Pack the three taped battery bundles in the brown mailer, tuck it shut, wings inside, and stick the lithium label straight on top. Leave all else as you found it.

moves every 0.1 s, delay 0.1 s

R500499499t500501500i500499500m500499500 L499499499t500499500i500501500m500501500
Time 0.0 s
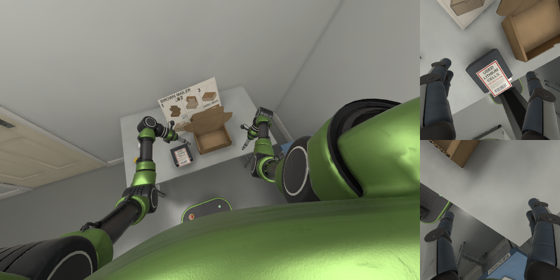C563 R564729368494599516543488589126t500425646i512574647m488574647e556648294 L450709353515597518596490475126t500575645i512426647m488426647e438646263

R502492505503504503500t500509500i500491500m500491500 L490500500502498501500t500491500i500509500m500509500
R506481514507509508500t500512500i500488500m500488500 L475501502506495502500t500488500i500512500m500512500
R510469525511515513500t500511500i500489500m500489500 L458502503510492503500t500489500i500511500m500511500
R513460533514520517500t500510499i500490499m500490499 L445503504513490504500t500496501i500503501m500503501
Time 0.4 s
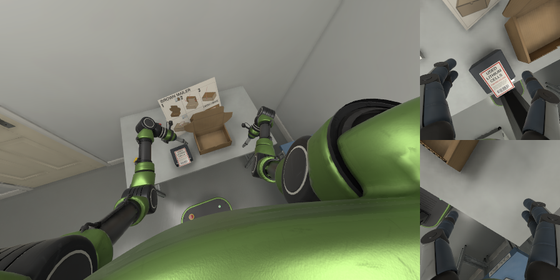C563 R565723373488596524553486584106t500438646i512561647m488561647e558647293 L443709354512596525598493479108t500563646i512438647m488438647e437647261

R515455537516523519500t500503500i500501500m500501500 L437504505514488505500t500483502i500513502m500513502
R516453540517524520500t500510501i500493501m500493501 L433504506515487505500t500495500i500503500m500503500
R516452540517524520500t500503500i500496500m500496500 L432505507516487505500t500483501i500513501m500513501
R516452541517524520500t500503499i500497499m500497499 L433505506516487505500t500505498i500496498m500496498
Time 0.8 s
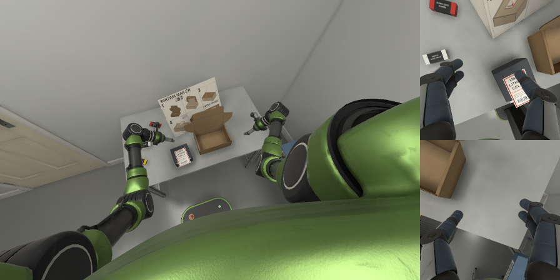C563 R569711385478588542573486567093t500445646i512556647m488556647e562647294 L425710357505592539600499490091t500553647i512445648m488445648e434648256

R515452540517524520500t500501499i500498499m500498499 L433505507516487506500t500508499
R515453540518524521500t500511500i500493500m500493500 L433505506516486506500
R514456537517522519500t500524499i500482500m500482500 L433505507516486506500t500505499
R512462532515519517500t500498500i500499500m500499500 L433505506516487505500
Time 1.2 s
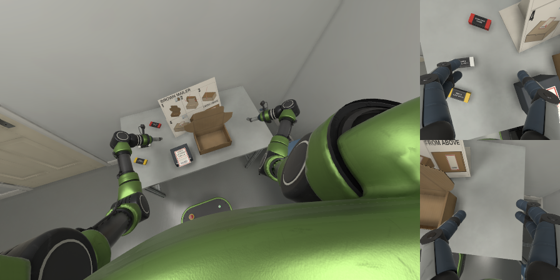C563 R574696398474573563589494544075t500455646i512548647m488548647e565646294 L404712360493584554600505505102t500560646i512441646m488441646e430648254

R509472522510514512500i500505500m500505500 L438504506514488505500
R505484512506509507500 L446503505512490504500
R502492505503504503500 L462502503509492504500
L478501501
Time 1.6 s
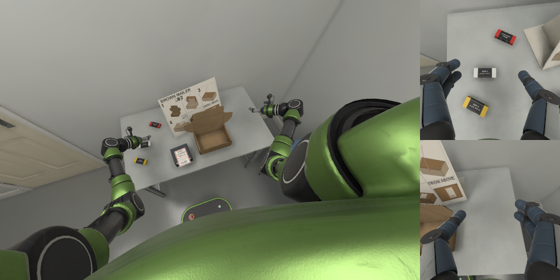C563 R576689404475565572595500533088t500446646i512552647m488552647e566646294 L386713362483575563598508517102t500560646i512441646m488441646e425647255

hold
hold
hold
hold
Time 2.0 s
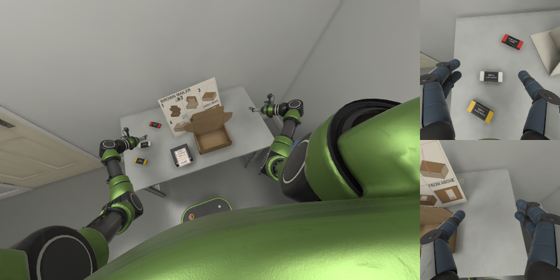C563 R577689404475564572595500533089t500446646i512552647m488552647e566646294 L383713362480574565598509520103t500560646i512441646m488441646e425647254

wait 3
R499498498
L500499498
hold
R499499498
hold
hold
L500499499
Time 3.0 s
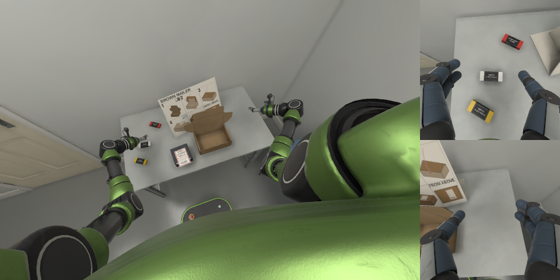C563 R576689404475564572595500533089t500446646i512552647m488552647e566646293 L383713362480574565598509520103t500560646i512441646m488441646e425647254

hold
R500504499e500505501 L500504499e499504502
R500511499e500512501 L500512499e499512502
R500521499e500521501 L500522499e498520502
R500529499e500526501 L500530499e498525503
R500533499e500528501 L500533499e498527503
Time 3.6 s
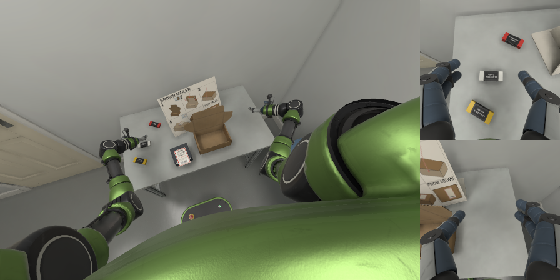C563 R576689404475564572595500533089t500446646i512552647m488552647e566647294 L383714362480574565598509520103t500560646i512441646m488441646e425648255

R500532499e500528501 L500531499e498527503
R500530499e500528501 L500529499e498527502
R500528499e500528501 L500527499e499527502
R500527499e500528501 L500528499e499528502
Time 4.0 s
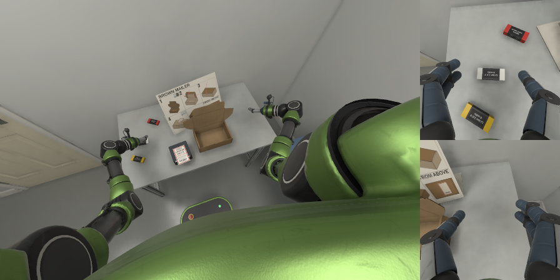C563 R576691404475564572595500533089t500446646i512552647m488552647e566646294 L383715362480574565598509520103t500560646i512441646m488441646e424647255

R500526499e500529501 L500527499e499528502
R499523499e500529500 L500524499e500529500
R499516499e500524500 L500516499e500524500
hold
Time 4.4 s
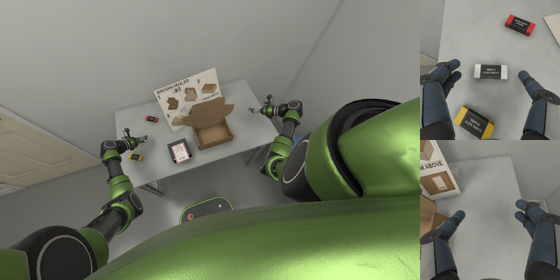C563 R576690404475564572595500532089t500446646i512552647m488552647e566647294 L383714362480574565598509520103t500560646i512441646m488441646e425648255

hold
hold
hold
L498509506500499500500
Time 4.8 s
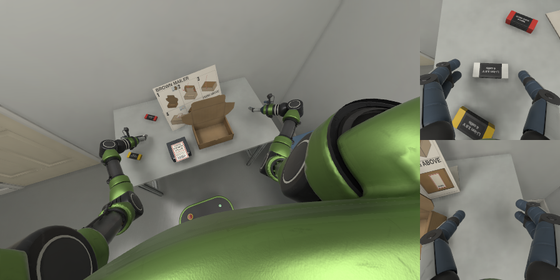C563 R576689404475564572595500533089t500446646i512552647m488552647e566646294 L383713362480574565598509520103t500560646i512441646m488441646e425647254

R500499499 L497517512
L497523514499498499500
L498524511t500496500i500505500m500505500
L499522506t500488500i500513500m500513500
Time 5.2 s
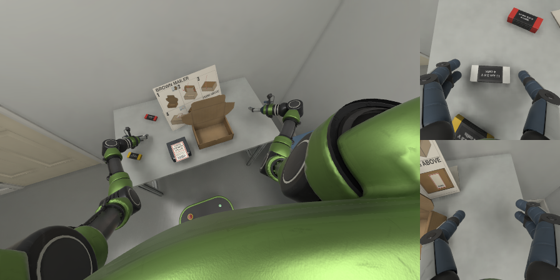C563 R576689404475565572595500533089t500446646i512552647m488552647e566646293 L383720367480574564597508521098t500558646i512443646m488443646e422644260

L500520502t500488500i500513500m500513500
L500514500t500488500i500512500m500512500
Lt500500499i500506500m500501500
Lt500498500i500502500m500503500
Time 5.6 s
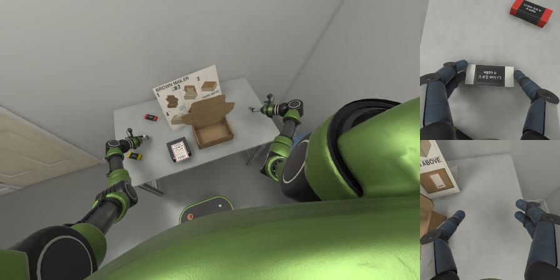C563 R576688404475564572595500533089t500446646i512552647m488552647e566646294 L382724367480574564597508521079t500550645i512456646m488451646e419642264

Lt500491500i500505500m500509500
Lt500483500i500509500m500514500
Lt500482499i500511499m500516500
R498498497501499499500t500504500i500497500m500497500 L500498498t500481498i500513499m500518499
R491492489504494492500t500512500i500489500m500489500 L501487498
R482485479508487485500t500512500i500489500m500489500 L504475497
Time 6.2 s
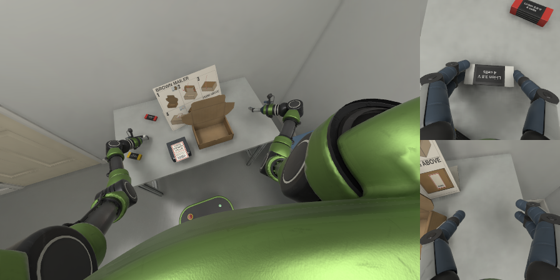C563 R576688404475564572594500533086t500448646i512551647m488551647e565647293 L382724367480575563597508521076t500548645i512457647m488451646e420642263

R474478470512481478500t500512500i500489500m500489500 L516465495501499501500t500482499
R470474465514478475500t500512500i500488500m500488500 L532465489501497501500
R468473463515476473500t500507500i500493500m500493500 L548467485501496500500
R468473463515476473500t500509499i500493499m500493499 L558471482500495500500
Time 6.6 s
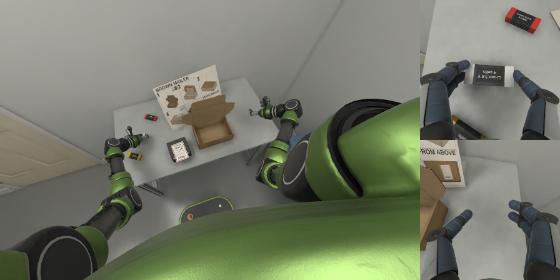C563 R567681394475560576581470550054t500464646i512536647m488536647e559650283 L390714365478574563597509524076t500548645i512457647m488451646e428648253

R468473464515476472500t500503500i500497500m500497500 L564473481500495500500
R468473464515476472500t500508499i500494499m500494499 L566475481500494500500
R468473464515476472500t500519495i500484497m500484497 L566475480501494500500
R468473464514476473500t500504500i500497500m500497500 L566475480501495500500
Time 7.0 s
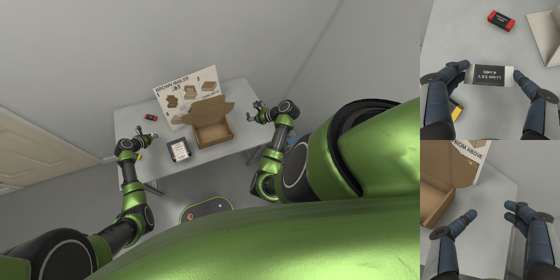C563 R557673383473556579552440561036t500475644i512528646m488528646e552653272 L410706359474575561595509530076t500548645i512457647m488451646e439652240

R468473464514476473500t500494501i500503501m500503501 L566476480501495500500
R468473464514476473500 L567477480501495500500
R468473464515475472500t500493501 L567480480501495500500
R468473464515476473500i500501500m500501500 L568483480501495500500
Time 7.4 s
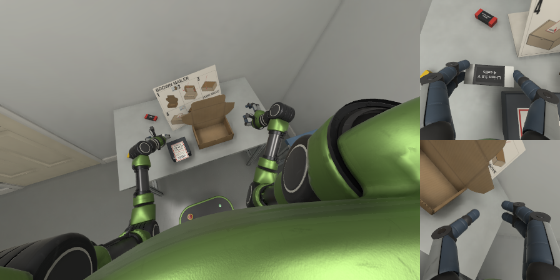C563 R547664373468552579515420559043t500469645i512530647m488530647e548653261 L431699354470574560593509535076t500548645i512457647m488451646e444653228

R471475466514477474500 L568487480501495500500
R474478470512480478500 L569491479501495500500
R482485479508486485500 L569494479501495499500
R490491488 L570496479500495499500
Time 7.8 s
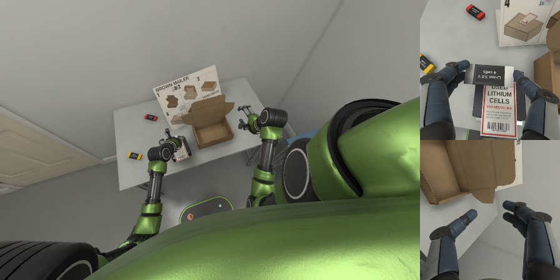C563 R539658364464550578484414548044t500469645i512530647m488530647e548653251 L450696348466574559591510540076t500548645i512457647m488451646e444653222

R496496495502497497500 L570498480500494499500
L570498480500494500500
L570499479500495500500
L569498479501495500500
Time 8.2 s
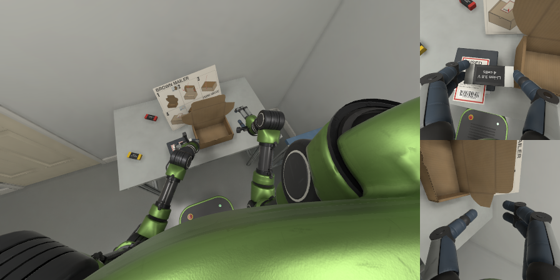C563 R537657362463550578478413545044t500469645i512530647m488530647e548653250 L474695341462574556588510546076t500548645i512457647m488451646e443653224

L561498481501496499500
L551498484501496499500
L533499489
hold
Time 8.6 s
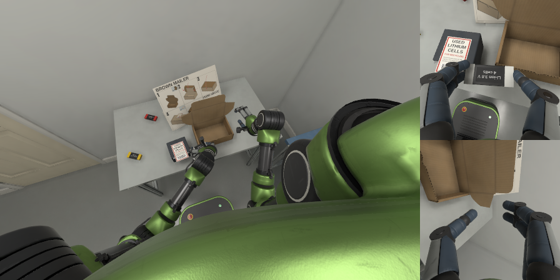C563 R537657362463550578478413545044t500469645i512530647m488530647e547653250 L490695337460573555586509550076t500548645i512457647m488451646e445653228

L506499497
hold
hold
B501500499
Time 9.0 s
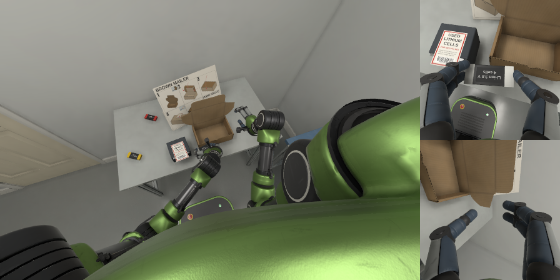C563 R537657362463550578478413545044t500469645i512530647m488530647e548653250 L493695336460573555586509550076t500548645i512457647m488451646e446653229

B507499495
B519498487
B533496477
B545494469
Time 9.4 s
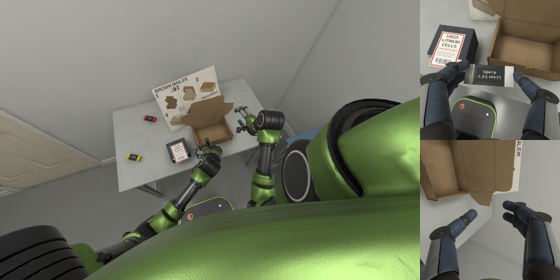C563 R537656363463549579479413544044t500468645i512530647m488530647e547653253 L492694337460573555586509550076t500548645i512457647m488451646e445654232

B552493464
B556492461
B555492462
B549493465
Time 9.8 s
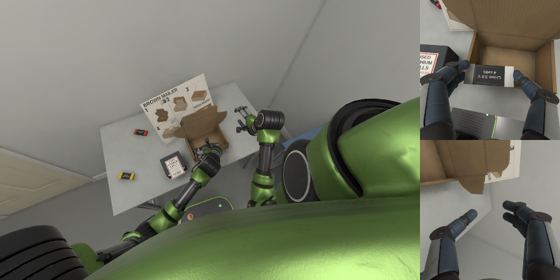C563 R538657362463550578478413545044t500468645i512530647m488530647e548652249 L493695335460574555586509550076t500548645i512457647m488451646e446653228

B539495472
B527496480
B514498490
R500498496
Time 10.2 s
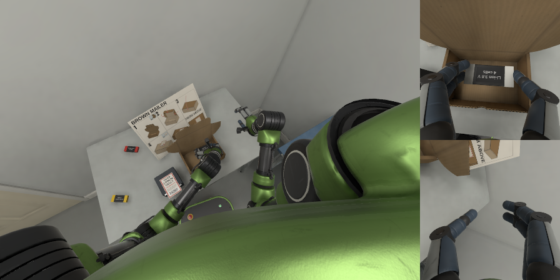C563 R538657361463550578478413545044t500468645i512530647m488530647e548652247 L493695334460574555586509550076t500548645i512457647m488451646e446653227

hold
hold
hold
hold
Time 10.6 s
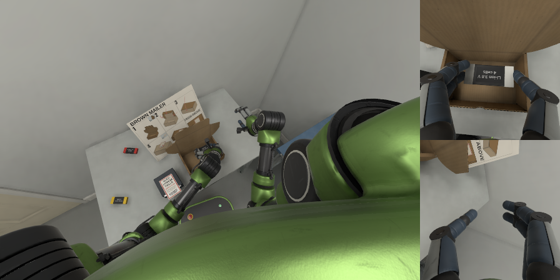C563 R537656363463550578479413545044t500468645i512530647m488530647e547653251 L493695336460573555586509550076t500548645i512457647m488451646e446653230

hold
hold
hold
L500498498500500500500
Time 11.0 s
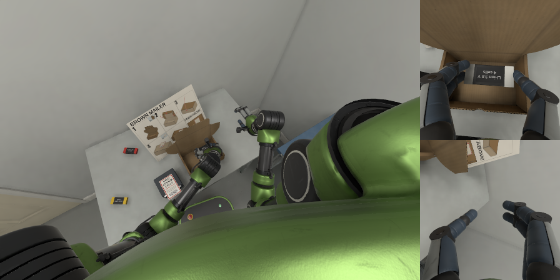C563 R537657362463550578478413545044t500468645i512530647m488530647e548653249 L493695336460574555586509550076t500548645i512457647m488451646e446653228

L500499498
hold
hold
L496508511
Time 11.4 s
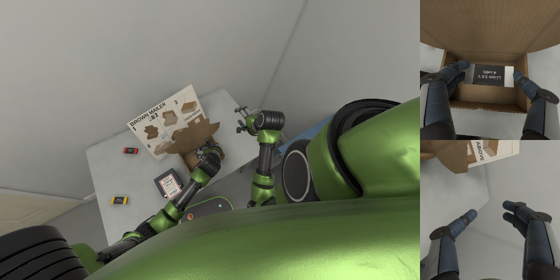C563 R537657362463550578478413545044t500468645i512530647m488530647e547653250 L493695336460574555586509550076t500548645i512457647m488451646e446653229

L491517522
L489530529
L488539527
L492546520
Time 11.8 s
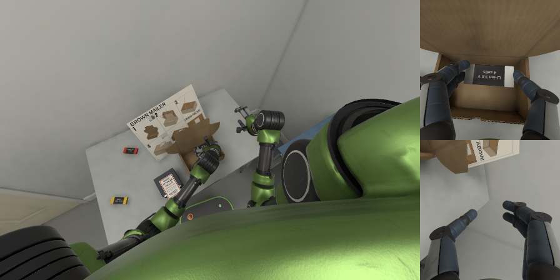C563 R537657362463550578478413545044t500468645i512530647m488530647e548653250 L490703344460574554586509550076t500548645i512457647m488451646e448653233

L494549512500500499500
L496544505
L498537501
L499529499
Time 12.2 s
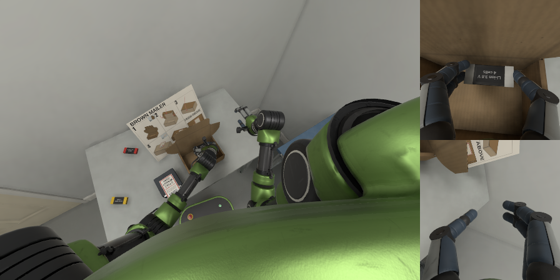C563 R537657362463550578478413545044t500468645i512530647m488530647e547653250 L489717347460574554586509551076t500548645i512457647m488451646e451653237

L500524499t500486500i500510499m500514500
L500516499500500500500t500495500i500503500m500505500
L500508499t500501500i500499500m500499500
L500502499t500502500i500498500m500498500
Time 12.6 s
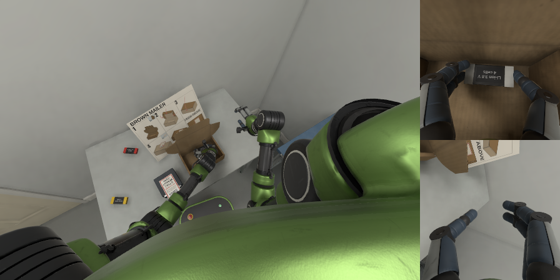C563 R537657362463550578478413545044t500468645i512530647m488530647e547653250 L488723347460574554586509551078t500549645i512457647m488450646e452652239

Lt500503500i500496500m500497500
Lt500504500i500495500m500496500
Lt500507500i500489500m500493500
Lm500496500
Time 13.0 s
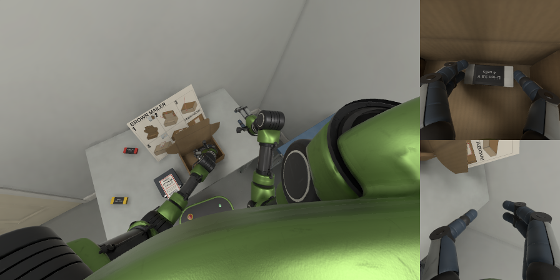C563 R537657362463550578478413545044t500468645i512530647m488530647e547653250 L489723347460574554586509551088t500553645i512451647m488445646e452652239

Lm500499500
Lt500501500
hold
hold
L500483499
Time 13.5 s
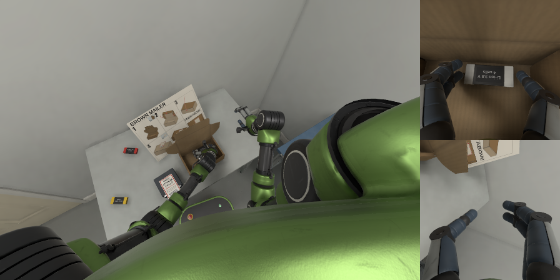C563 R537657362463550578478413545044t500468645i512530647m488530647e547653250 L488723347460574554586509551095t500557645i512445647m488444646e452652239

L499466497t500503500i500496500m500497500
L495452488499501500500t500504500
L490449476498502500500i500496500m500497500
L483455459497505499500
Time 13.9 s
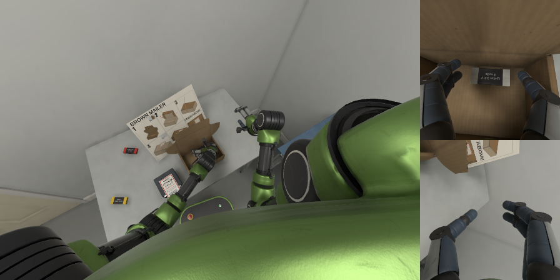C563 R537657362463550578479413545044t500468645i512530647m488530647e547653250 L487712344461574554586509550101t500560645i512442647m488441646e448653233

L477464446496506499500
L470471438496508498500
L463476437495508498500
L453480444494509498500
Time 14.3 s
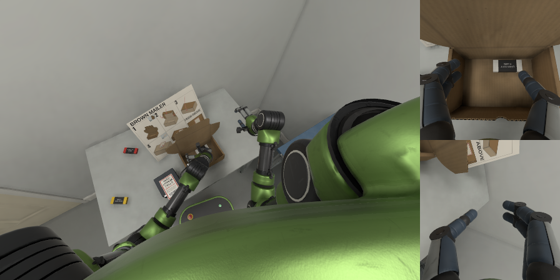C563 R537657362462550578478413545044t500468645i512530647m488530647e548653250 L480701327467578554590509543103t500560645i512441647m488441646e438653216

L443484454494509499500
L434489468494509499500
L428493479495508499500
L425496488495508498500
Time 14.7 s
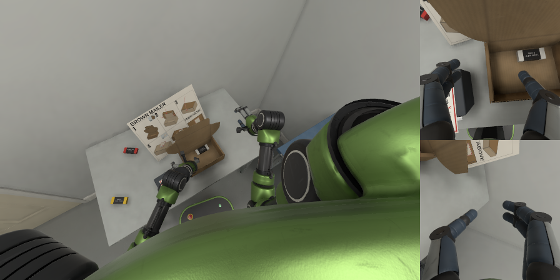C563 R537657363463550578478413545044t500468645i512530647m488530647e548653250 L458698315474582551594510532103t500560645i512441647m488441646e436648198

L425497493495508498500
L424498495495509498500
L424498497496509499500
L422500498496508499500
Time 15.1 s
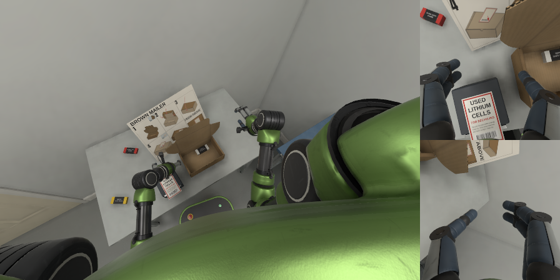C563 R537657363463550578478413545044t500468645i512530647m488530647e548653250 L434697313481585549597509522103t500560645i512441647m488441646e451649198

L422501500495508499500
L422505505494508499500
L423508512494508499500
L427513522493508499500
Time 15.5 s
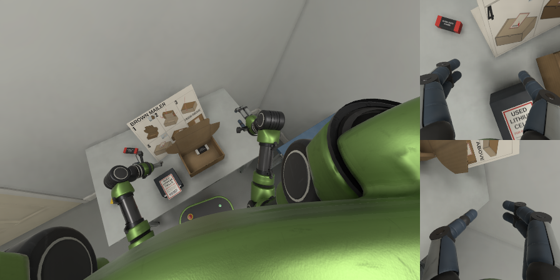C563 R537657362463550578478413545044t500468645i512530647m488530647e548653250 L413698315486587547599508514103t500560645i512441647m488441646e453652215

L431517530493508499500
L436520538493509499500
L440523543494508499500
L443524546494508499500
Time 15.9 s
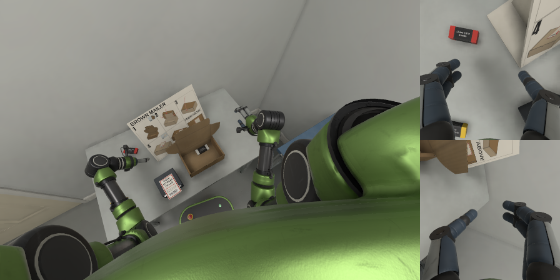C563 R537657362463550578478413545044t500468645i512530647m488530647e548653250 L393705325492591542600507504103t500560645i512441647m488441646e437653236

L446524546495508499500
L452520542495507499500
L460516534496506499500
L474510522
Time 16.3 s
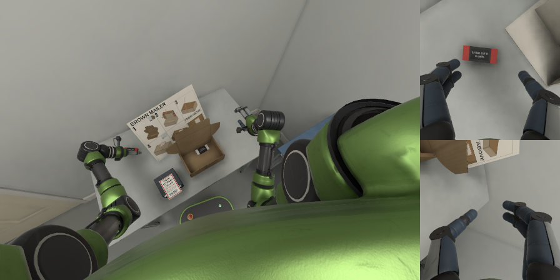C563 R538657362463550578478413545044t500468645i512530647m488530647e548653250 L376713340497593537600505495103t500560645i512441647m488441646e419645255

hold
hold
hold
hold
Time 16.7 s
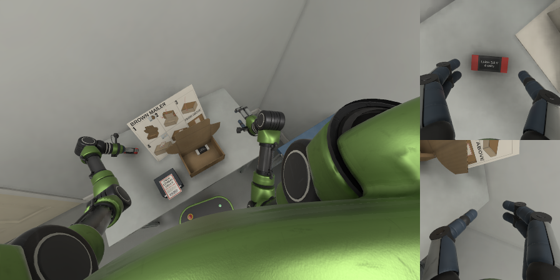C563 R538656362463550578478413545044t500468645i512530647m488530647e548653250 L374713341497593536600505494103t500560645i512441647m488441646e415642260

hold
hold
hold
L500508506
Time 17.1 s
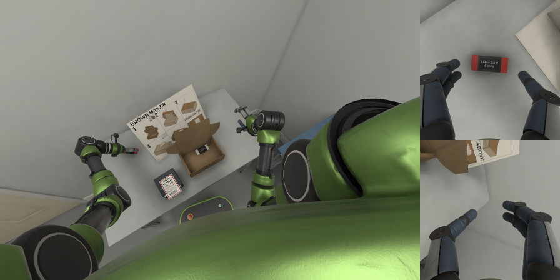C563 R538657362463550578478413545044t500468645i512530647m488530647e548653250 L374713342497593536600505494103t500560645i512441647m488441646e415642260

L499517512
L499523513500499500500
L499524510t500495500i500504500m500505500
L500522505t500487500i500512500m500513500
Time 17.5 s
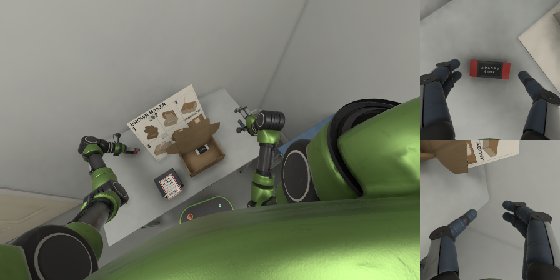C563 R538657362463550578478413545044t500468645i512530647m488530647e548653249 L373720345497593536600505495098t500558645i512443647m488443646e411639264

L500519502t500487500
L501513500t500488500i500512500m500512500
Lt500500501i500505500m500501500
Lt500498500i500500499m500501500
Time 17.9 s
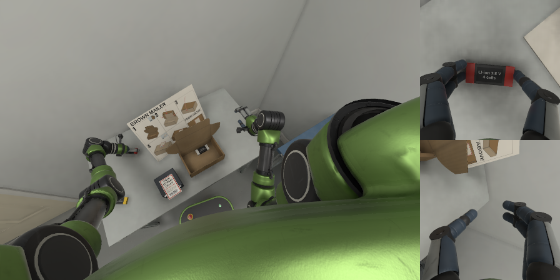C563 R538656362463550578478413545044t500468645i512530647m488530647e548653250 L373724346497593536600505495082t500551645i512452647m488451646e409637267

Lt500491500i500504500m500506500
Lt500483499i500509500m500511500
Lt500480499i500514500m500515500
L501498498
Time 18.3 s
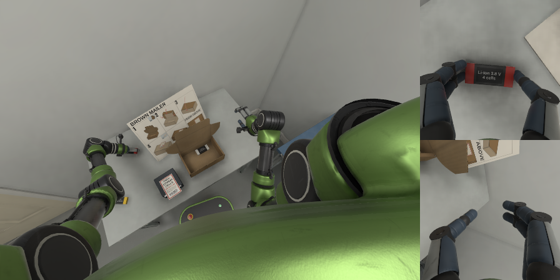C563 R538657362463550578478413545044t500468645i512530647m488530647e548653250 L373724346497593536600505495080t500548645i512452646m488451646e409637267

L502487498t500481499i500515500m500516500
L504473496
L514462489500498500500m500518499
L527457479500496500500i500509500m500520499
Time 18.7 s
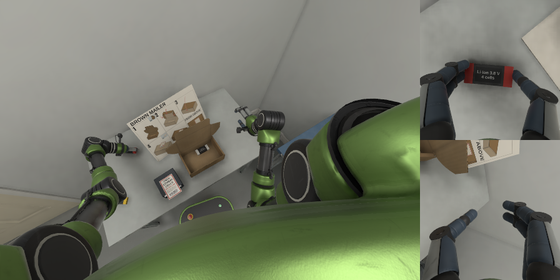C563 R538657362463550578478413545044t500468645i512530647m488530647e548653249 L375717344497593536600505496077t500547645i512456646m488450647e413640263

L540458469500494500500
L549459463500493500500
L554461461500493500500
L557464463500492500500
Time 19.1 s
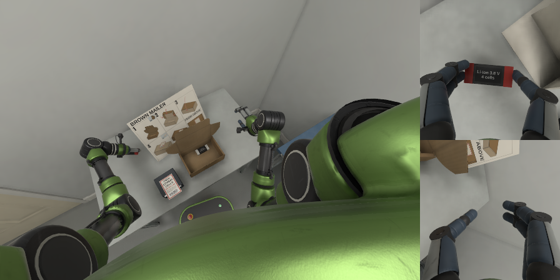C563 R538656362463550578478413545044t500468645i512530647m488530647e548653250 L389705334493593536600506503077t500547645i512456647m488450647e427649248

L562471471500492499500
L566479479501492499500
L564488488501493499500
L555494494500495500500
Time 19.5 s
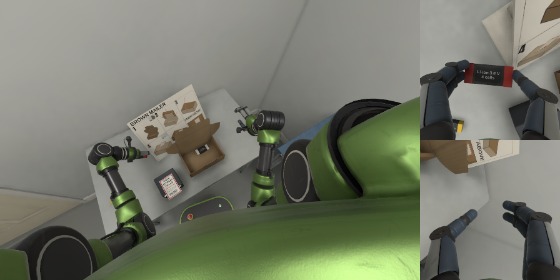C563 R537657362463550578478413545044t500468645i512530647m488530647e548653250 L409698328491593535599506512077t500547645i512456647m488450647e440653234

L537498497500497500500
hold
hold
hold
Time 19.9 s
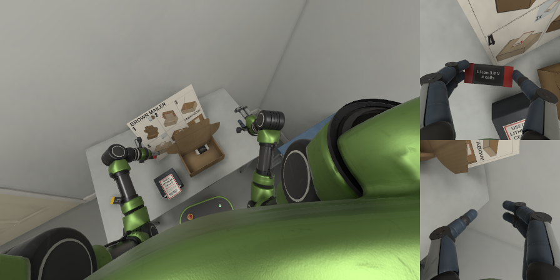C563 R537657362463550578478413545044t500468645i512530647m488530647e548653250 L415698327490593535599506514077t500547645i512456647m488450647e443653229

hold
hold
B498498502
B492491506
B483481513
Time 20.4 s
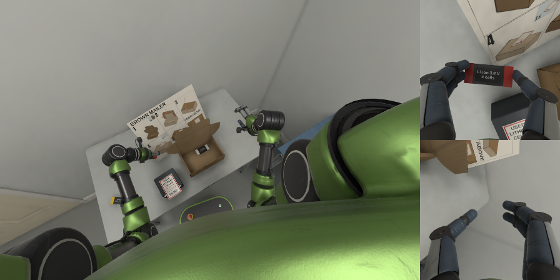C563 R538657362463550578478413545044t500468645i512530647m488530647e549653249 L416699327490593535599505514077t500547645i512456647m488450647e445653228

B473470519
B466462525
B460456529
B457452532
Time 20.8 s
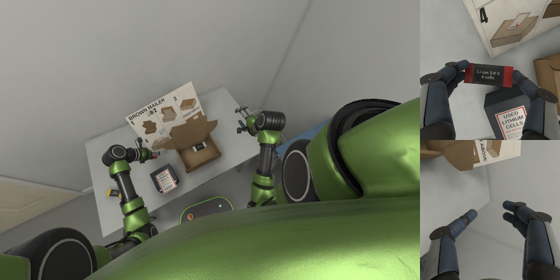C563 R538656362463550578478413545044t500468645i512530647m488530647e552652248 L417698327490593535599505514077t500547645i512456647m488450647e448653226

B456450533
B458451532
B461455530
B466461526
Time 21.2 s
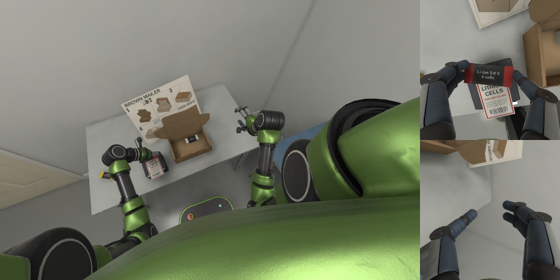C563 R537657363463550578479413545044t500468645i512530647m488530647e547653251 L415698328490593535599506514077t500547645i512456647m488450647e442653230

B473469521
B481479514
B490490508
hold
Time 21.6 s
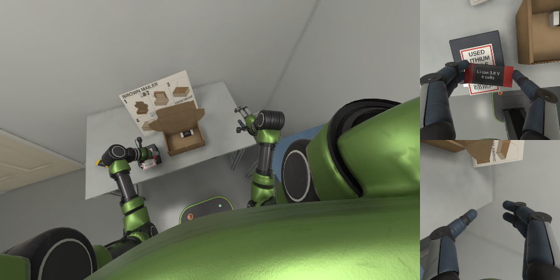C563 R536656363462549578479413545044t500468645i512530647m488530647e546653251 L414698328490593535599506514077t500547645i512456647m488450647e441653230

hold
hold
hold
hold
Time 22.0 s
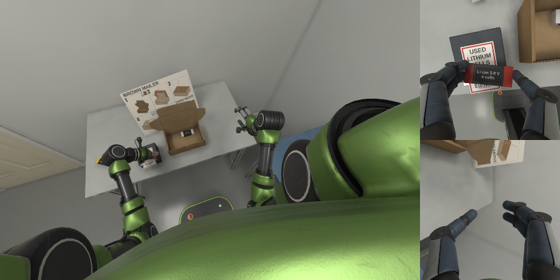C563 R538657362463550578478413545044t500468645i512530647m488530647e549653250 L416699327490593535599505514077t500547645i512456647m488450647e444653229

hold
hold
hold
hold
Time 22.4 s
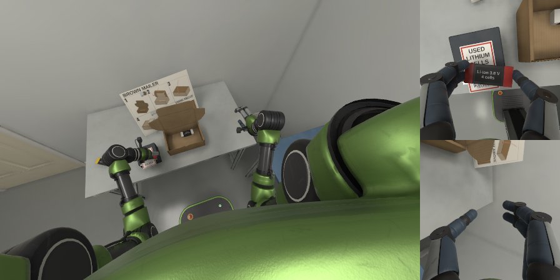C563 R537657362463550578478413545044t500468645i512530647m488530647e547653250 L415698328490593535599506514077t500547645i512456647m488450647e443653229

R488499500500504500500 L514500508500498500500
R477499500500508500500 L531501517500497500500
R464499500500512500500 L548502528500495500500
R457499501500514500500 L556503534500495500500
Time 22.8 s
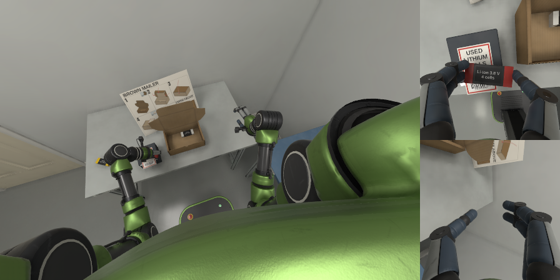C563 R532657363468550580481413547044t500468645i512530647m488530647e549652249 L422699332489593534598506516077t500547645i512456647m488450647e443653230

R458499502500513500500 L561503537500494500500
R465499502500511500500 L562503538501494500500
R478499501 L564503539501494499500
L564503538501494499500
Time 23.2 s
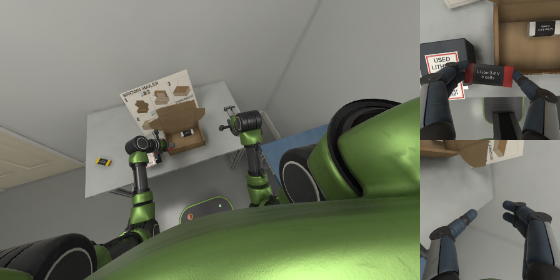C563 R521656364478550584487414548044t500468645i512530647m488530647e552653252 L439700342486593533597506522077t500547645i512456647m488450647e443653236

L564502539501494499500
L563503537501494499500
L556502534501494499500
L546502528501495499500
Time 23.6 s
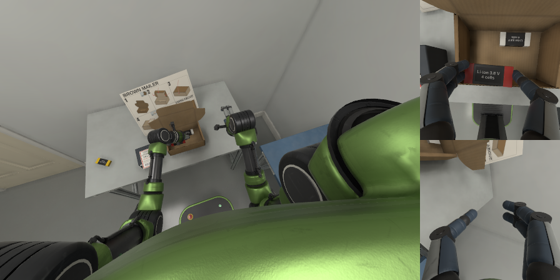C563 R520656364479550584488414549044t500468645i512530647m488530647e552653252 L458701354485593532596506529077t500547645i512456647m488450647e446651246

L530500518
hold
L506499502
L502499499500500500500
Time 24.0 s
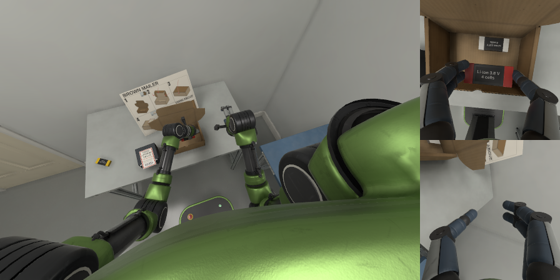C563 R520657363479550584488414549044t500468645i512530647m488530647e552653252 L468702360484593532595505532077t500547645i512456647m488450647e448650251

hold
hold
hold
hold
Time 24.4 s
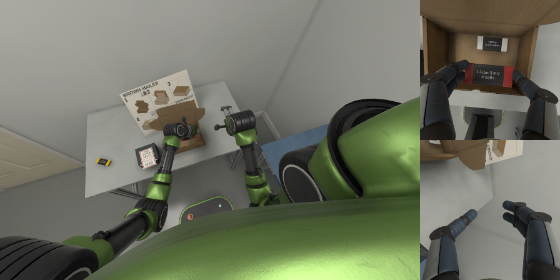C563 R520656364479550584488414549044t500468645i512530647m488530647e552653252 L468702360484593532595505532077t500547645i512456647m488450647e448650251

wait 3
L499512500
R501500499 L499526501
L498539502
L498543503
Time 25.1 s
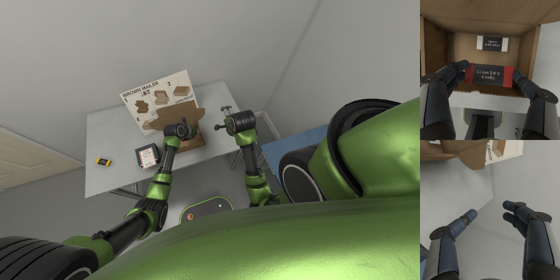C563 R520657364479550584488414549044t500468645i512530647m488530647e552653252 L468708361484593532595505532077t500547645i512456647m488450647e448650252

L498539502
L499533501
L499527500
L500523499t500487499i500507500m500515499
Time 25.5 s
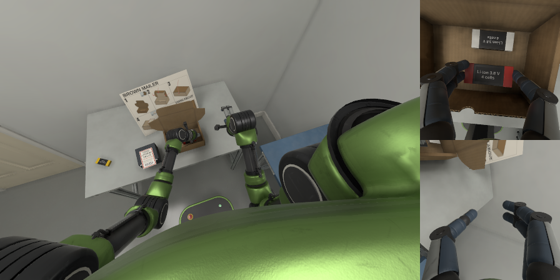C563 R520657364479550584488414549044t500468645i512530647m488530647e552653252 L467720362484593532595506532077t500547645i512456647m488450647e448649254

Lt500496500i500502500m500505500
L500507499t500501500i500499500m500499500
Lt500502500i500498500m500498500
L500503499500501499500t500503500i500496500m500497500
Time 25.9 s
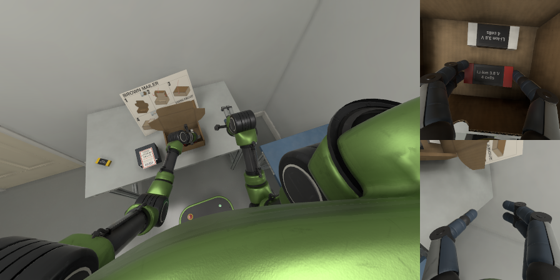C563 R520657364479550584488414549044t500468645i512530647m488530647e552653252 L467723362483593532594506532079t500548645i512456646m488448646e448649256

Lt500504500i500495501m500496500
L499502499t500508500i500487501m500493500
R499499499 Li500486501m500495500
Li500486500m500499500
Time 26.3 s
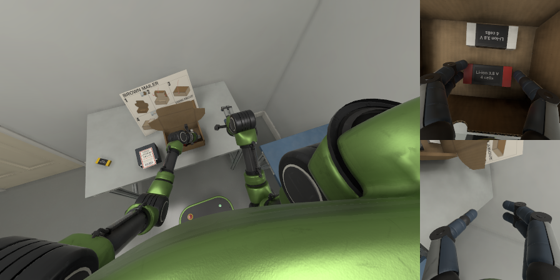C563 R520657364479550584488414549044t500468645i512530647m488530647e552653252 L467724362484593532595506531095t500555645i512445647m488442647e448649256

Li500496500m500503500
Li500502500
Li500504500
hold
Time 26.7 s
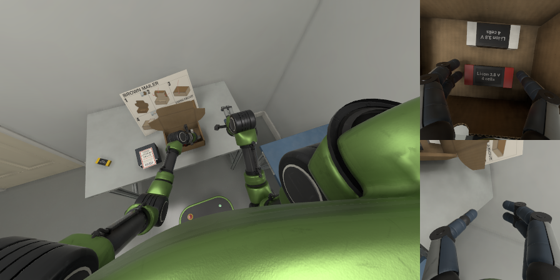C563 R520657364479550584488414549044t500468645i512530647m488530647e552653252 L467724362484593532595505531097t500557645i512442647m488444647e448649255

hold
hold
L500484499
L499468498t500495500i500504500m500504500
L492454496501498501500t500488500i500512500m500512500
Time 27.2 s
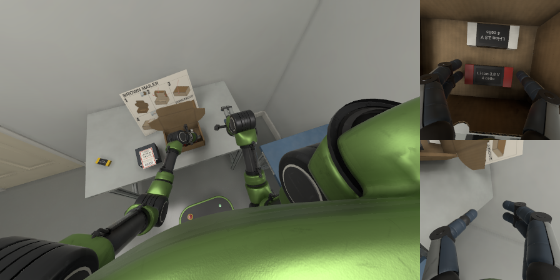C563 R520657364479550584488414549044t500468645i512530647m488530647e552653252 L467720362485593533595505531094t500556645i512445647m488445647e448649254

L482449493501495501500t500488500i500512500m500512500
L466453489501492502500t500488500i500512500m500512500
L452459486501488503500t500489500i500511500m500511500
L442466483501486504500t500495500i500503500m500504500
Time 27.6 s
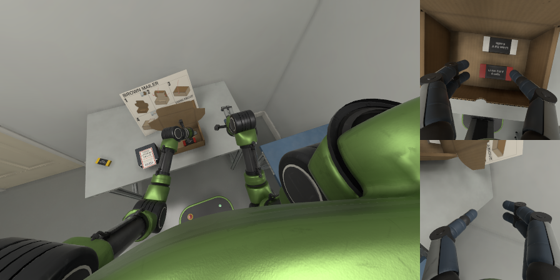C563 R520657364479550584488414549044t500468645i512530647m488530647e552653252 L457704359480592532592506540062t500539645i512461647m488461647e446651249

L438469482501485504500t500498500i500502500m500502500
L436473481501485504500t500497500i500503500m500502500
L434476480501484504500t500490498i500508499m500508499
L433483480501484505500t500498500i500501500m500502500
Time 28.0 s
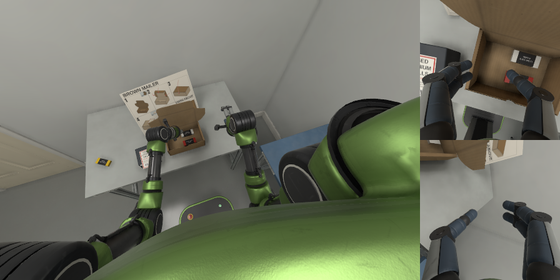C563 R520657364479550584488414549044t500468645i512530647m488530647e552653252 L437696353471591530584509554051t500533645i512465646m488465646e444652242

L432490479501484505500t500493499i500506499m500507499
L431498480501484505500t500504501i500499501m500499501
L431505480502484505500
L431511480502484505500
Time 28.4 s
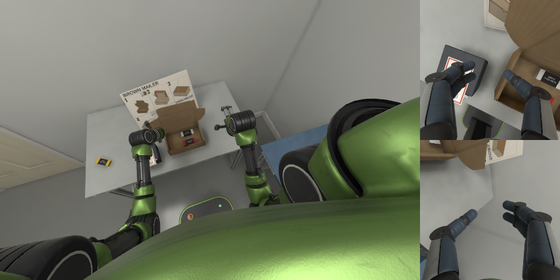C563 R520657364479550584488414549044t500468645i512530647m488530647e552653252 L415695347463589525573512568053t500535645i512465647m488466647e442653238

L432514480502484505500i500499500
L432515480501485505500
L433516480501485504500
L433517480501485504500
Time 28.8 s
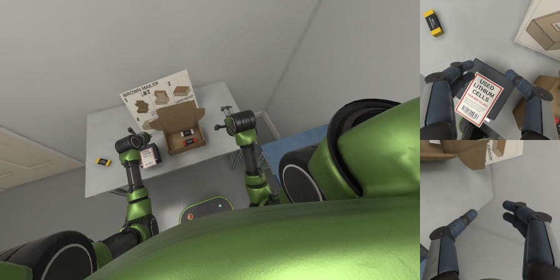C563 R520657364479550584488414549044t500468645i512530647m488530647e552653252 L396699342456587520562513578055t500536646i512464647m488465647e441653236

L432517481502485504500
L432516481502485505500
L432516480502484505500
L433516480501484505500
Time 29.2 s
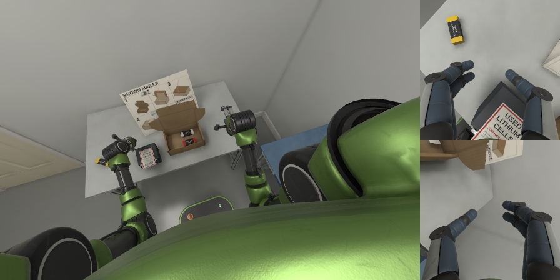C563 R520657364479550584488414549044t500468645i512530647m488530647e552653252 L374705336450585514548514587055t500536646i512464647m488465647e438652238

L433517480501485505500
L433516481501485504500
L434516481502485504500
L441514483502487504500
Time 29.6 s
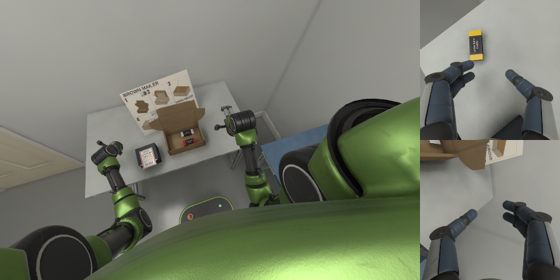C563 R520657364479550584488414549044t500468645i512530647m488530647e552653252 L351711329444583505530514594055t500536646i512464647m488465647e432651243

L451511486501489504500
L469507490
L484503494500496502500
L495500497
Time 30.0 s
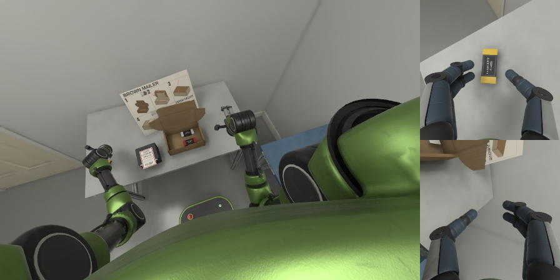C563 R520657364479550584488414549044t500468645i512530647m488530647e553653252 L340713326441581501522514596055t500536646i512464647m488465647e427650246

L499499499
hold
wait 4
L502499500
hold
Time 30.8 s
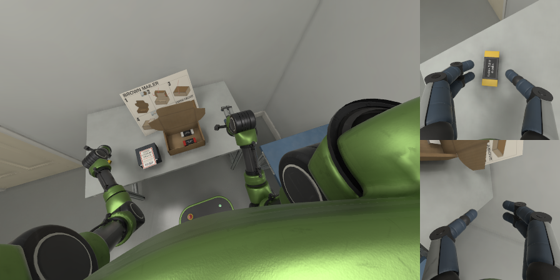C563 R520657364479550584488414549044t500468645i512530647m488530647e552653252 L340713326441581501522515597055t500536646i512464647m488465647e427650246

hold
hold
hold
L493507500
L487516501
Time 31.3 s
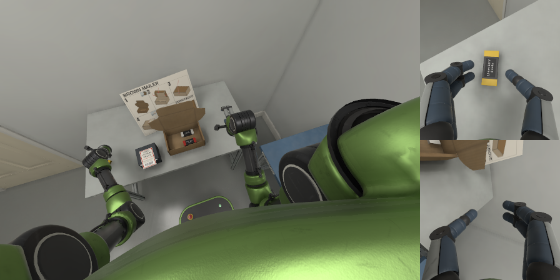C563 R520657364479550584488414549044t500468645i512530647m488530647e552653252 L340714327441581501522515597055t500536646i512464647m488465647e427650246

L484522501
L487524501t500496500i500504500m500505500
L492522500t500488500i500512500m500513500
L497519499t500488500i500512500
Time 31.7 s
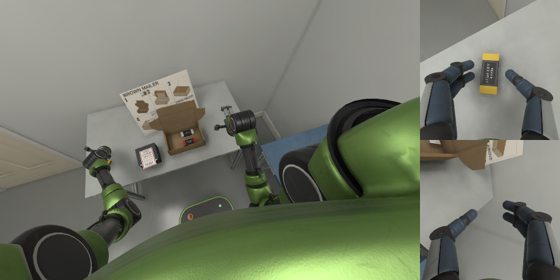C563 R520657364479550584488414549044t500468645i512530647m488530647e552653252 L336720327441581501522515596051t500535646i512466647m488467647e422648250

L500513499t500498499i500502499m500502499
Lt500493498i500506498m500507498
Lt500487496i500510497m500511497
Lt500483495i500514497m500514496
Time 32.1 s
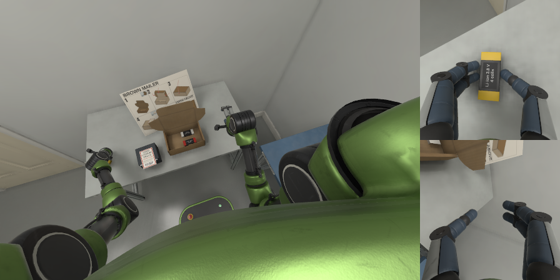C563 R520656364479550584488414549044t500468645i512530647m488530647e552653252 L335724327441581501522514597033t500526645i512475646m488476646e421647251

Lt500491498i500506499m500510498
Lt500493499i500503500m500509498
L501498499t500491497i500505498m500511497
L501487499t500489497i500507498m500513497
L504474500t500491497i500505498m500511497
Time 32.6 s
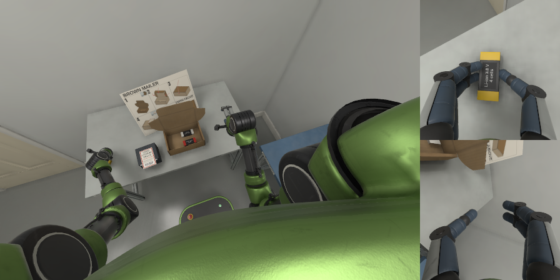C563 R520657364479550584488414549044t500468645i512530647m488530647e552653252 L336723327441581501522515596029t500523644i512479645m488476647e421647251

L517465505501503500500t500492498i500505499
L534465509500507500500
L551468513500510500500t500491498
L561472516500512500500t500489497i500507498m500513497
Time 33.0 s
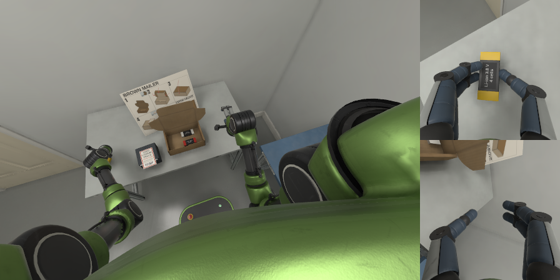C563 R520656364479550584488414549044t500468645i512530647m488530647e553653252 L343714330441581505527514595029t500524645i512479646m488476647e428650246

L565475517500512500500t500487496i500508498m500514496
L567477518500513500500i500509497
L567477518500513500500t500485495i500510497m500516495
L567477519500514500500
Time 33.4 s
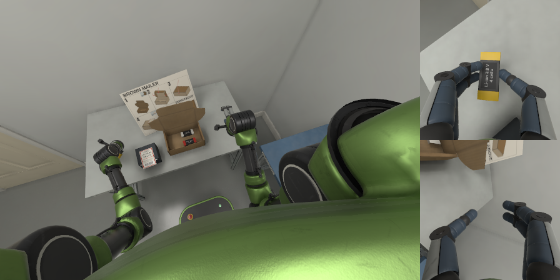C563 R520657364479550584488414549044t500468645i512530647m488530647e552653252 L366706336443581513541514590029t500523645i512479646m488476647e436652240

L567477519500514500500
L567477519500513500500
L567478518500513500500
L568478518500513499500
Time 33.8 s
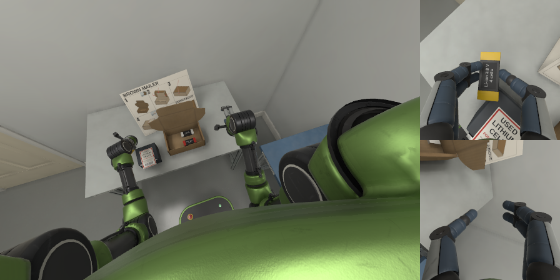C563 R520657364479550584488414549044t500468645i512530647m488530647e552653252 L385699342444581520552515584029t500523645i512479646m488476647e440653236

L568480518500514499500
L568482519500514499500
L569488519500514500500
L569494519500514500500
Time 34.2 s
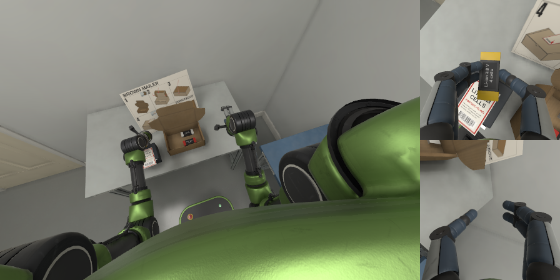C563 R520657364479550584488414549044t500468645i512530647m488530647e552653252 L406694348448581528564515575029t500523645i512479646m488476647e443653235

L569502519501514500500
L569509519501514499500
L568515519500514499500
L566518518500514499500
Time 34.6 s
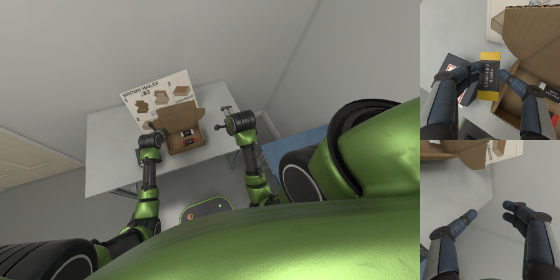C563 R520657364479550584488414549044t500468645i512530647m488530647e552653252 L430697355454581536576515564029t500523645i512479646m488476647e444653237

L559518516500512499500
L548515513500510499500
L531510508
L517505503
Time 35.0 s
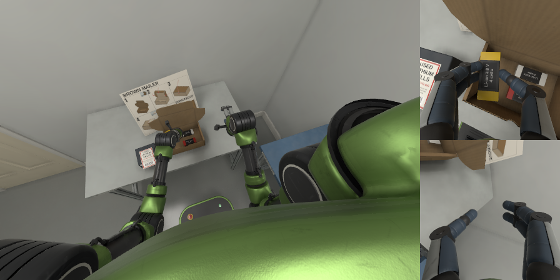C563 R520657364479550584488414549044t500468645i512530647m488530647e552653252 L444701359458581540582515556029t500523645i512479646m488476647e445652241

hold
L502499500501501500500
hold
hold
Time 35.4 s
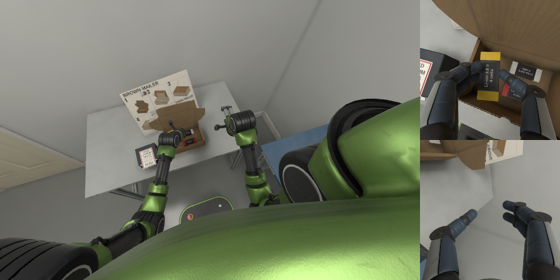C563 R520657364479550584488414549044t500468645i512530647m488530647e552653252 L446702360458581541582514555029t500523645i512479646m488476647e446652241

L499512500500500500500
L498526501
L498539502
L498544503
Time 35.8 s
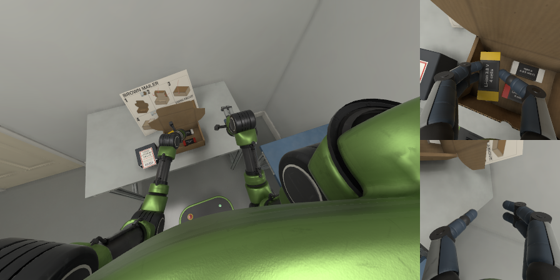C563 R520657364479550584488414549044t500468645i512530647m488530647e552653252 L445708361458581541582515555029t500523645i512479646m488476647e446652242

L499540502
L499534500
L499527500
L500522499t500490497i500508497m500512497
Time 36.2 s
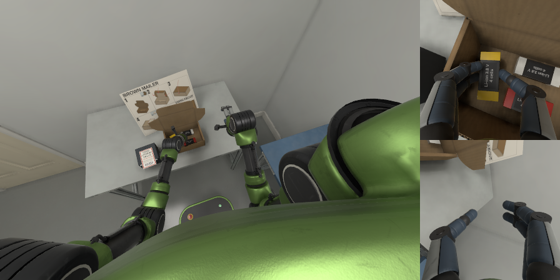C563 R520657364479550584488414549044t500468645i512530647m488530647e552653252 L445720361458581541582515555029t500523645i512479646m488476647e446652245

L500515499t500496499i500503499m500504499
L500507499t500501500i500499500m500499500
Lt500502500i500498500m500498500
Lt500503500i500496500m500497500
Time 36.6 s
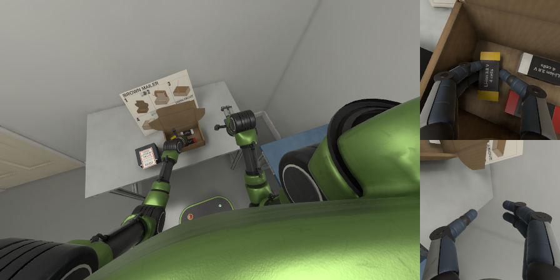C563 R520657364479550584488414549044t500468645i512530647m488530647e552653252 L445723361458581541582514555032t500525645i512478646m488474647e446651246

Lt500504500i500495500m500496500
Lt500507500i500492500m500495499
Lt500507501i500493501m500496500
Lt500507501m500498500
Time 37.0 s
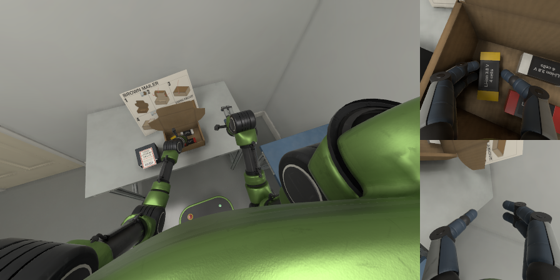C563 R520657364479550584488414549044t500468645i512530647m488530647e552653252 L445723361458581541582514555043t500530645i512471646m488469647e446651246

Lt500506501
hold
Lt500505501i500497500
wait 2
R485499502 L500486499
R469499506500499500500 L500471498t500499500i500500501m500502500
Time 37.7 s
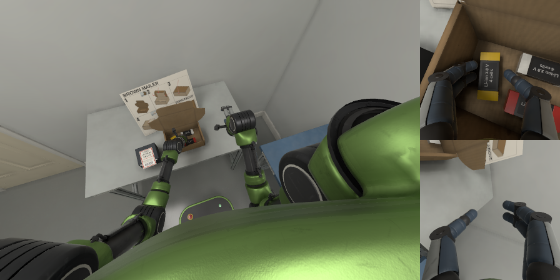C563 R518657364479550584488414549044t500468645i512530647m488530647e552653252 L445722361458581541582514555049t500536646i512470646m488469647e446651246

R451498510 L499454497500503500500t500493499i500504500m500505499
R441498512500498500500 L497446494501507499500t500485497i500510498m500510498
R436498513499497500500 L495445489503512498500t500482495i500514496m500513497
R434498513 L493448485504517497500t500502501i500498501m500498501
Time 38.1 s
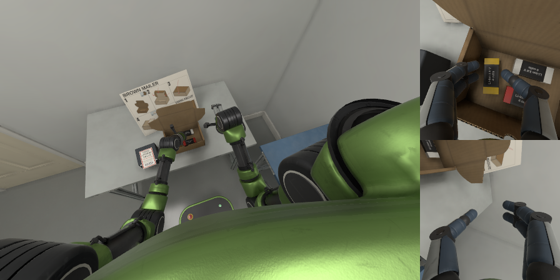C563 R503656367478551583487414549044t500468645i512530647m488530647e549653262 L444708360461581544585513550028t500522643i512478645m488477645e445652240

R433497513499497500500 L492452482505521497500
R433497513499497500500 L490455482505523497500i500492502
R434497513499497500500 L487459484506524497500i500496500
R434498513499497500500 L483462487506524497500t500501500
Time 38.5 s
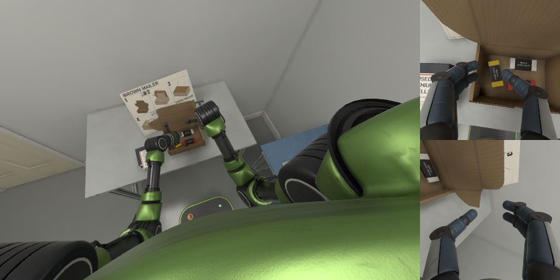C563 R482656372476552582485414549044t500468645i512530647m488530647e540652274 L442694355476579556595508530041t500530646i512472647m488472647e444653233

R434498514499497500500 L477466490506524497500
R435498513499497500500 L472469493506523497500
R443498512499497500500 L466473496505523497500
R454498509 L462476499505523497500
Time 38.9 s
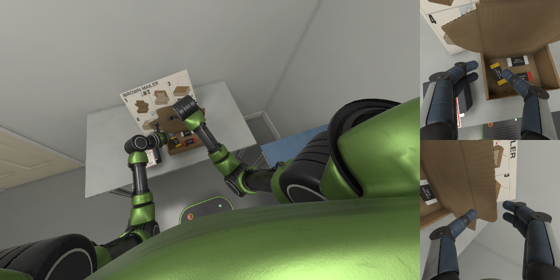C563 R462656377474553581483415550044t500468645i512530647m488530647e528648284 L434684353494576565600503505042t500530646i512471647m488472647e443653233

R471498505 L460480503505524497500
R485499502 L460484508505524497500
L461490514505523497500
L463495520505523497500
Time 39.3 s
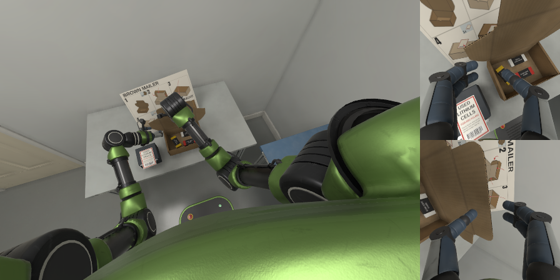C563 R455656378473553581483415550044t500468645i512530647m488530647e524646287 L421678356516571568597500476042t500530646i512471647m488472647e436651244

R501499499 L467499523505521498500
L472501523505519498500
L481501516503513498500
hold
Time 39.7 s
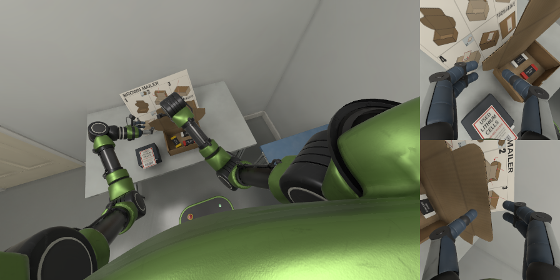C563 R455656378473553580483415550044t500468645i512530647m488530647e524646287 L413679362531568567591500459042t500530646i512471647m488472647e426646258

L497499502500503500500
hold
hold
hold
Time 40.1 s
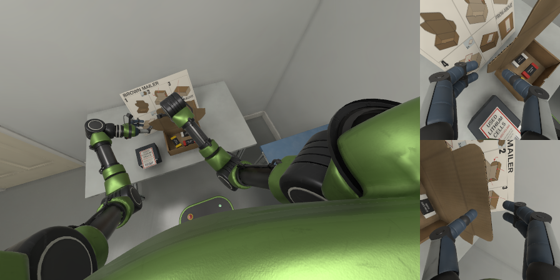C563 R455655378473553581483415550044t500468645i512530647m488530647e524646287 L412679363533567566590499456042t500530646i512471647m488472647e424645260

hold
hold
hold
R502499500
hold
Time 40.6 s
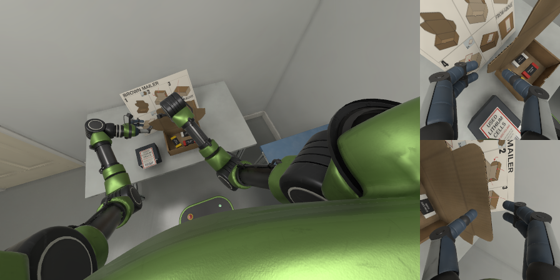C563 R455655378473553580483415550044t500468645i512530647m488530647e524646287 L412679363532568566590500456042t500530646i512471647m488472647e424645260

hold
hold
hold
R500510502
R499519504
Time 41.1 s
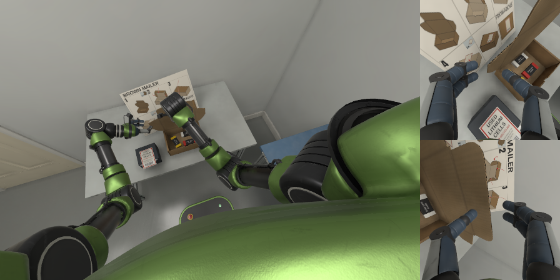C563 R455656378473553581483415550044t500468645i512530647m488530647e524646287 L412679363532568566590500456042t500530646i512471647m488472647e424645260

R499527506
R499527505501500501500
R501520499506500502500t500506499i500496499m500496499
R504512492511500504500t500503500i500497500m500497500
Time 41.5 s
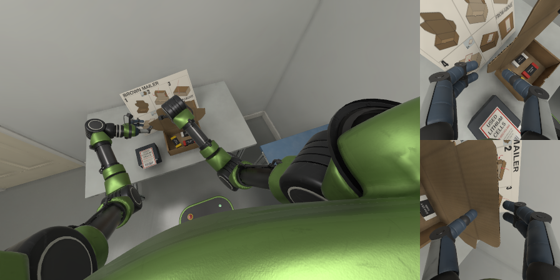C563 R454664380473552581484414549043t500469645i512530646m488530646e525647286 L412679363532568566590500456042t500530646i512471647m488472647e424645260

R506505485515500505500t500504500i500495500m500495500
R507502481518500506500t500506499i500495499m500495499
R508502480519500506500t500514496i500489497m500489497
R507504480521500507500t500515495i500489497m500489497
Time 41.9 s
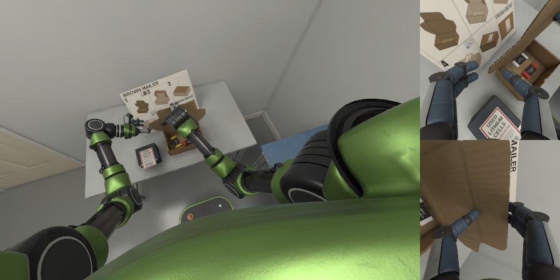C563 R456665376471535589489406533028t500478644i512523645m488523645e533651277 L412679363532568566590500456042t500530646i512471647m488472647e424645260

R507505482521500507500t500517493i500486496m500486496
R506507483522499508500t500515494i500487496m500487496
R506508485522499508500t500513495i500486496m500485496
R506509486522499508500t500513496i500485496m500485496
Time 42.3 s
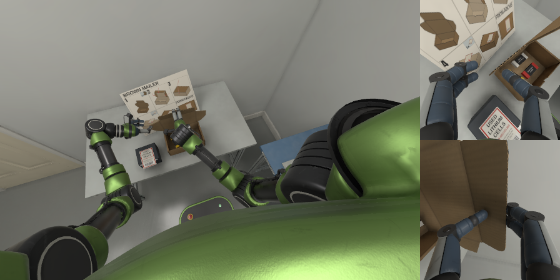C563 R457666371469516594495401515010t500489640i512516643m488516644e542653268 L412679363532568566590500456042t500530646i512471647m488472647e424645260

R505510487521500507500
R505511488520500507500t500512496i500485495m500486495
R504512490520500507500t500513495i500485494m500485494
R504513491519500506500t500513495i500484494m500484494
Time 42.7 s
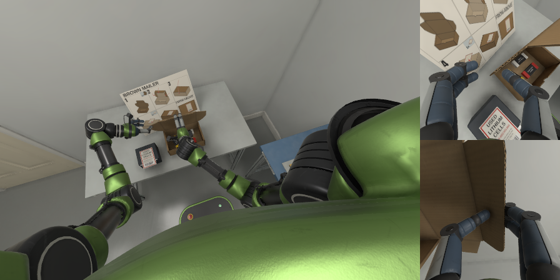C563 R459669367469490594503401490003t500492640i512512644m488512644e548653264 L412679363532568566590500456042t500530646i512471647m488472647e424645260

R503514492518500506500
R503515493515499505500t500513495i500484494m500484494
R503516494513499504500t500513494i500484493m500484493
R502517495511499503500t500513494i500484493m500484493
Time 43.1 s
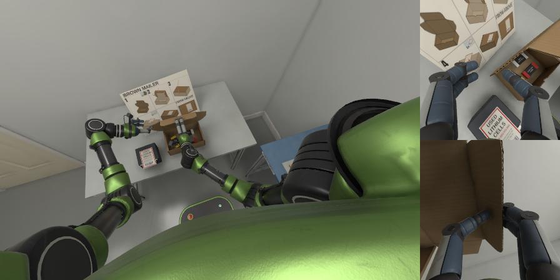C563 R459672365470473591508404475000t500494641i512510644m488510644e548653263 L412679363532568566590500456042t500530646i512471647m488472647e424645260

R501518497508500503500t500513494i500484493m500484493
R500518500505500502500i500484493m500484493
R500517502504500502500i500484493
R500516503503500501500t500514493m500484493
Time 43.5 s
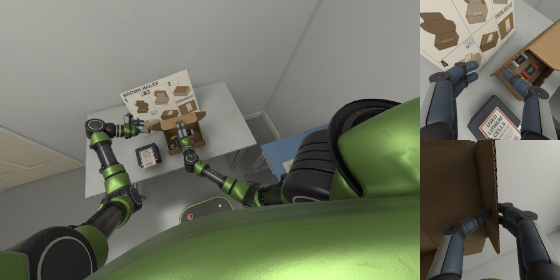C563 R459677364470465589511406466000t500494641i512509644m488509644e546653264 L412679363532568566590500456042t500530646i512471647m488472647e424645260

R499516504503500501500
R499515505
R498514506502500500500t500515492
R499511506t500512494i500489496m500489496
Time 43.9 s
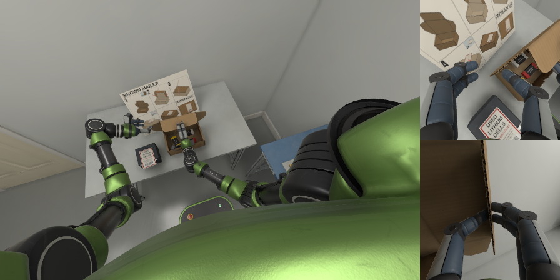C563 R459681366470461587513408463000t500494642i512508644m488508644e543653266 L412679363532568566590500456042t500530646i512471647m488472647e424645260

R501501500497501499500t500504498i500496499m500496499
R503489493492501497500t500500499i500501500m500501500
R506479486487501496500t500499499i500502500m500502500
R508474481482501494500t500497500i500503500m500503500
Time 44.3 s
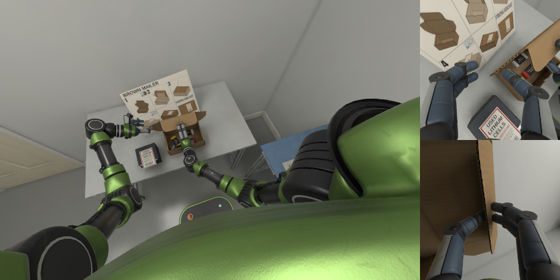C563 R459681365470464589511407466001t500492643i512510645m488510645e546653264 L412679363532568566590499456042t500530646i512471647m488472647e424645260

R510472475479500493500t500496500i500503499m500503499
R511473469476500493500t500485502i500514501m500514501
R516477467474499495500t500482502i500520501m500520501
R522482469472498498500t500484503i500515502m500515502
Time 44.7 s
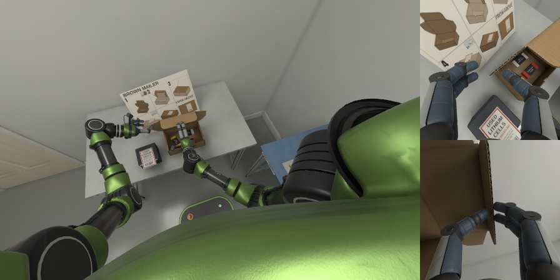C563 R463673357469491595504400491025t500480644i512523646m488523645e555653259 L412679363532568566590500456042t500530646i512471647m488472647e424645260

R531490481469498505500i500506501m500506501
R538498495467498511500t500496501
R541503510466499516500t500498500
R540505521465499518500
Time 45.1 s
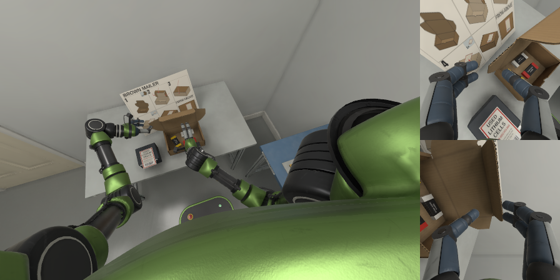C563 R473672353466521592511404526041t500471646i512529646m488529646e561652253 L412679363532568566590500456042t500530646i512471647m488472647e424645260

R536505530465500519500
R533504536465500520500
R531505539466500520500
R531505541466499520500
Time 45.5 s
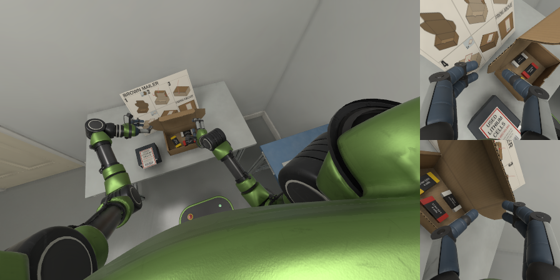C563 R483675362461544581527421556041t500470645i512529646m488529646e553653256 L412679363532568566590500456042t500530646i512471647m488472647e424645260

R531505542465499520500
R530504543465499520500
R524504544465499520500
R517503545466500519500 L502499500
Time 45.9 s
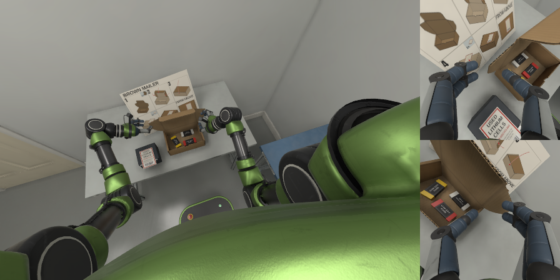C563 R492677376447562557541459582041t500470645i512529646m488529646e546652275 L412679363532568566590500456042t500530646i512471647m488472647e424645260

R509501545467500518500 L508499501
R503500541471500516500 L513499503
R500499529480499511500 L513499502
R500499515489500506500
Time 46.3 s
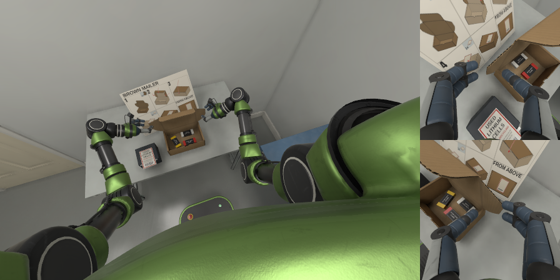C563 R494678388436567538544493589041t500470645i512529646m488529646e546646298 L414679363532568566590500456042t500530646i512471647m488472647e425645259

R500498505
L501499498
R499498499500500500500
hold
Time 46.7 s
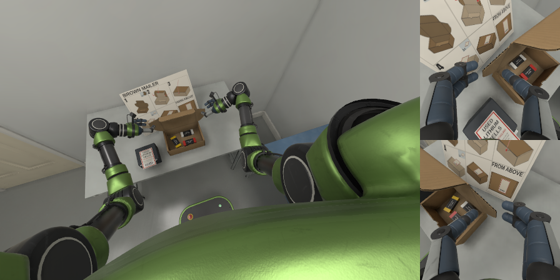C563 R494678390433567533545500590041t500470645i512529646m488529646e546645301 L416678363532568566590500456042t500530646i512471647m488472647e425645259

R500500500
hold
R500501499 L501500500
R493506500 L506505505
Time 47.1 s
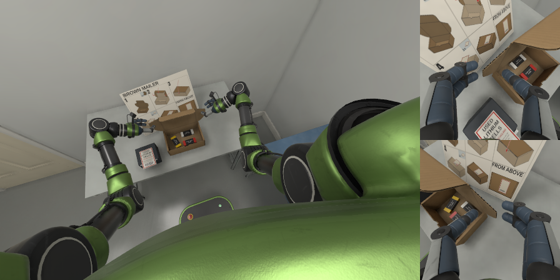C563 R494678390433567533544500590041t500470645i512529646m488529646e546645301 L416679363532568566590500456042t500530646i512471647m488472647e425645259

R486512502t500504500i500496500m500496500 L511512511501501500500t500496500i500504500m500505500
R480516504t500512500i500488500m500488500 L514516515t500488500i500512500m500513500
R480517504t500512500 L514517516501501500500t500488500i500512500
R486512502t500512500i500488500m500488500 L510511511t500488500i500512500m500500499
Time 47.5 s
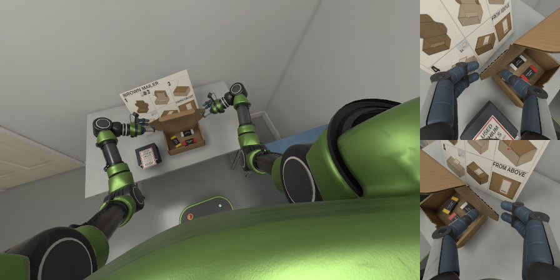C563 R489682392433567533544500590024t500479646i512520647m488520647e544644303 L419683368533567566590500456024t500521646i512479647m488480647e426644262

R493507500t500502499i500498499m500498499 L507506505t500497499i500502499m500503499
R498501498t500508497i500494498m500494498 L503501499t500491497i500506498m500509498
R500500496t500513494i500490496m500490496 L502500497t500496500i500503500m500503500
R500499496500501500500t500516493i500488496m500487496 L501499496501499500500m500499500
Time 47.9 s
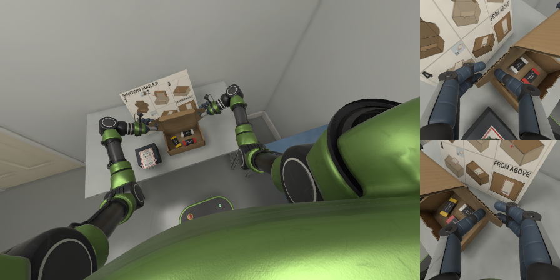C563 R487684392433567533544500590009t500487643i512512645m488515646e544644303 L421684369533567566589500455011t500513644i512486646m488484646e426644262

R501499496500502500500i500490496m500487495 L501499496501498500500t500504501i500503501
R501499496500503500500t500511495m500486494 L502500496501497500500t500497498i500502499m500506498
R501499496500504501500t500512495i500494498m500483493 L502499496500497500500t500490495i500506497m500511497
Lt500484492i500510495m500516495
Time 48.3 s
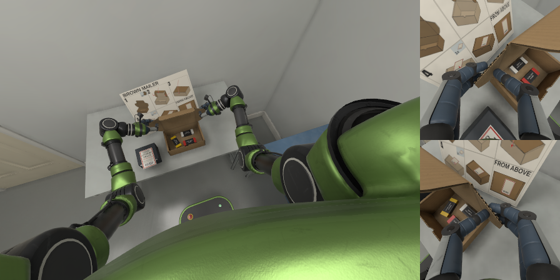C563 R487684391434567535546500589001t500491642i512506642m488513645e544645301 L421685368531566568591500458007t500511644i512489645m488484646e427645260

Ri500494498 Lt500488495i500508497m500513496
Ri500493497m500484494 Li500506498m500514495
L500499499t500489495i500506498m500515494
Rt500512495 Lt500488494i500507497m500516493
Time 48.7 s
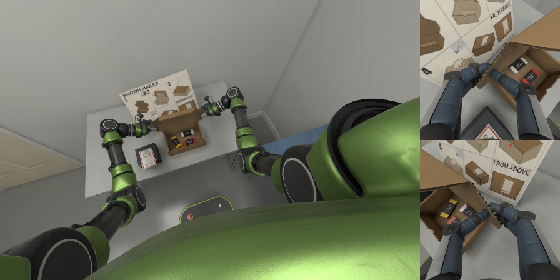C563 R487684390434566536548500588000t500491642i512505643m488512645e544645300 L421685368531567568591500458001t500507642i512494644m488486646e427645260

R500499498500501500500 L500499498500499500500t500487494i500508496m500517493
R500499495500505500500 L502499496501495499500
R500500491500510500500i500492496m500484493 L505499493501489499500
R499500487501516500500 L508500491501484500500
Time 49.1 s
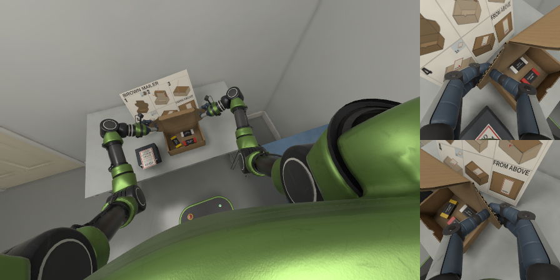C563 R487684390436566538551500586000t500492642i512505643m488512646e544646297 L422685367529566569592500462000t500507642i512494644m488487646e429646258

R497500484501519501500 L511500489501480500500
R495500483501522501500 L514500490501478500500
R493500484501523501500t500511496i500491496m500483493 L516499491501478499500
R490500485501523501500 L517499494501477499500i500509496m500517493
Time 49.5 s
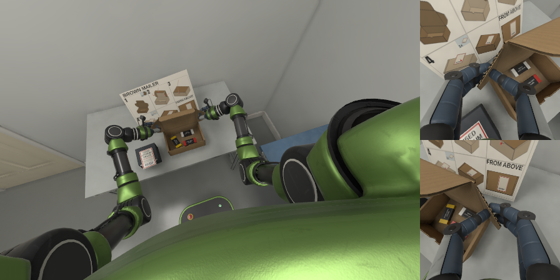C563 R486684386445566552568499573000t500493642i512506643m488511645e545650285 L424685365513566574598500483000t500506642i512493644m488487646e435651247

R488500486501522501500i500489495 L517499496502478499500
R487500487501521502500 L518499498502478500500i500511495m500514494
R486500489501520502500t500511495i500488494m500488495 L518499499502480500500
R486500491501517501500 L516499501501483500500
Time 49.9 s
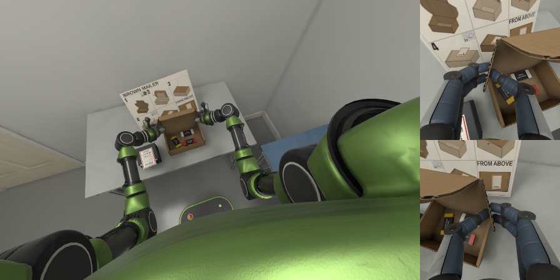C563 R484684383457565562582499558000t500492643i512506643m488508644e546653274 L428685364497565576600500504000t500506642i512492644m488490645e441653239

R488500493502514501500i500486493m500491496 L514500501502487500500i500513494m500511496
R492502491504508502500 L512502497505492500500
R497505486508504505500 L511505491509496501500i500515493m500509496
R502510480513501507500 L511510483515499502500
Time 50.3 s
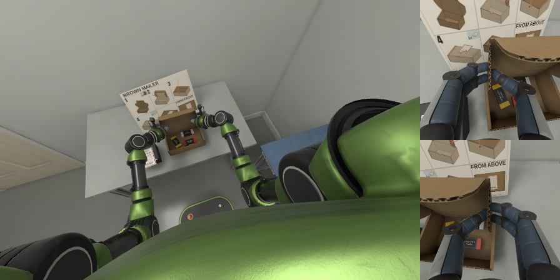C563 R481684381465563570589500545000t500492643i512508644m488506644e547653268 L432685364486563577598500518000t500506643i512491644m488492644e443653233

R505515474518500509500i500484492m500493498 L512515476520501504500
R507521472521499510500 L512520473524501505500m500507497
R508526471523499511500 L511525472525501505500
R509529474523499511500 L509529474525501505500
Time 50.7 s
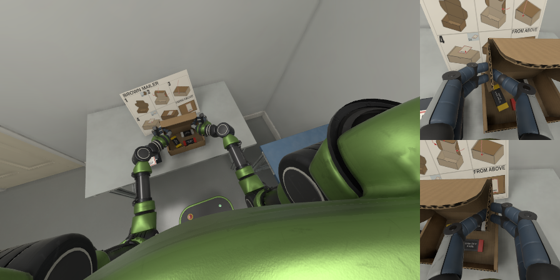C563 R483689374459542581590500545000t500492644i512508643m488506644e551653257 L435689358484541589598499518000t500507643i512491644m488492644e446653221

R508532477523500511500 L508532476524500505500
R507532481521500510500 L506532480523500505500
R506531486520500509500t500509496i500488495m500495498 L504531484521500504500
R505527490517500507500t500503499i500496499m500498499 L502528488517500504500
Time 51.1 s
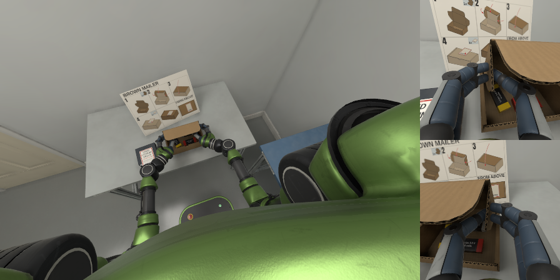C563 R485696368456520588589501545000t500491644i512507642m488506645e552653253 L437696352482519597598499518000t500507643i512492643m488492644e446653217

R504522494513500506500t500499500i500501501m500501500 L500522492514500503500
R503514497509500504500t500498500i500503501m500502500 L499515496
Rt500497500i500503501m500503500 L500508498505500501500
Rt500496500i500504500m500504500 L500504499
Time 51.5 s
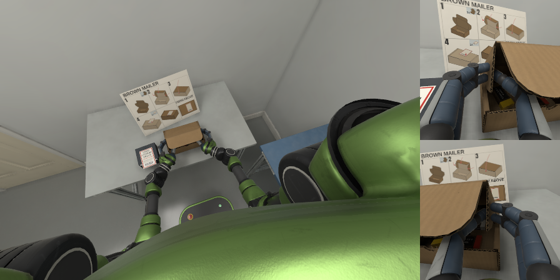C563 R486702366455504589589500545002t500490644i512509643m488509645e551653256 L437702349482504598598500518000t500507643i512493643m488491645e446653220

R500500499t500494500i500508501m500508500 Li500512495
Rt500494501i500509502m500508501
Ri500505503m500506501
Rt500497501
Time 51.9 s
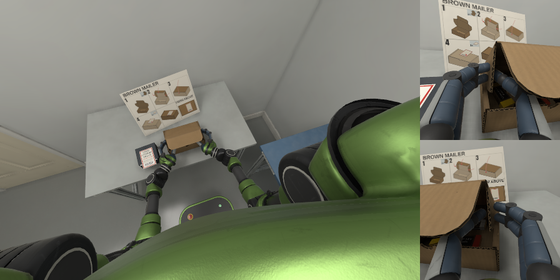C563 R486703366455503589589500545018t500483645i512518645m488517646e551653256 L437702349482503598598499518000t500507643i512493643m488491645e446653220

hold
R504499492
R510499479
R521496471499499499500
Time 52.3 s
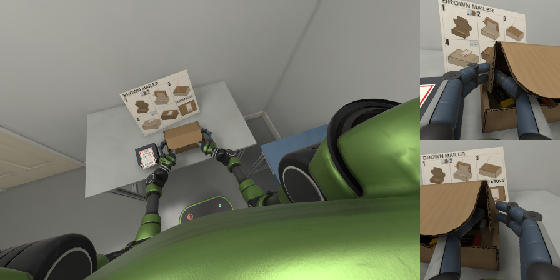C563 R488703362455503589589500545019t500481645i512518647m488518646e552653254 L437702349482503598598499518000t500507643i512493643m488491645e446653220

R533491471497497497500
R540483483495493494500
R541476500492490491500
R532472514489487488500t500505500i500495500m500496500
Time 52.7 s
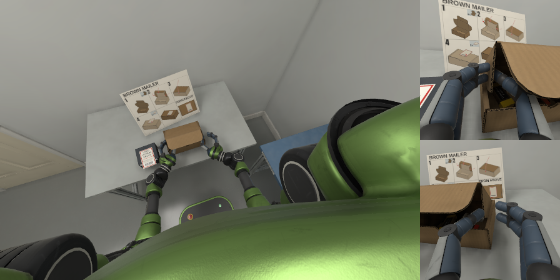C563 R499697358449511585586497552019t500481645i512518647m488518646e551651243 L437702349482503598598499518000t500507643i512493643m488491645e446653221

R517471523488485486500
R501471525487485485500t500505500i500495500m500496500
R488471526487485484500t500505500i500495500m500496500
R478474525487485484500t500505500i500495500m500496500
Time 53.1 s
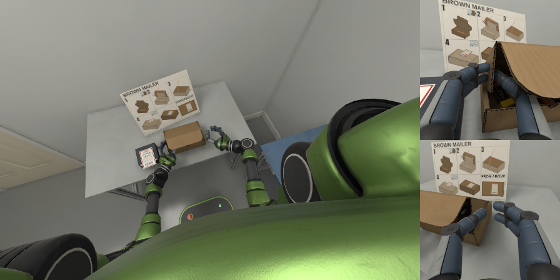C563 R499689365439531573575493566007t500488645i512512647m488513646e549653250 L437702349482503598598499518000t500507643i512493643m488491645e446653220

R472477525487484485500t500505500i500495500m500496500
R466483524487484485500t500505500i500495500m500496500
R460489522487484485500t500505500i500495500m500496500
R454498520487484485500t500503500i500496500m500496500
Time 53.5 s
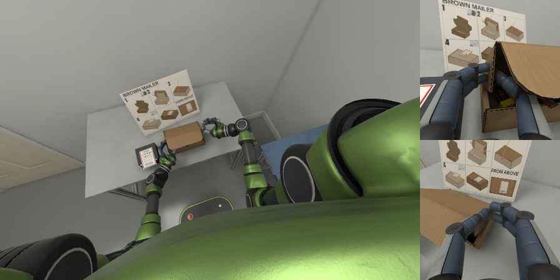C563 R490685371435548559563492577000t500493645i512507647m488509646e548653267 L437702349482503598598499518000t500507643i512493643m488491645e446653220

R448505519487484485500m500495500
R444511518487484486500t500502499i500498499m500499500
R441514517487484486500t500509496i500493497m500495498
R444517513487485486500t500515492i500488494m500490495
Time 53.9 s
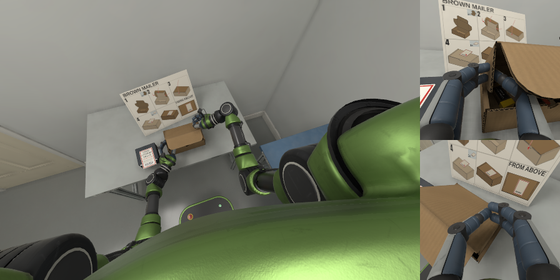C563 R474688377435565540548494588000t500496645i512505647m488506646e542650287 L437702349482503598598499518000t500507643i512493643m488491645e446653220

R450519508488486487500t500516491i500486493m500489494
R464521501491490490500t500508496i500492496m500495497 Lt500493497i500506498m500504499
R481522493t500501500i500498499m500501500 Lt500499500i500501500m500501500
R494519489t500499501i500499500 Lt500501500i500499500m500498500
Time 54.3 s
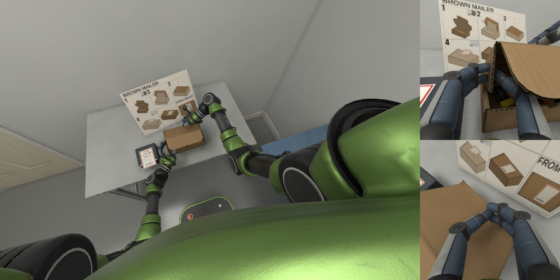C563 R461695378440576524536499593000t500498644i512504646m488505645e533643301 L437702348482503598598499518000t500508643i512493643m488491645e446653220

R500512491t500499500 Lt500502500i500497500m500497500
R501506494500499500500 Lt500503500i500496500m500496500
R501502498i500498499 Lt500503500
Lt500504500
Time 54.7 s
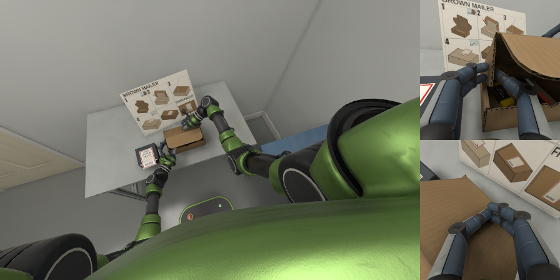C563 R460698376440577523535500594000t500496644i512504646m488506646e533644300 L437703348482504598598500518007t500512644i512489643m488487645e446653220

Lt500505501i500497502m500497501
Lt500505501i500496502m500496501
Lt500505501i500495502m500496501
L502499491t500503501i500496502
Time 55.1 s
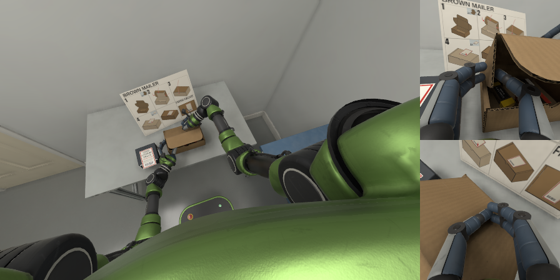C563 R461698376440577522535500594000t500496644i512504646m488506646e533644301 L437703348482504598598500518015t500517645i512485645m488484646e446653220

L504498476t500502501
L501496463498500500500
L491491456496501500500
L481483459491503500500
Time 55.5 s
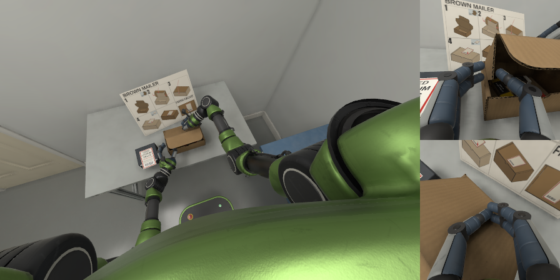C563 R461698376440577522535500594000t500496644i512504646m488506646e533644300 L437702340482505598598500518019t500519645i512482646m488483646e449652211

L474477467486504500500
L480475477481505500500t500495500i500505500m500504500
L496476484478506499500
L513477489476506499500t500495500i500505500
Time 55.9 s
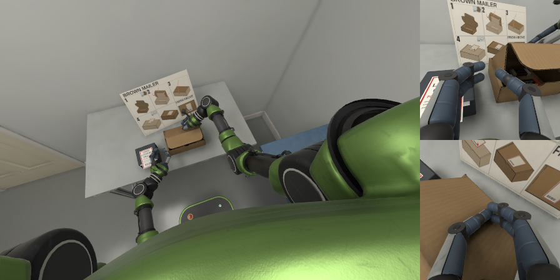C563 R461698376440577522535500594000t500496644i512504646m488506646e533644301 L432694331489525596599502511012t500515646i512486647m488486646e456650203

L528479492476506499500t500495500i500505500m500504500
L535479495476506499500t500495500i500505500m500504500
L540481497476506499500t500495500i500505500m500504500
L541482501475506499500t500495500i500505500m500504500
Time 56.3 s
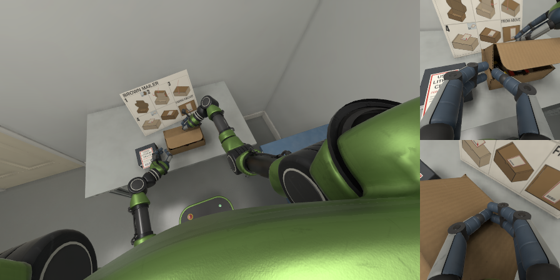C563 R461698376440577523535500594000t500496644i512504646m488506646e533644301 L443689329495550587600503503001t500509646i512492647m488490646e454649199

L543484505475507499500t500495500i500505500m500504500
L546488512475507499500m500504500
L549492520476507499500m500504500
L549496525477506499500t500495498i500504498m500503499
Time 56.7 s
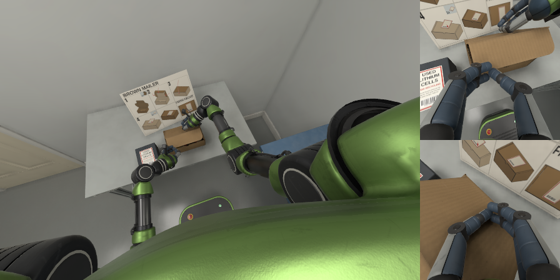C563 R461698376440577523535500594000t500496644i512504646m488506646e533644301 L455686332501568573600503496000t500506646i512495647m488494646e447651206

L545498526479506499500t500489495i500509496m500507497
L535499521484504499500t500485492i500513494m500510495
L522499512490503499500t500490494i500509496m500507496
Lt500497498i500504498m500502499
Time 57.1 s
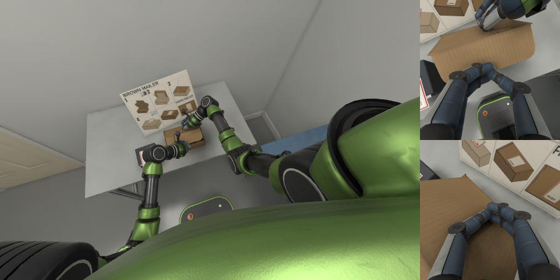C563 R461698376440577522535500594000t500496644i512504646m488506646e533644300 L467686339505581558600501491000t500502644i512497646m488496645e444653222

Lt500501500i500501499m500499500
L501499499i500501500
hold
Rm500499500
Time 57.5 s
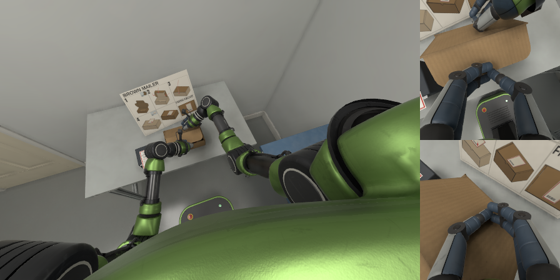C563 R461698376440577523535500594000t500496644i512504646m488506646e533644300 L468686339505582557600500490000t500504644i512496646m488494646e444653223

R500499498 L500504500m500501500
R500498497 L499511500
L498519500
L498523501
R500500497 L498525503
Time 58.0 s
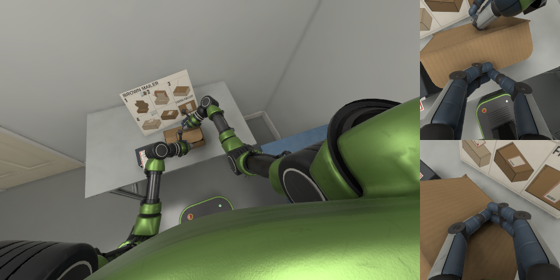C563 R461698375440577523535500594000t500496644i512504646m488506646e533644300 L468690339506582557600500490000t500504645i512496647m488495646e444653223

L498523506
R500501497 L497522508
L496519509
R501501498t500506497i500494497m500495498 L496517510
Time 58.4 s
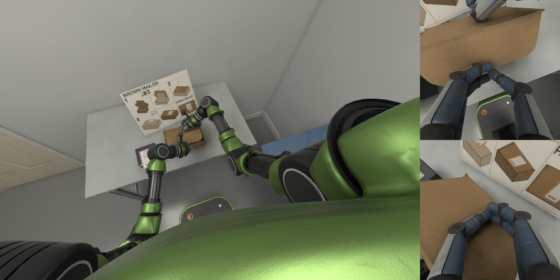C563 R461698375440577523535500594000t500496644i512504646m488506646e533644300 L467697342506582557600500490000t500504645i512497646m488495646e444653225

R501501498t500508497i500493497 L496513511
Rt500508496i500493497m500494497 L496509511
R501501498t500510496i500491496m500492497 L496506511
R501501497t500511494i500489495m500491496 L497505509
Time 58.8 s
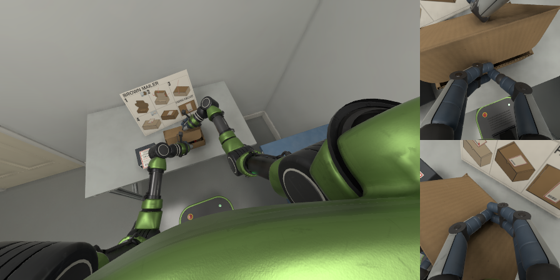C563 R461698375440576523535500594000t500498644i512504646m488506646e534644299 L466701345506582557600500490000t500505645i512497646m488495646e444653228

R501503496t500513493i500488494m500489495 L498506506
R502504495t500514492i500486493m500488494 L499507503
R502505494t500515491i500485492m500486493 L500508499
R502507494t500509495i500490495m500491496 L501506497
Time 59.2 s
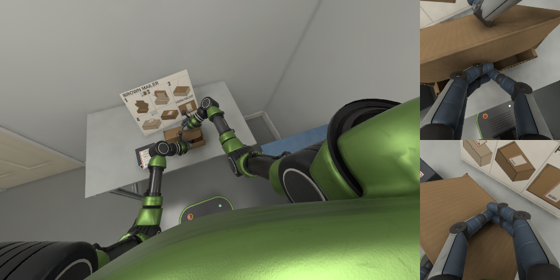C563 R461699374440576523535499594000t500500643i512503646m488506646e534645299 L465703347506582557600500490000t500505645i512497646m488495646e444653230

R502508493t500502498i500495498m500495498 L502505496i500499500
R503509493t500497501i500499500m500501500 L502504495
R503510493t500497501i500499500m500499500 L502504494t500499499
R503511492i500500499m500499500 L505499488
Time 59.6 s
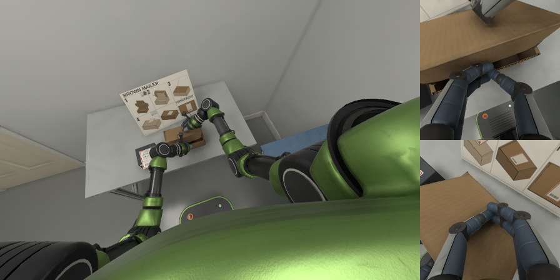C563 R461700374439576523535499594000t500498644i512504646m488507646e534645298 L465705345506582557600500490000t500505645i512497646m488495646e444653229

R504511491 L509491477
R505512488 L510483472502501504500t500501500i500498500m500499500
R506511485i500499500 L508480473505504510500t500507501i500492501m500494501
R506510484i500499500 L498483475508508518500t500514501i500486501m500488501
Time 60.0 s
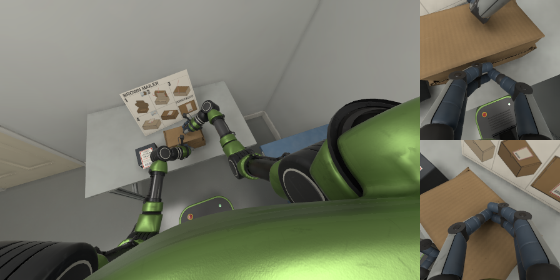C563 R462703371440576523535499594000t500497644i512504646m488508646e535646295 L468702338503581558599504489000t500506644i512494646m488494646e444653221

R506510483 L483488473509512525500t500515501i500485501m500487501
R506511484m500497499 L468493469508514530500i500490500
R504509488 L459496466508515532500
R504497494 L455497465507515533500t500501500
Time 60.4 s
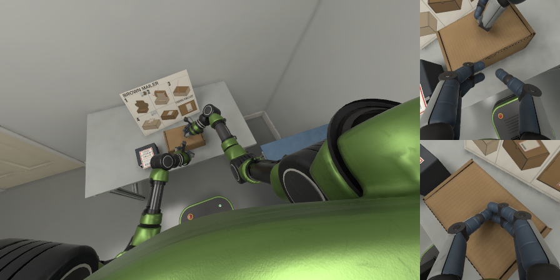C563 R463705367440576523535499594000t500497644i512504646m488507646e537648292 L462699331491575565594529479022t500520645i512481647m488482647e443652211

R506480498 L455498465508515533500
R515468509 L455499465508514534500t500499500i500501500
R529464523 L455502464509513534500i500501500
R540471531 L456505464509511534500
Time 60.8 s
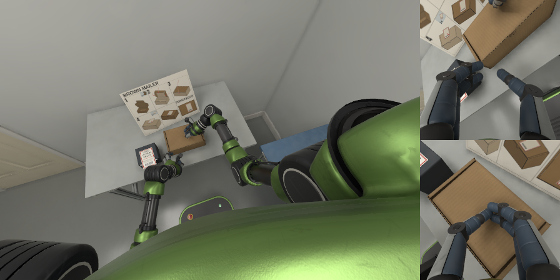C563 R467698368440577523535500594000t500496644i512504646m488506646e538648292 L445698319476562575570565469023t500520645i512481647m488481647e443648197

R543479533 L457509465510510534500
R534487526 L457512466511508535500
R521492516t500499500 L457516466512508535500
L460517467512507534500
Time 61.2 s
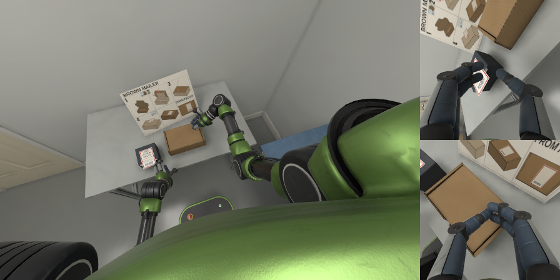C563 R478693377440576523535500594000t500496644i512504646m488506646e540646297 L433701310466545583543586471022t500520645i512481647m488481647e445643183

L464516470512506530500
L473512476509505523500
L484508485506503514500
hold
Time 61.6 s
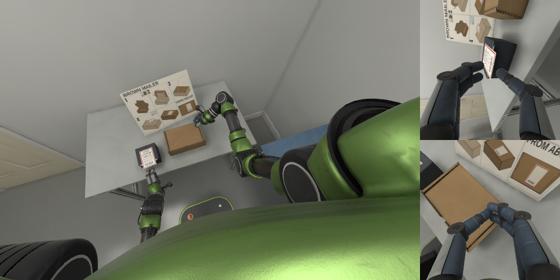C563 R480693378440577523535500594000t500496644i512504646m488506646e540646298 L422705302462522590511597480022t500520645i512481647m488481647e451639178

hold
hold
hold
hold
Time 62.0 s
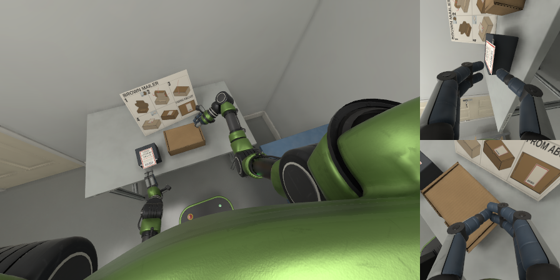C563 R479693378440577523535500594000t500496644i512504646m488506646e540646298 L421706301462521590509598481022t500520645i512481647m488481647e451639177

hold
hold
R500499498 L499500499
hold
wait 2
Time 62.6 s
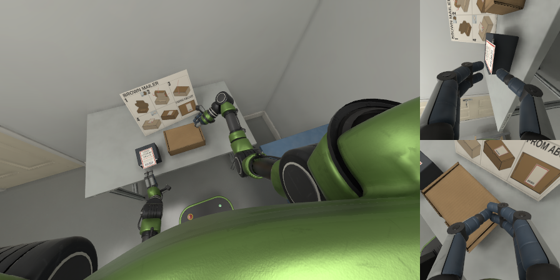C563 R479693378440577523535500594000t500496644i512504646m488506646e540646298 L420706301462521590509598481022t500520645i512481647m488481647e451639177

L501499499
hold
hold
L496503508
L492506517
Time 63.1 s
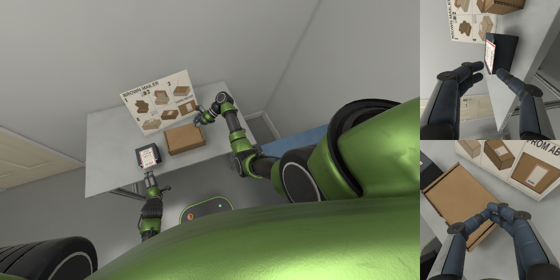C563 R479693378440577523535500594000t500496644i512504646m488506646e540646298 L421706301462521590509598481022t500520645i512481647m488481647e451639177

L489509526
L488510529t500496500i500504500m500505500
L488510529t500495500i500505500m500506500
L488509526t500495500i500505500m500506500
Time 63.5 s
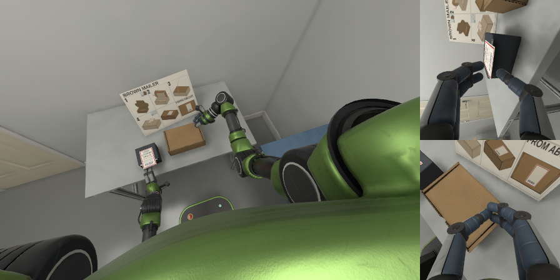C563 R479693378440577523535500594000t500496644i512504646m488506646e540646298 L417708309462520590509598481019t500518645i512483647m488483647e453644186

L492506518t500495500i500505500m500506500
Lt500495500i500505500m500506500
Lt500495500i500505500m500506500
Lt500495500i500505500m500506500
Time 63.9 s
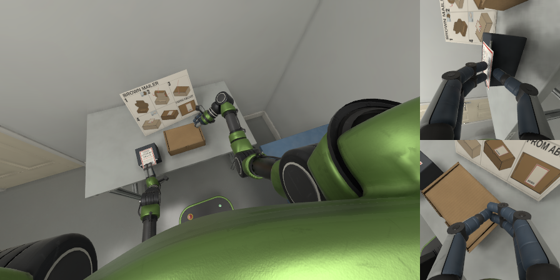C563 R479693378440577523535500594000t500496644i512504646m488506646e540646298 L415710315462520590509598481004t500511646i512489647m488491647e453646191

Lt500495500i500505500m500505500
Lt500495500i500505500m500501499
L500500500t500498499i500502499m500504498
Lt500495497i500504498m500506497
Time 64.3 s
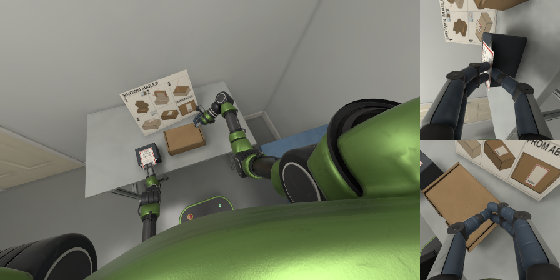C563 R479693378440577523535500594000t500496644i512504646m488506646e540646298 L415710315462521590509598481000t500508646i512492647m488492647e453646191

L500499500499500501500t500493495i500506496m500509496
Lt500493496m500508497
L501498498t500493497i500506497m500509497
L504493491i500506498m500508497
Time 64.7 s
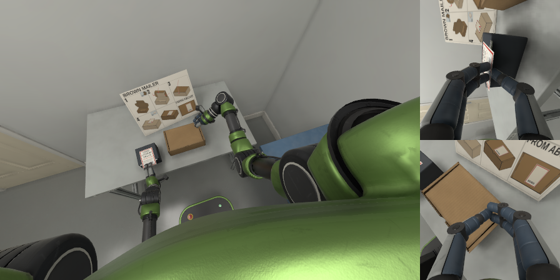C563 R479693378440577523535500594000t500496644i512504646m488506646e540646298 L415710315461521590508598481000t500507645i512493646m488493647e453646191

L507487483
L510482476i500505498
L512476473
L510465479
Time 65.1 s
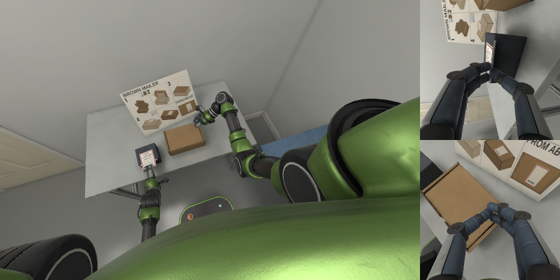C563 R479693378440577523535500594000t500496644i512504646m488506646e540646298 L418704308461521590508598480000t500507645i512494646m488494647e453643184

L508456487
L512448500
L519449514501501500500
L531462529
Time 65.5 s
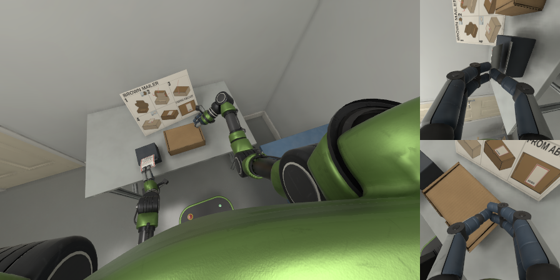C563 R479693378440577523535500594000t500496644i512504646m488506646e540646298 L422690309462521590508598480000t500507645i512494646m488494647e449640178

L541478539502501500500
L548492547502502501500
L551499549
L553501551501502501500
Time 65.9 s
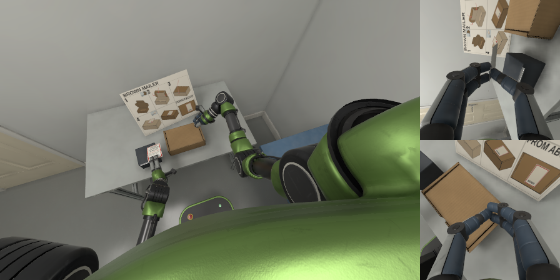C563 R479693378440577523535500594000t500496644i512504646m488506646e540646298 L434686321463520591507598482000t500507645i512494646m488494647e437645190

L553502550501502500500
L554502550501503500500
L553502550
L553503550501503500500
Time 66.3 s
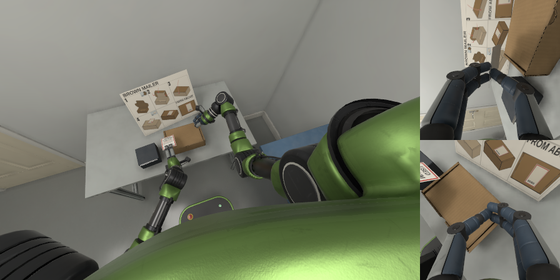C563 R479693377440577523535500594000t500496644i512504646m488506646e540646297 L450687337465518592506598483000t500507645i512494646m488494647e437651209

L551504550
L545510543500502500500
L537518535499502499500
L524526521498502499500
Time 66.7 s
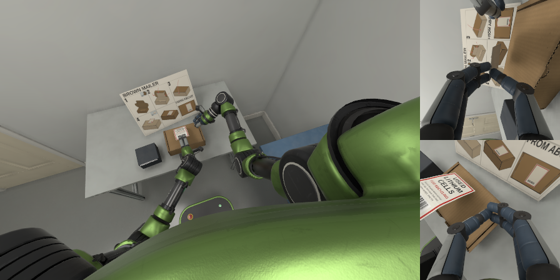C563 R479693377440577523535500594000t500496644i512504646m488506646e540646297 L465690351466518592506598483000t500507645i512494646m488495647e444653226

L512529510497501499500
L504523502
hold
hold
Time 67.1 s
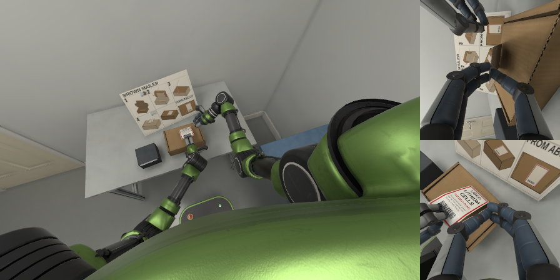C563 R479693377440577523535500594000t500496644i512504646m488506646e540646297 L468698354467520592506598481000t500507645i512494646m488495647e446653231

hold
hold
R486504498499497498500 L500505500495501498500t500494497i500504498m500504498
R471508496499495495500t500501500 L500509501491502496500t500498499i500501499m500501499
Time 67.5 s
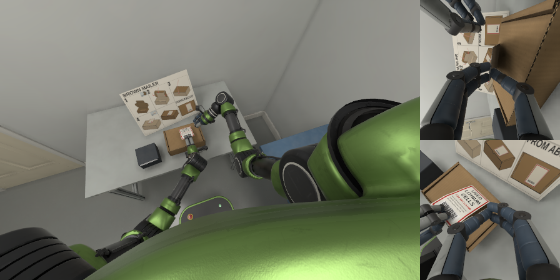C563 R479693377440577522535500594000t500496644i512504646m488506646e540646298 L468699354467521592507598480000t500507645i512494646m488494647e446653231

R455512494498492493500 L499509501t500501500i500499500m500499500
R448515492497491491500 Lt500502500i500498500m500498500
R453516493497491492500 L499502500498500499500t500504500i500497500m500497500
R464517493498493494500 L500500499t500505500i500495500m500495500
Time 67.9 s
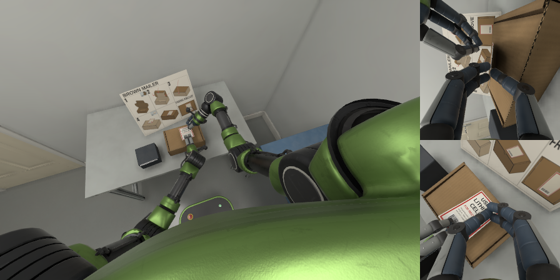C563 R465698375445582515526500597000t500496644i512504646m488506646e532642304 L468701355470529591509596473000t500509645i512492646m488492647e447653232

R479518495 Lt500508500i500494500m500493500
R489519497 Lt500508500m500494500
R496519498 Lt500506501i500497501
R499518499 L500500499499500499500t500504501i500498501
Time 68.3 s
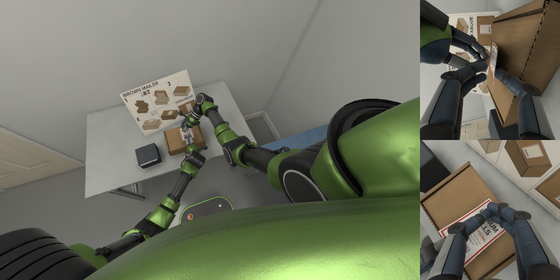C563 R459704375447584512523500597000t500496644i512504646m488506646e528639308 L468701355469529591510596472016t500518645i512486646m488486647e447653232

R500513499t500500499 L500500499493500498500
L499500499487500496500
L499500500482500494500t500501500
L499501500480500493500t500499500
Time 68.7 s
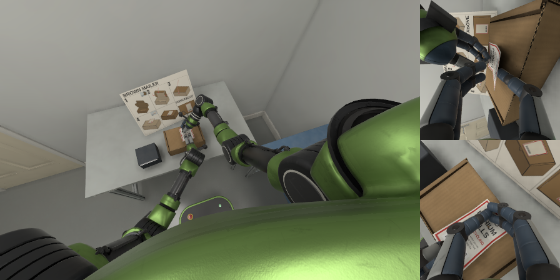C563 R459705376446583513523499597000t500496643i512504646m488504644e528638309 L468702355471542586514591460018t500520646i512485647m488485647e448653234

L500501500479500492500t500498500
L501501499479500493500t500497500
Rt500501500m500502502 L501501499478500493500t500497499
L501501499478500493500t500497499
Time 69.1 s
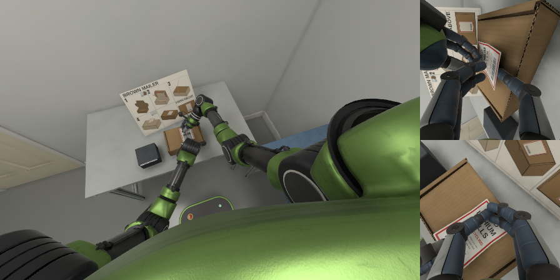C563 R459705375446583513523500597000t500495643i512504646m488503643e528638309 L468703354474560576519580443016t500518646i512485647m488485647e450652241

L501501499478500492500
Rt500501500 L501501499480500493500
L501500499485500495500
hold
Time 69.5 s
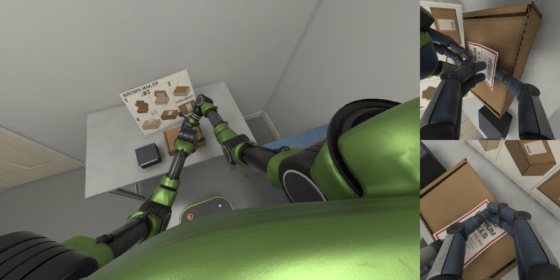C563 R459706375446583513523500597000t500495644i512504646m488503643e528638309 L469704354480578560525563426014t500516645i512485647m488485647e451650250

hold
L499500499
hold
hold
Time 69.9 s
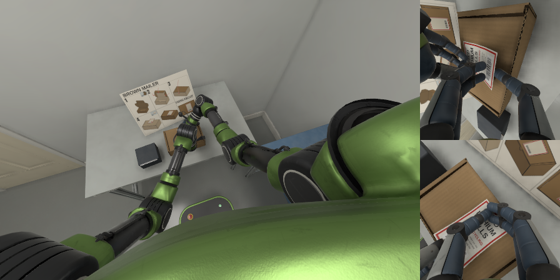C563 R459706375446583513523500597000t500495644i512504646m488503643e528638309 L468704354480579558525561425014t500516645i512485647m488485647e451650252

hold
Rt500501500
Rt500500499 L499499500
Rt500500499
Rt500500499m500503503
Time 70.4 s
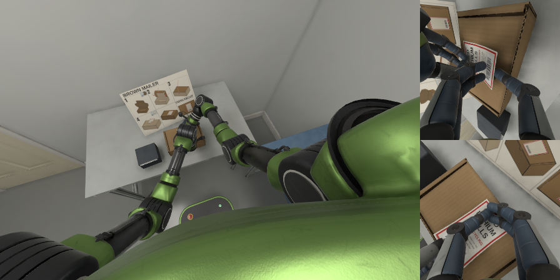C563 R459706375446583513523500597000t500495643i512503646m488503643e528638309 L468704354480579558525561425014t500516645i512485647m488485647e451650252

Rt500500501
L500500500
Rt500501500
L500500500
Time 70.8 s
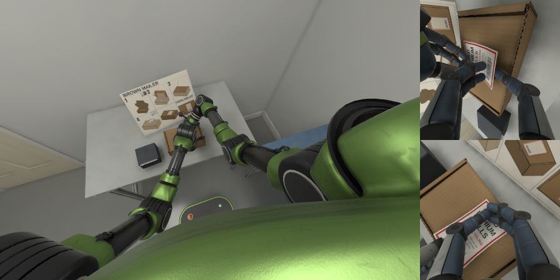C563 R459705375446583513523500597000t500495644i512503646m488503643e528638309 L468704354480579558525561425014t500516645i512485647m488485647e451650252

L500499498
Ri500499500 L503498488
R501506495 L503497476t500504500i500496500m500496500
R504506488 L493494465t500513500i500487500m500487500
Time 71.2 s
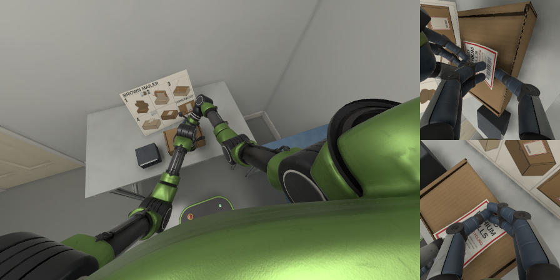C563 R459706375446583513523500597000t500495643i512503646m488503643e528638309 L469703353480579558525561425014t500516645i512485647m488485647e451650249

R507506479 L478490459t500521500i500479500m500479500
R510507471 L463486456t500519500i500481500m500481500
R511508467m500501501 L453484456
R512508466 L448483456500500500500
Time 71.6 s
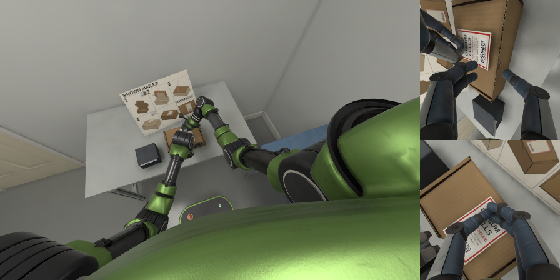C563 R461705371446583513523499597000t500495643i512503646m488505645e531643302 L462700340480579558525561425053t500536645i512466647m488466647e446653235

R512508466m500500501 L448483457
R512508465 L454485462
R512508466 L462487468i500499500
R512508467 L476491479
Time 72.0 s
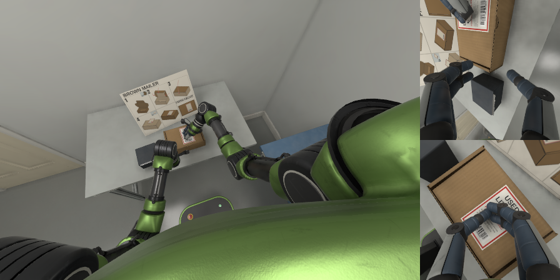C563 R464706361446583514523499597000t500495643i512503646m488506645e535647293 L445695327481579558526561425059t500539645i512463647m488463647e444653222

R511507469 L487495489
R509507476
R505508485
R499508502
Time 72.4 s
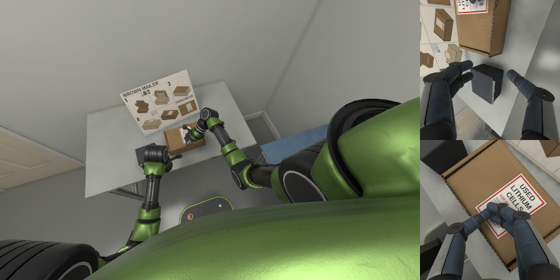C563 R466706354446583514523499597000t500495643i512503646m488506645e538650286 L442694324481579558525561425059t500539645i512462647m488463647e444653220

R494508517
R490507529
R486505537t500501500
R485504541
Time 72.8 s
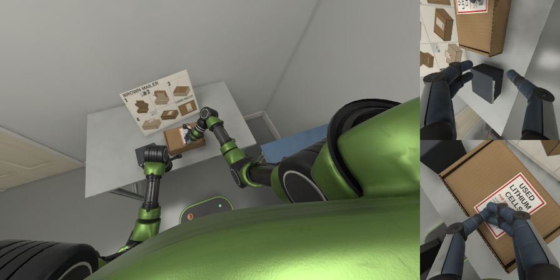C563 R464707359447584512522500597000t500493644i512503646m488498641e534647295 L441694324480579558525561425059t500539645i512462647m488463647e444653220

R485504543
R486503541t500502499
R488504537t500506498i500497499m500507505
R492504527t500514493i500491495m500501502
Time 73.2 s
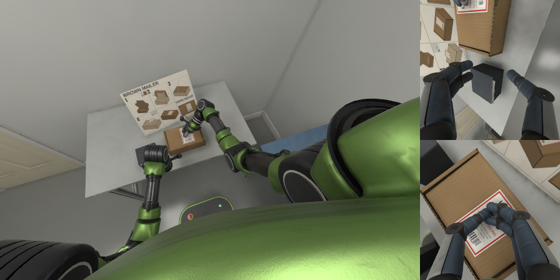C563 R459706373446584512522501597000t500493644i512502646m488497640e528639308 L442694324480579558525561425059t500539645i512462647m488463647e444653220

Rt500521489i500486493m500496500
Ri500487493
R500504501
hold
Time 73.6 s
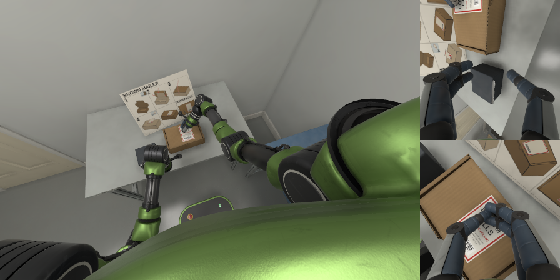C563 R458707377447584512522501597000t500496643i512500645m488496640e527636312 L442694324480579558525561425059t500539645i512462647m488463647e444653220

Rt500519490
R500502500
R500492500m500497500
R503480500t500518491i500489494m500498500
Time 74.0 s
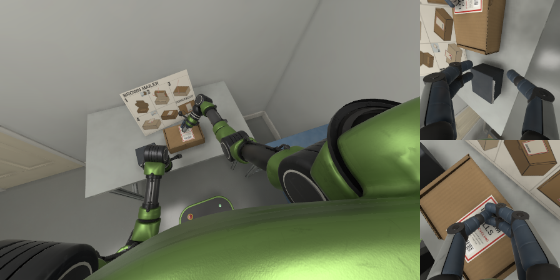C563 R458706377447584512523500597000t500497643i512500645m488498642e527636312 L442694324480579558525561425059t500539645i512462647m488463647e444653220

R515470499501502502500t500506496i500500498m500507503
R530466498502505504500t500482502i500520502m500523505
R548468496502508506500t500469503i500534502m500537505
R559471495503511507500t500471503m500533504
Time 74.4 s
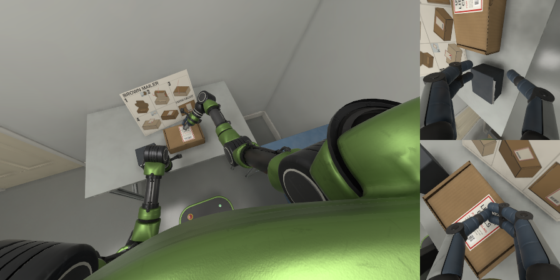C563 R466697376445582515527500596015t500483645i512516647m488517646e533641305 L442694323481579558525561425059t500539645i512462647m488463647e444653219

R566474495503512508500t500477500i500522500m500522500
R567476495503512508500
R560479496502511507500
R549483497502509506500t500498500
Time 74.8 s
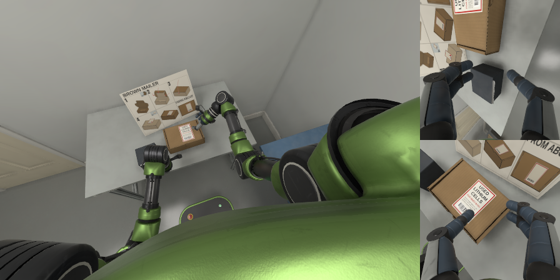C563 R485689376441577525539500592059t500461645i512537647m488538646e542648293 L442694324480579558525561425059t500539645i512462647m488463647e444653219

R532489497501506504500
R517494498
hold
hold
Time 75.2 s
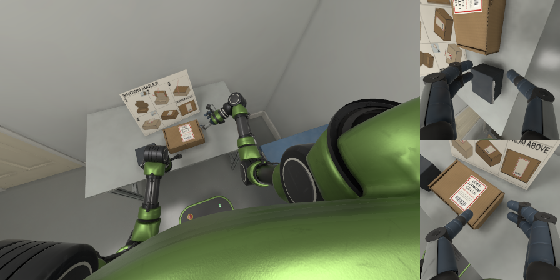C563 R493687376440574529543500590060t500461646i512538647m488538646e545649290 L442694324480579558525561425059t500539645i512462647m488463647e444653219

hold
R491503500500498499500t500504500i500496500m500496500
R481506501500497498500t500505500i500495500m500495500
R472509502499495497500t500505500i500495500
R468510503499494496500t500505500i500495500m500495500
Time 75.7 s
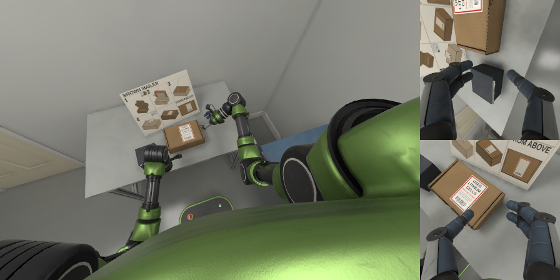C563 R490688376440575527542500591053t500464646i512535647m488535646e544649292 L442694324480579558525561425059t500539645i512462647m488463647e444653219

R467511503499494496500t500505500i500495500m500495500
R467511503499494496500t500505500i500495500m500495500
R467511503499494496500t500505500i500495500m500495500
R468511503499493496500t500505500i500495500m500496500
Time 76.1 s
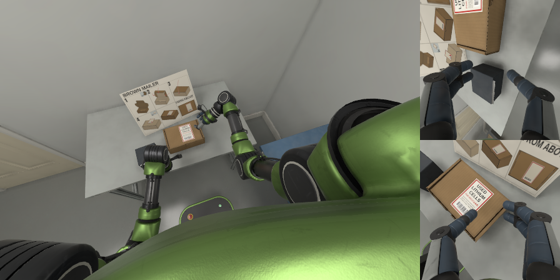C563 R479692377442578522535500594041t500471646i512529647m488529646e540646298 L442694324480579558525561425059t500539645i512462647m488463647e444653219

R468511502499493496500t500505500i500495500m500496500
R468511502499493496500t500505500i500495500m500496500
R467511502499494496500t500505500i500495500m500496500
R468511503499494496500t500505500i500495500m500496500
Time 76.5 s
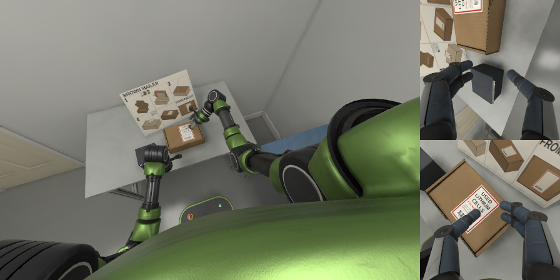C563 R470695378444581517528499596031t500476646i512523647m488525646e534642305 L442694324480579558525561425059t500539645i512462647m488463647e444653219

R469512503499494496500t500505500i500495500m500496500
R471514503499494497500t500505500i500495500m500496500
R478517501t500505500i500495500m500496500
R485519500500497498500t500505500i500495500m500496500
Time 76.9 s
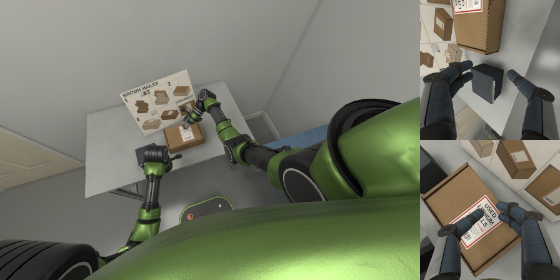C563 R460700379446583512522500598020t500482646i512518647m488521646e527636312 L442694324480579558525561425059t500539645i512462647m488463647e444653219

R493520499500499499500t500505500i500494500m500496500
R497519499t500505500i500494500m500496501
R500514499t500505500i500494500m500496501
Rt500505500i500494500m500497501
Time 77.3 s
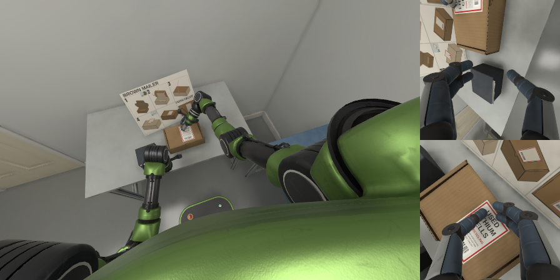C563 R457705380446583512521499598008t500488646i512511647m488515645e525633315 L442694324480579558525561425059t500539645i512462647m488463647e444653219

Rt500505500i500494500m500498501
Rt500505500m500498502
Rm500498502
hold
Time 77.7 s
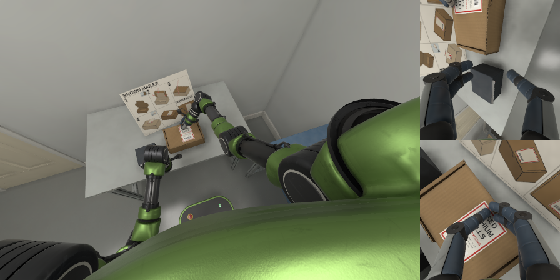C563 R457705381446583513521498598000t500494646i512505647m488511645e525633316 L442694324480579558525561425059t500539645i512462647m488463647e444653220

R500507494m500499502
R501497494m500499502
R503485494t500494500i500505500
R515475495499502502500t500485500i500514500m500508502
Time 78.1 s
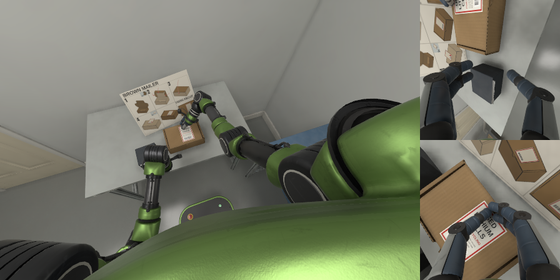C563 R458704379447584512521499598000t500492646i512507647m488511647e525634314 L442694324480579558525561425059t500539645i512462647m488463647e444653219

R529467497501505504500t500478499i500522499m500517500
R548468496501509506500t500474500i500526500m500524500
R560471496502511508500t500479500i500522500m500520500
R567474496502512509500t500487500
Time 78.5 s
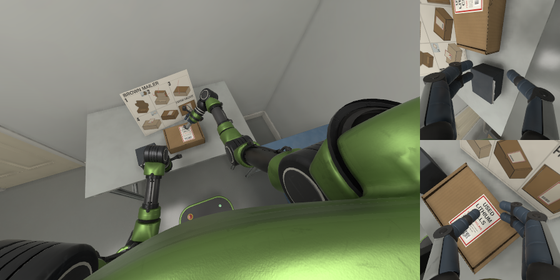C563 R469695379444581517528499596048t500467646i512532647m488532647e534642305 L442694324481579558525561425059t500539645i512462647m488463647e444653219

R567476497503512509500
R560479497502511507500
R549482497502509506500
R532488497
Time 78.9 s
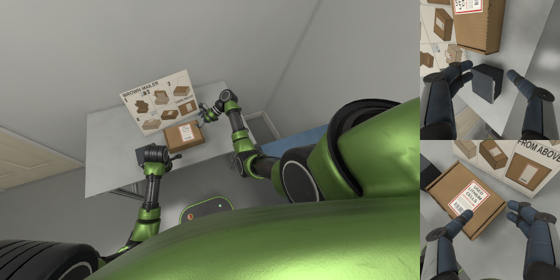C563 R489687379439575527540500592059t500461646i512538647m488537647e543647295 L442694324480579558525561425059t500539645i512462647m488463647e444653219

R517493498501503502500
hold
hold
hold
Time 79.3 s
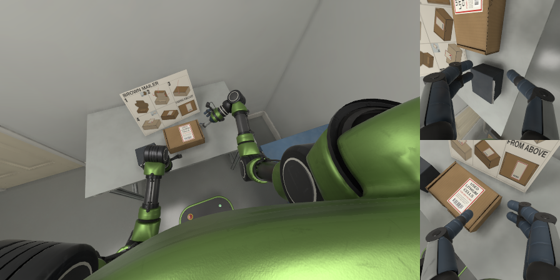C563 R492686379439574528542500591059t500461646i512538647m488537647e545648293 L442694324480579558525561425059t500539645i512462647m488463647e444653219

hold
hold
hold
hold
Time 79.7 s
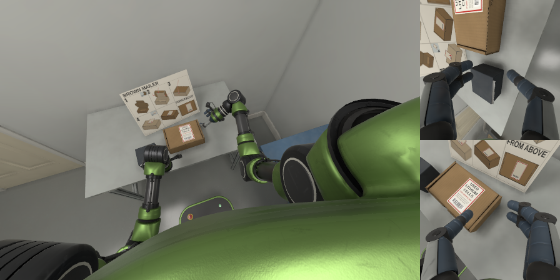C563 R492686379439574528542500591059t500461646i512538647m488537647e545648293 L442694324480579558525561425059t500539645i512462647m488463647e444653219

hold
hold
hold
hold
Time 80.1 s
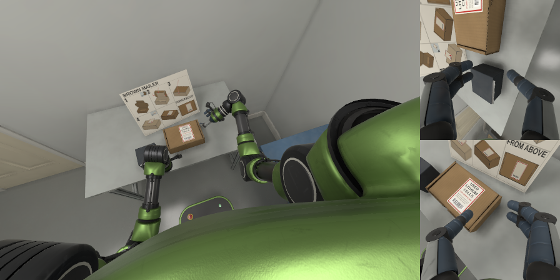C563 R492686379439574528542500591059t500461646i512538647m488537647e545648293 L442694324480579558525561425059t500539645i512462647m488463647e444653219

done
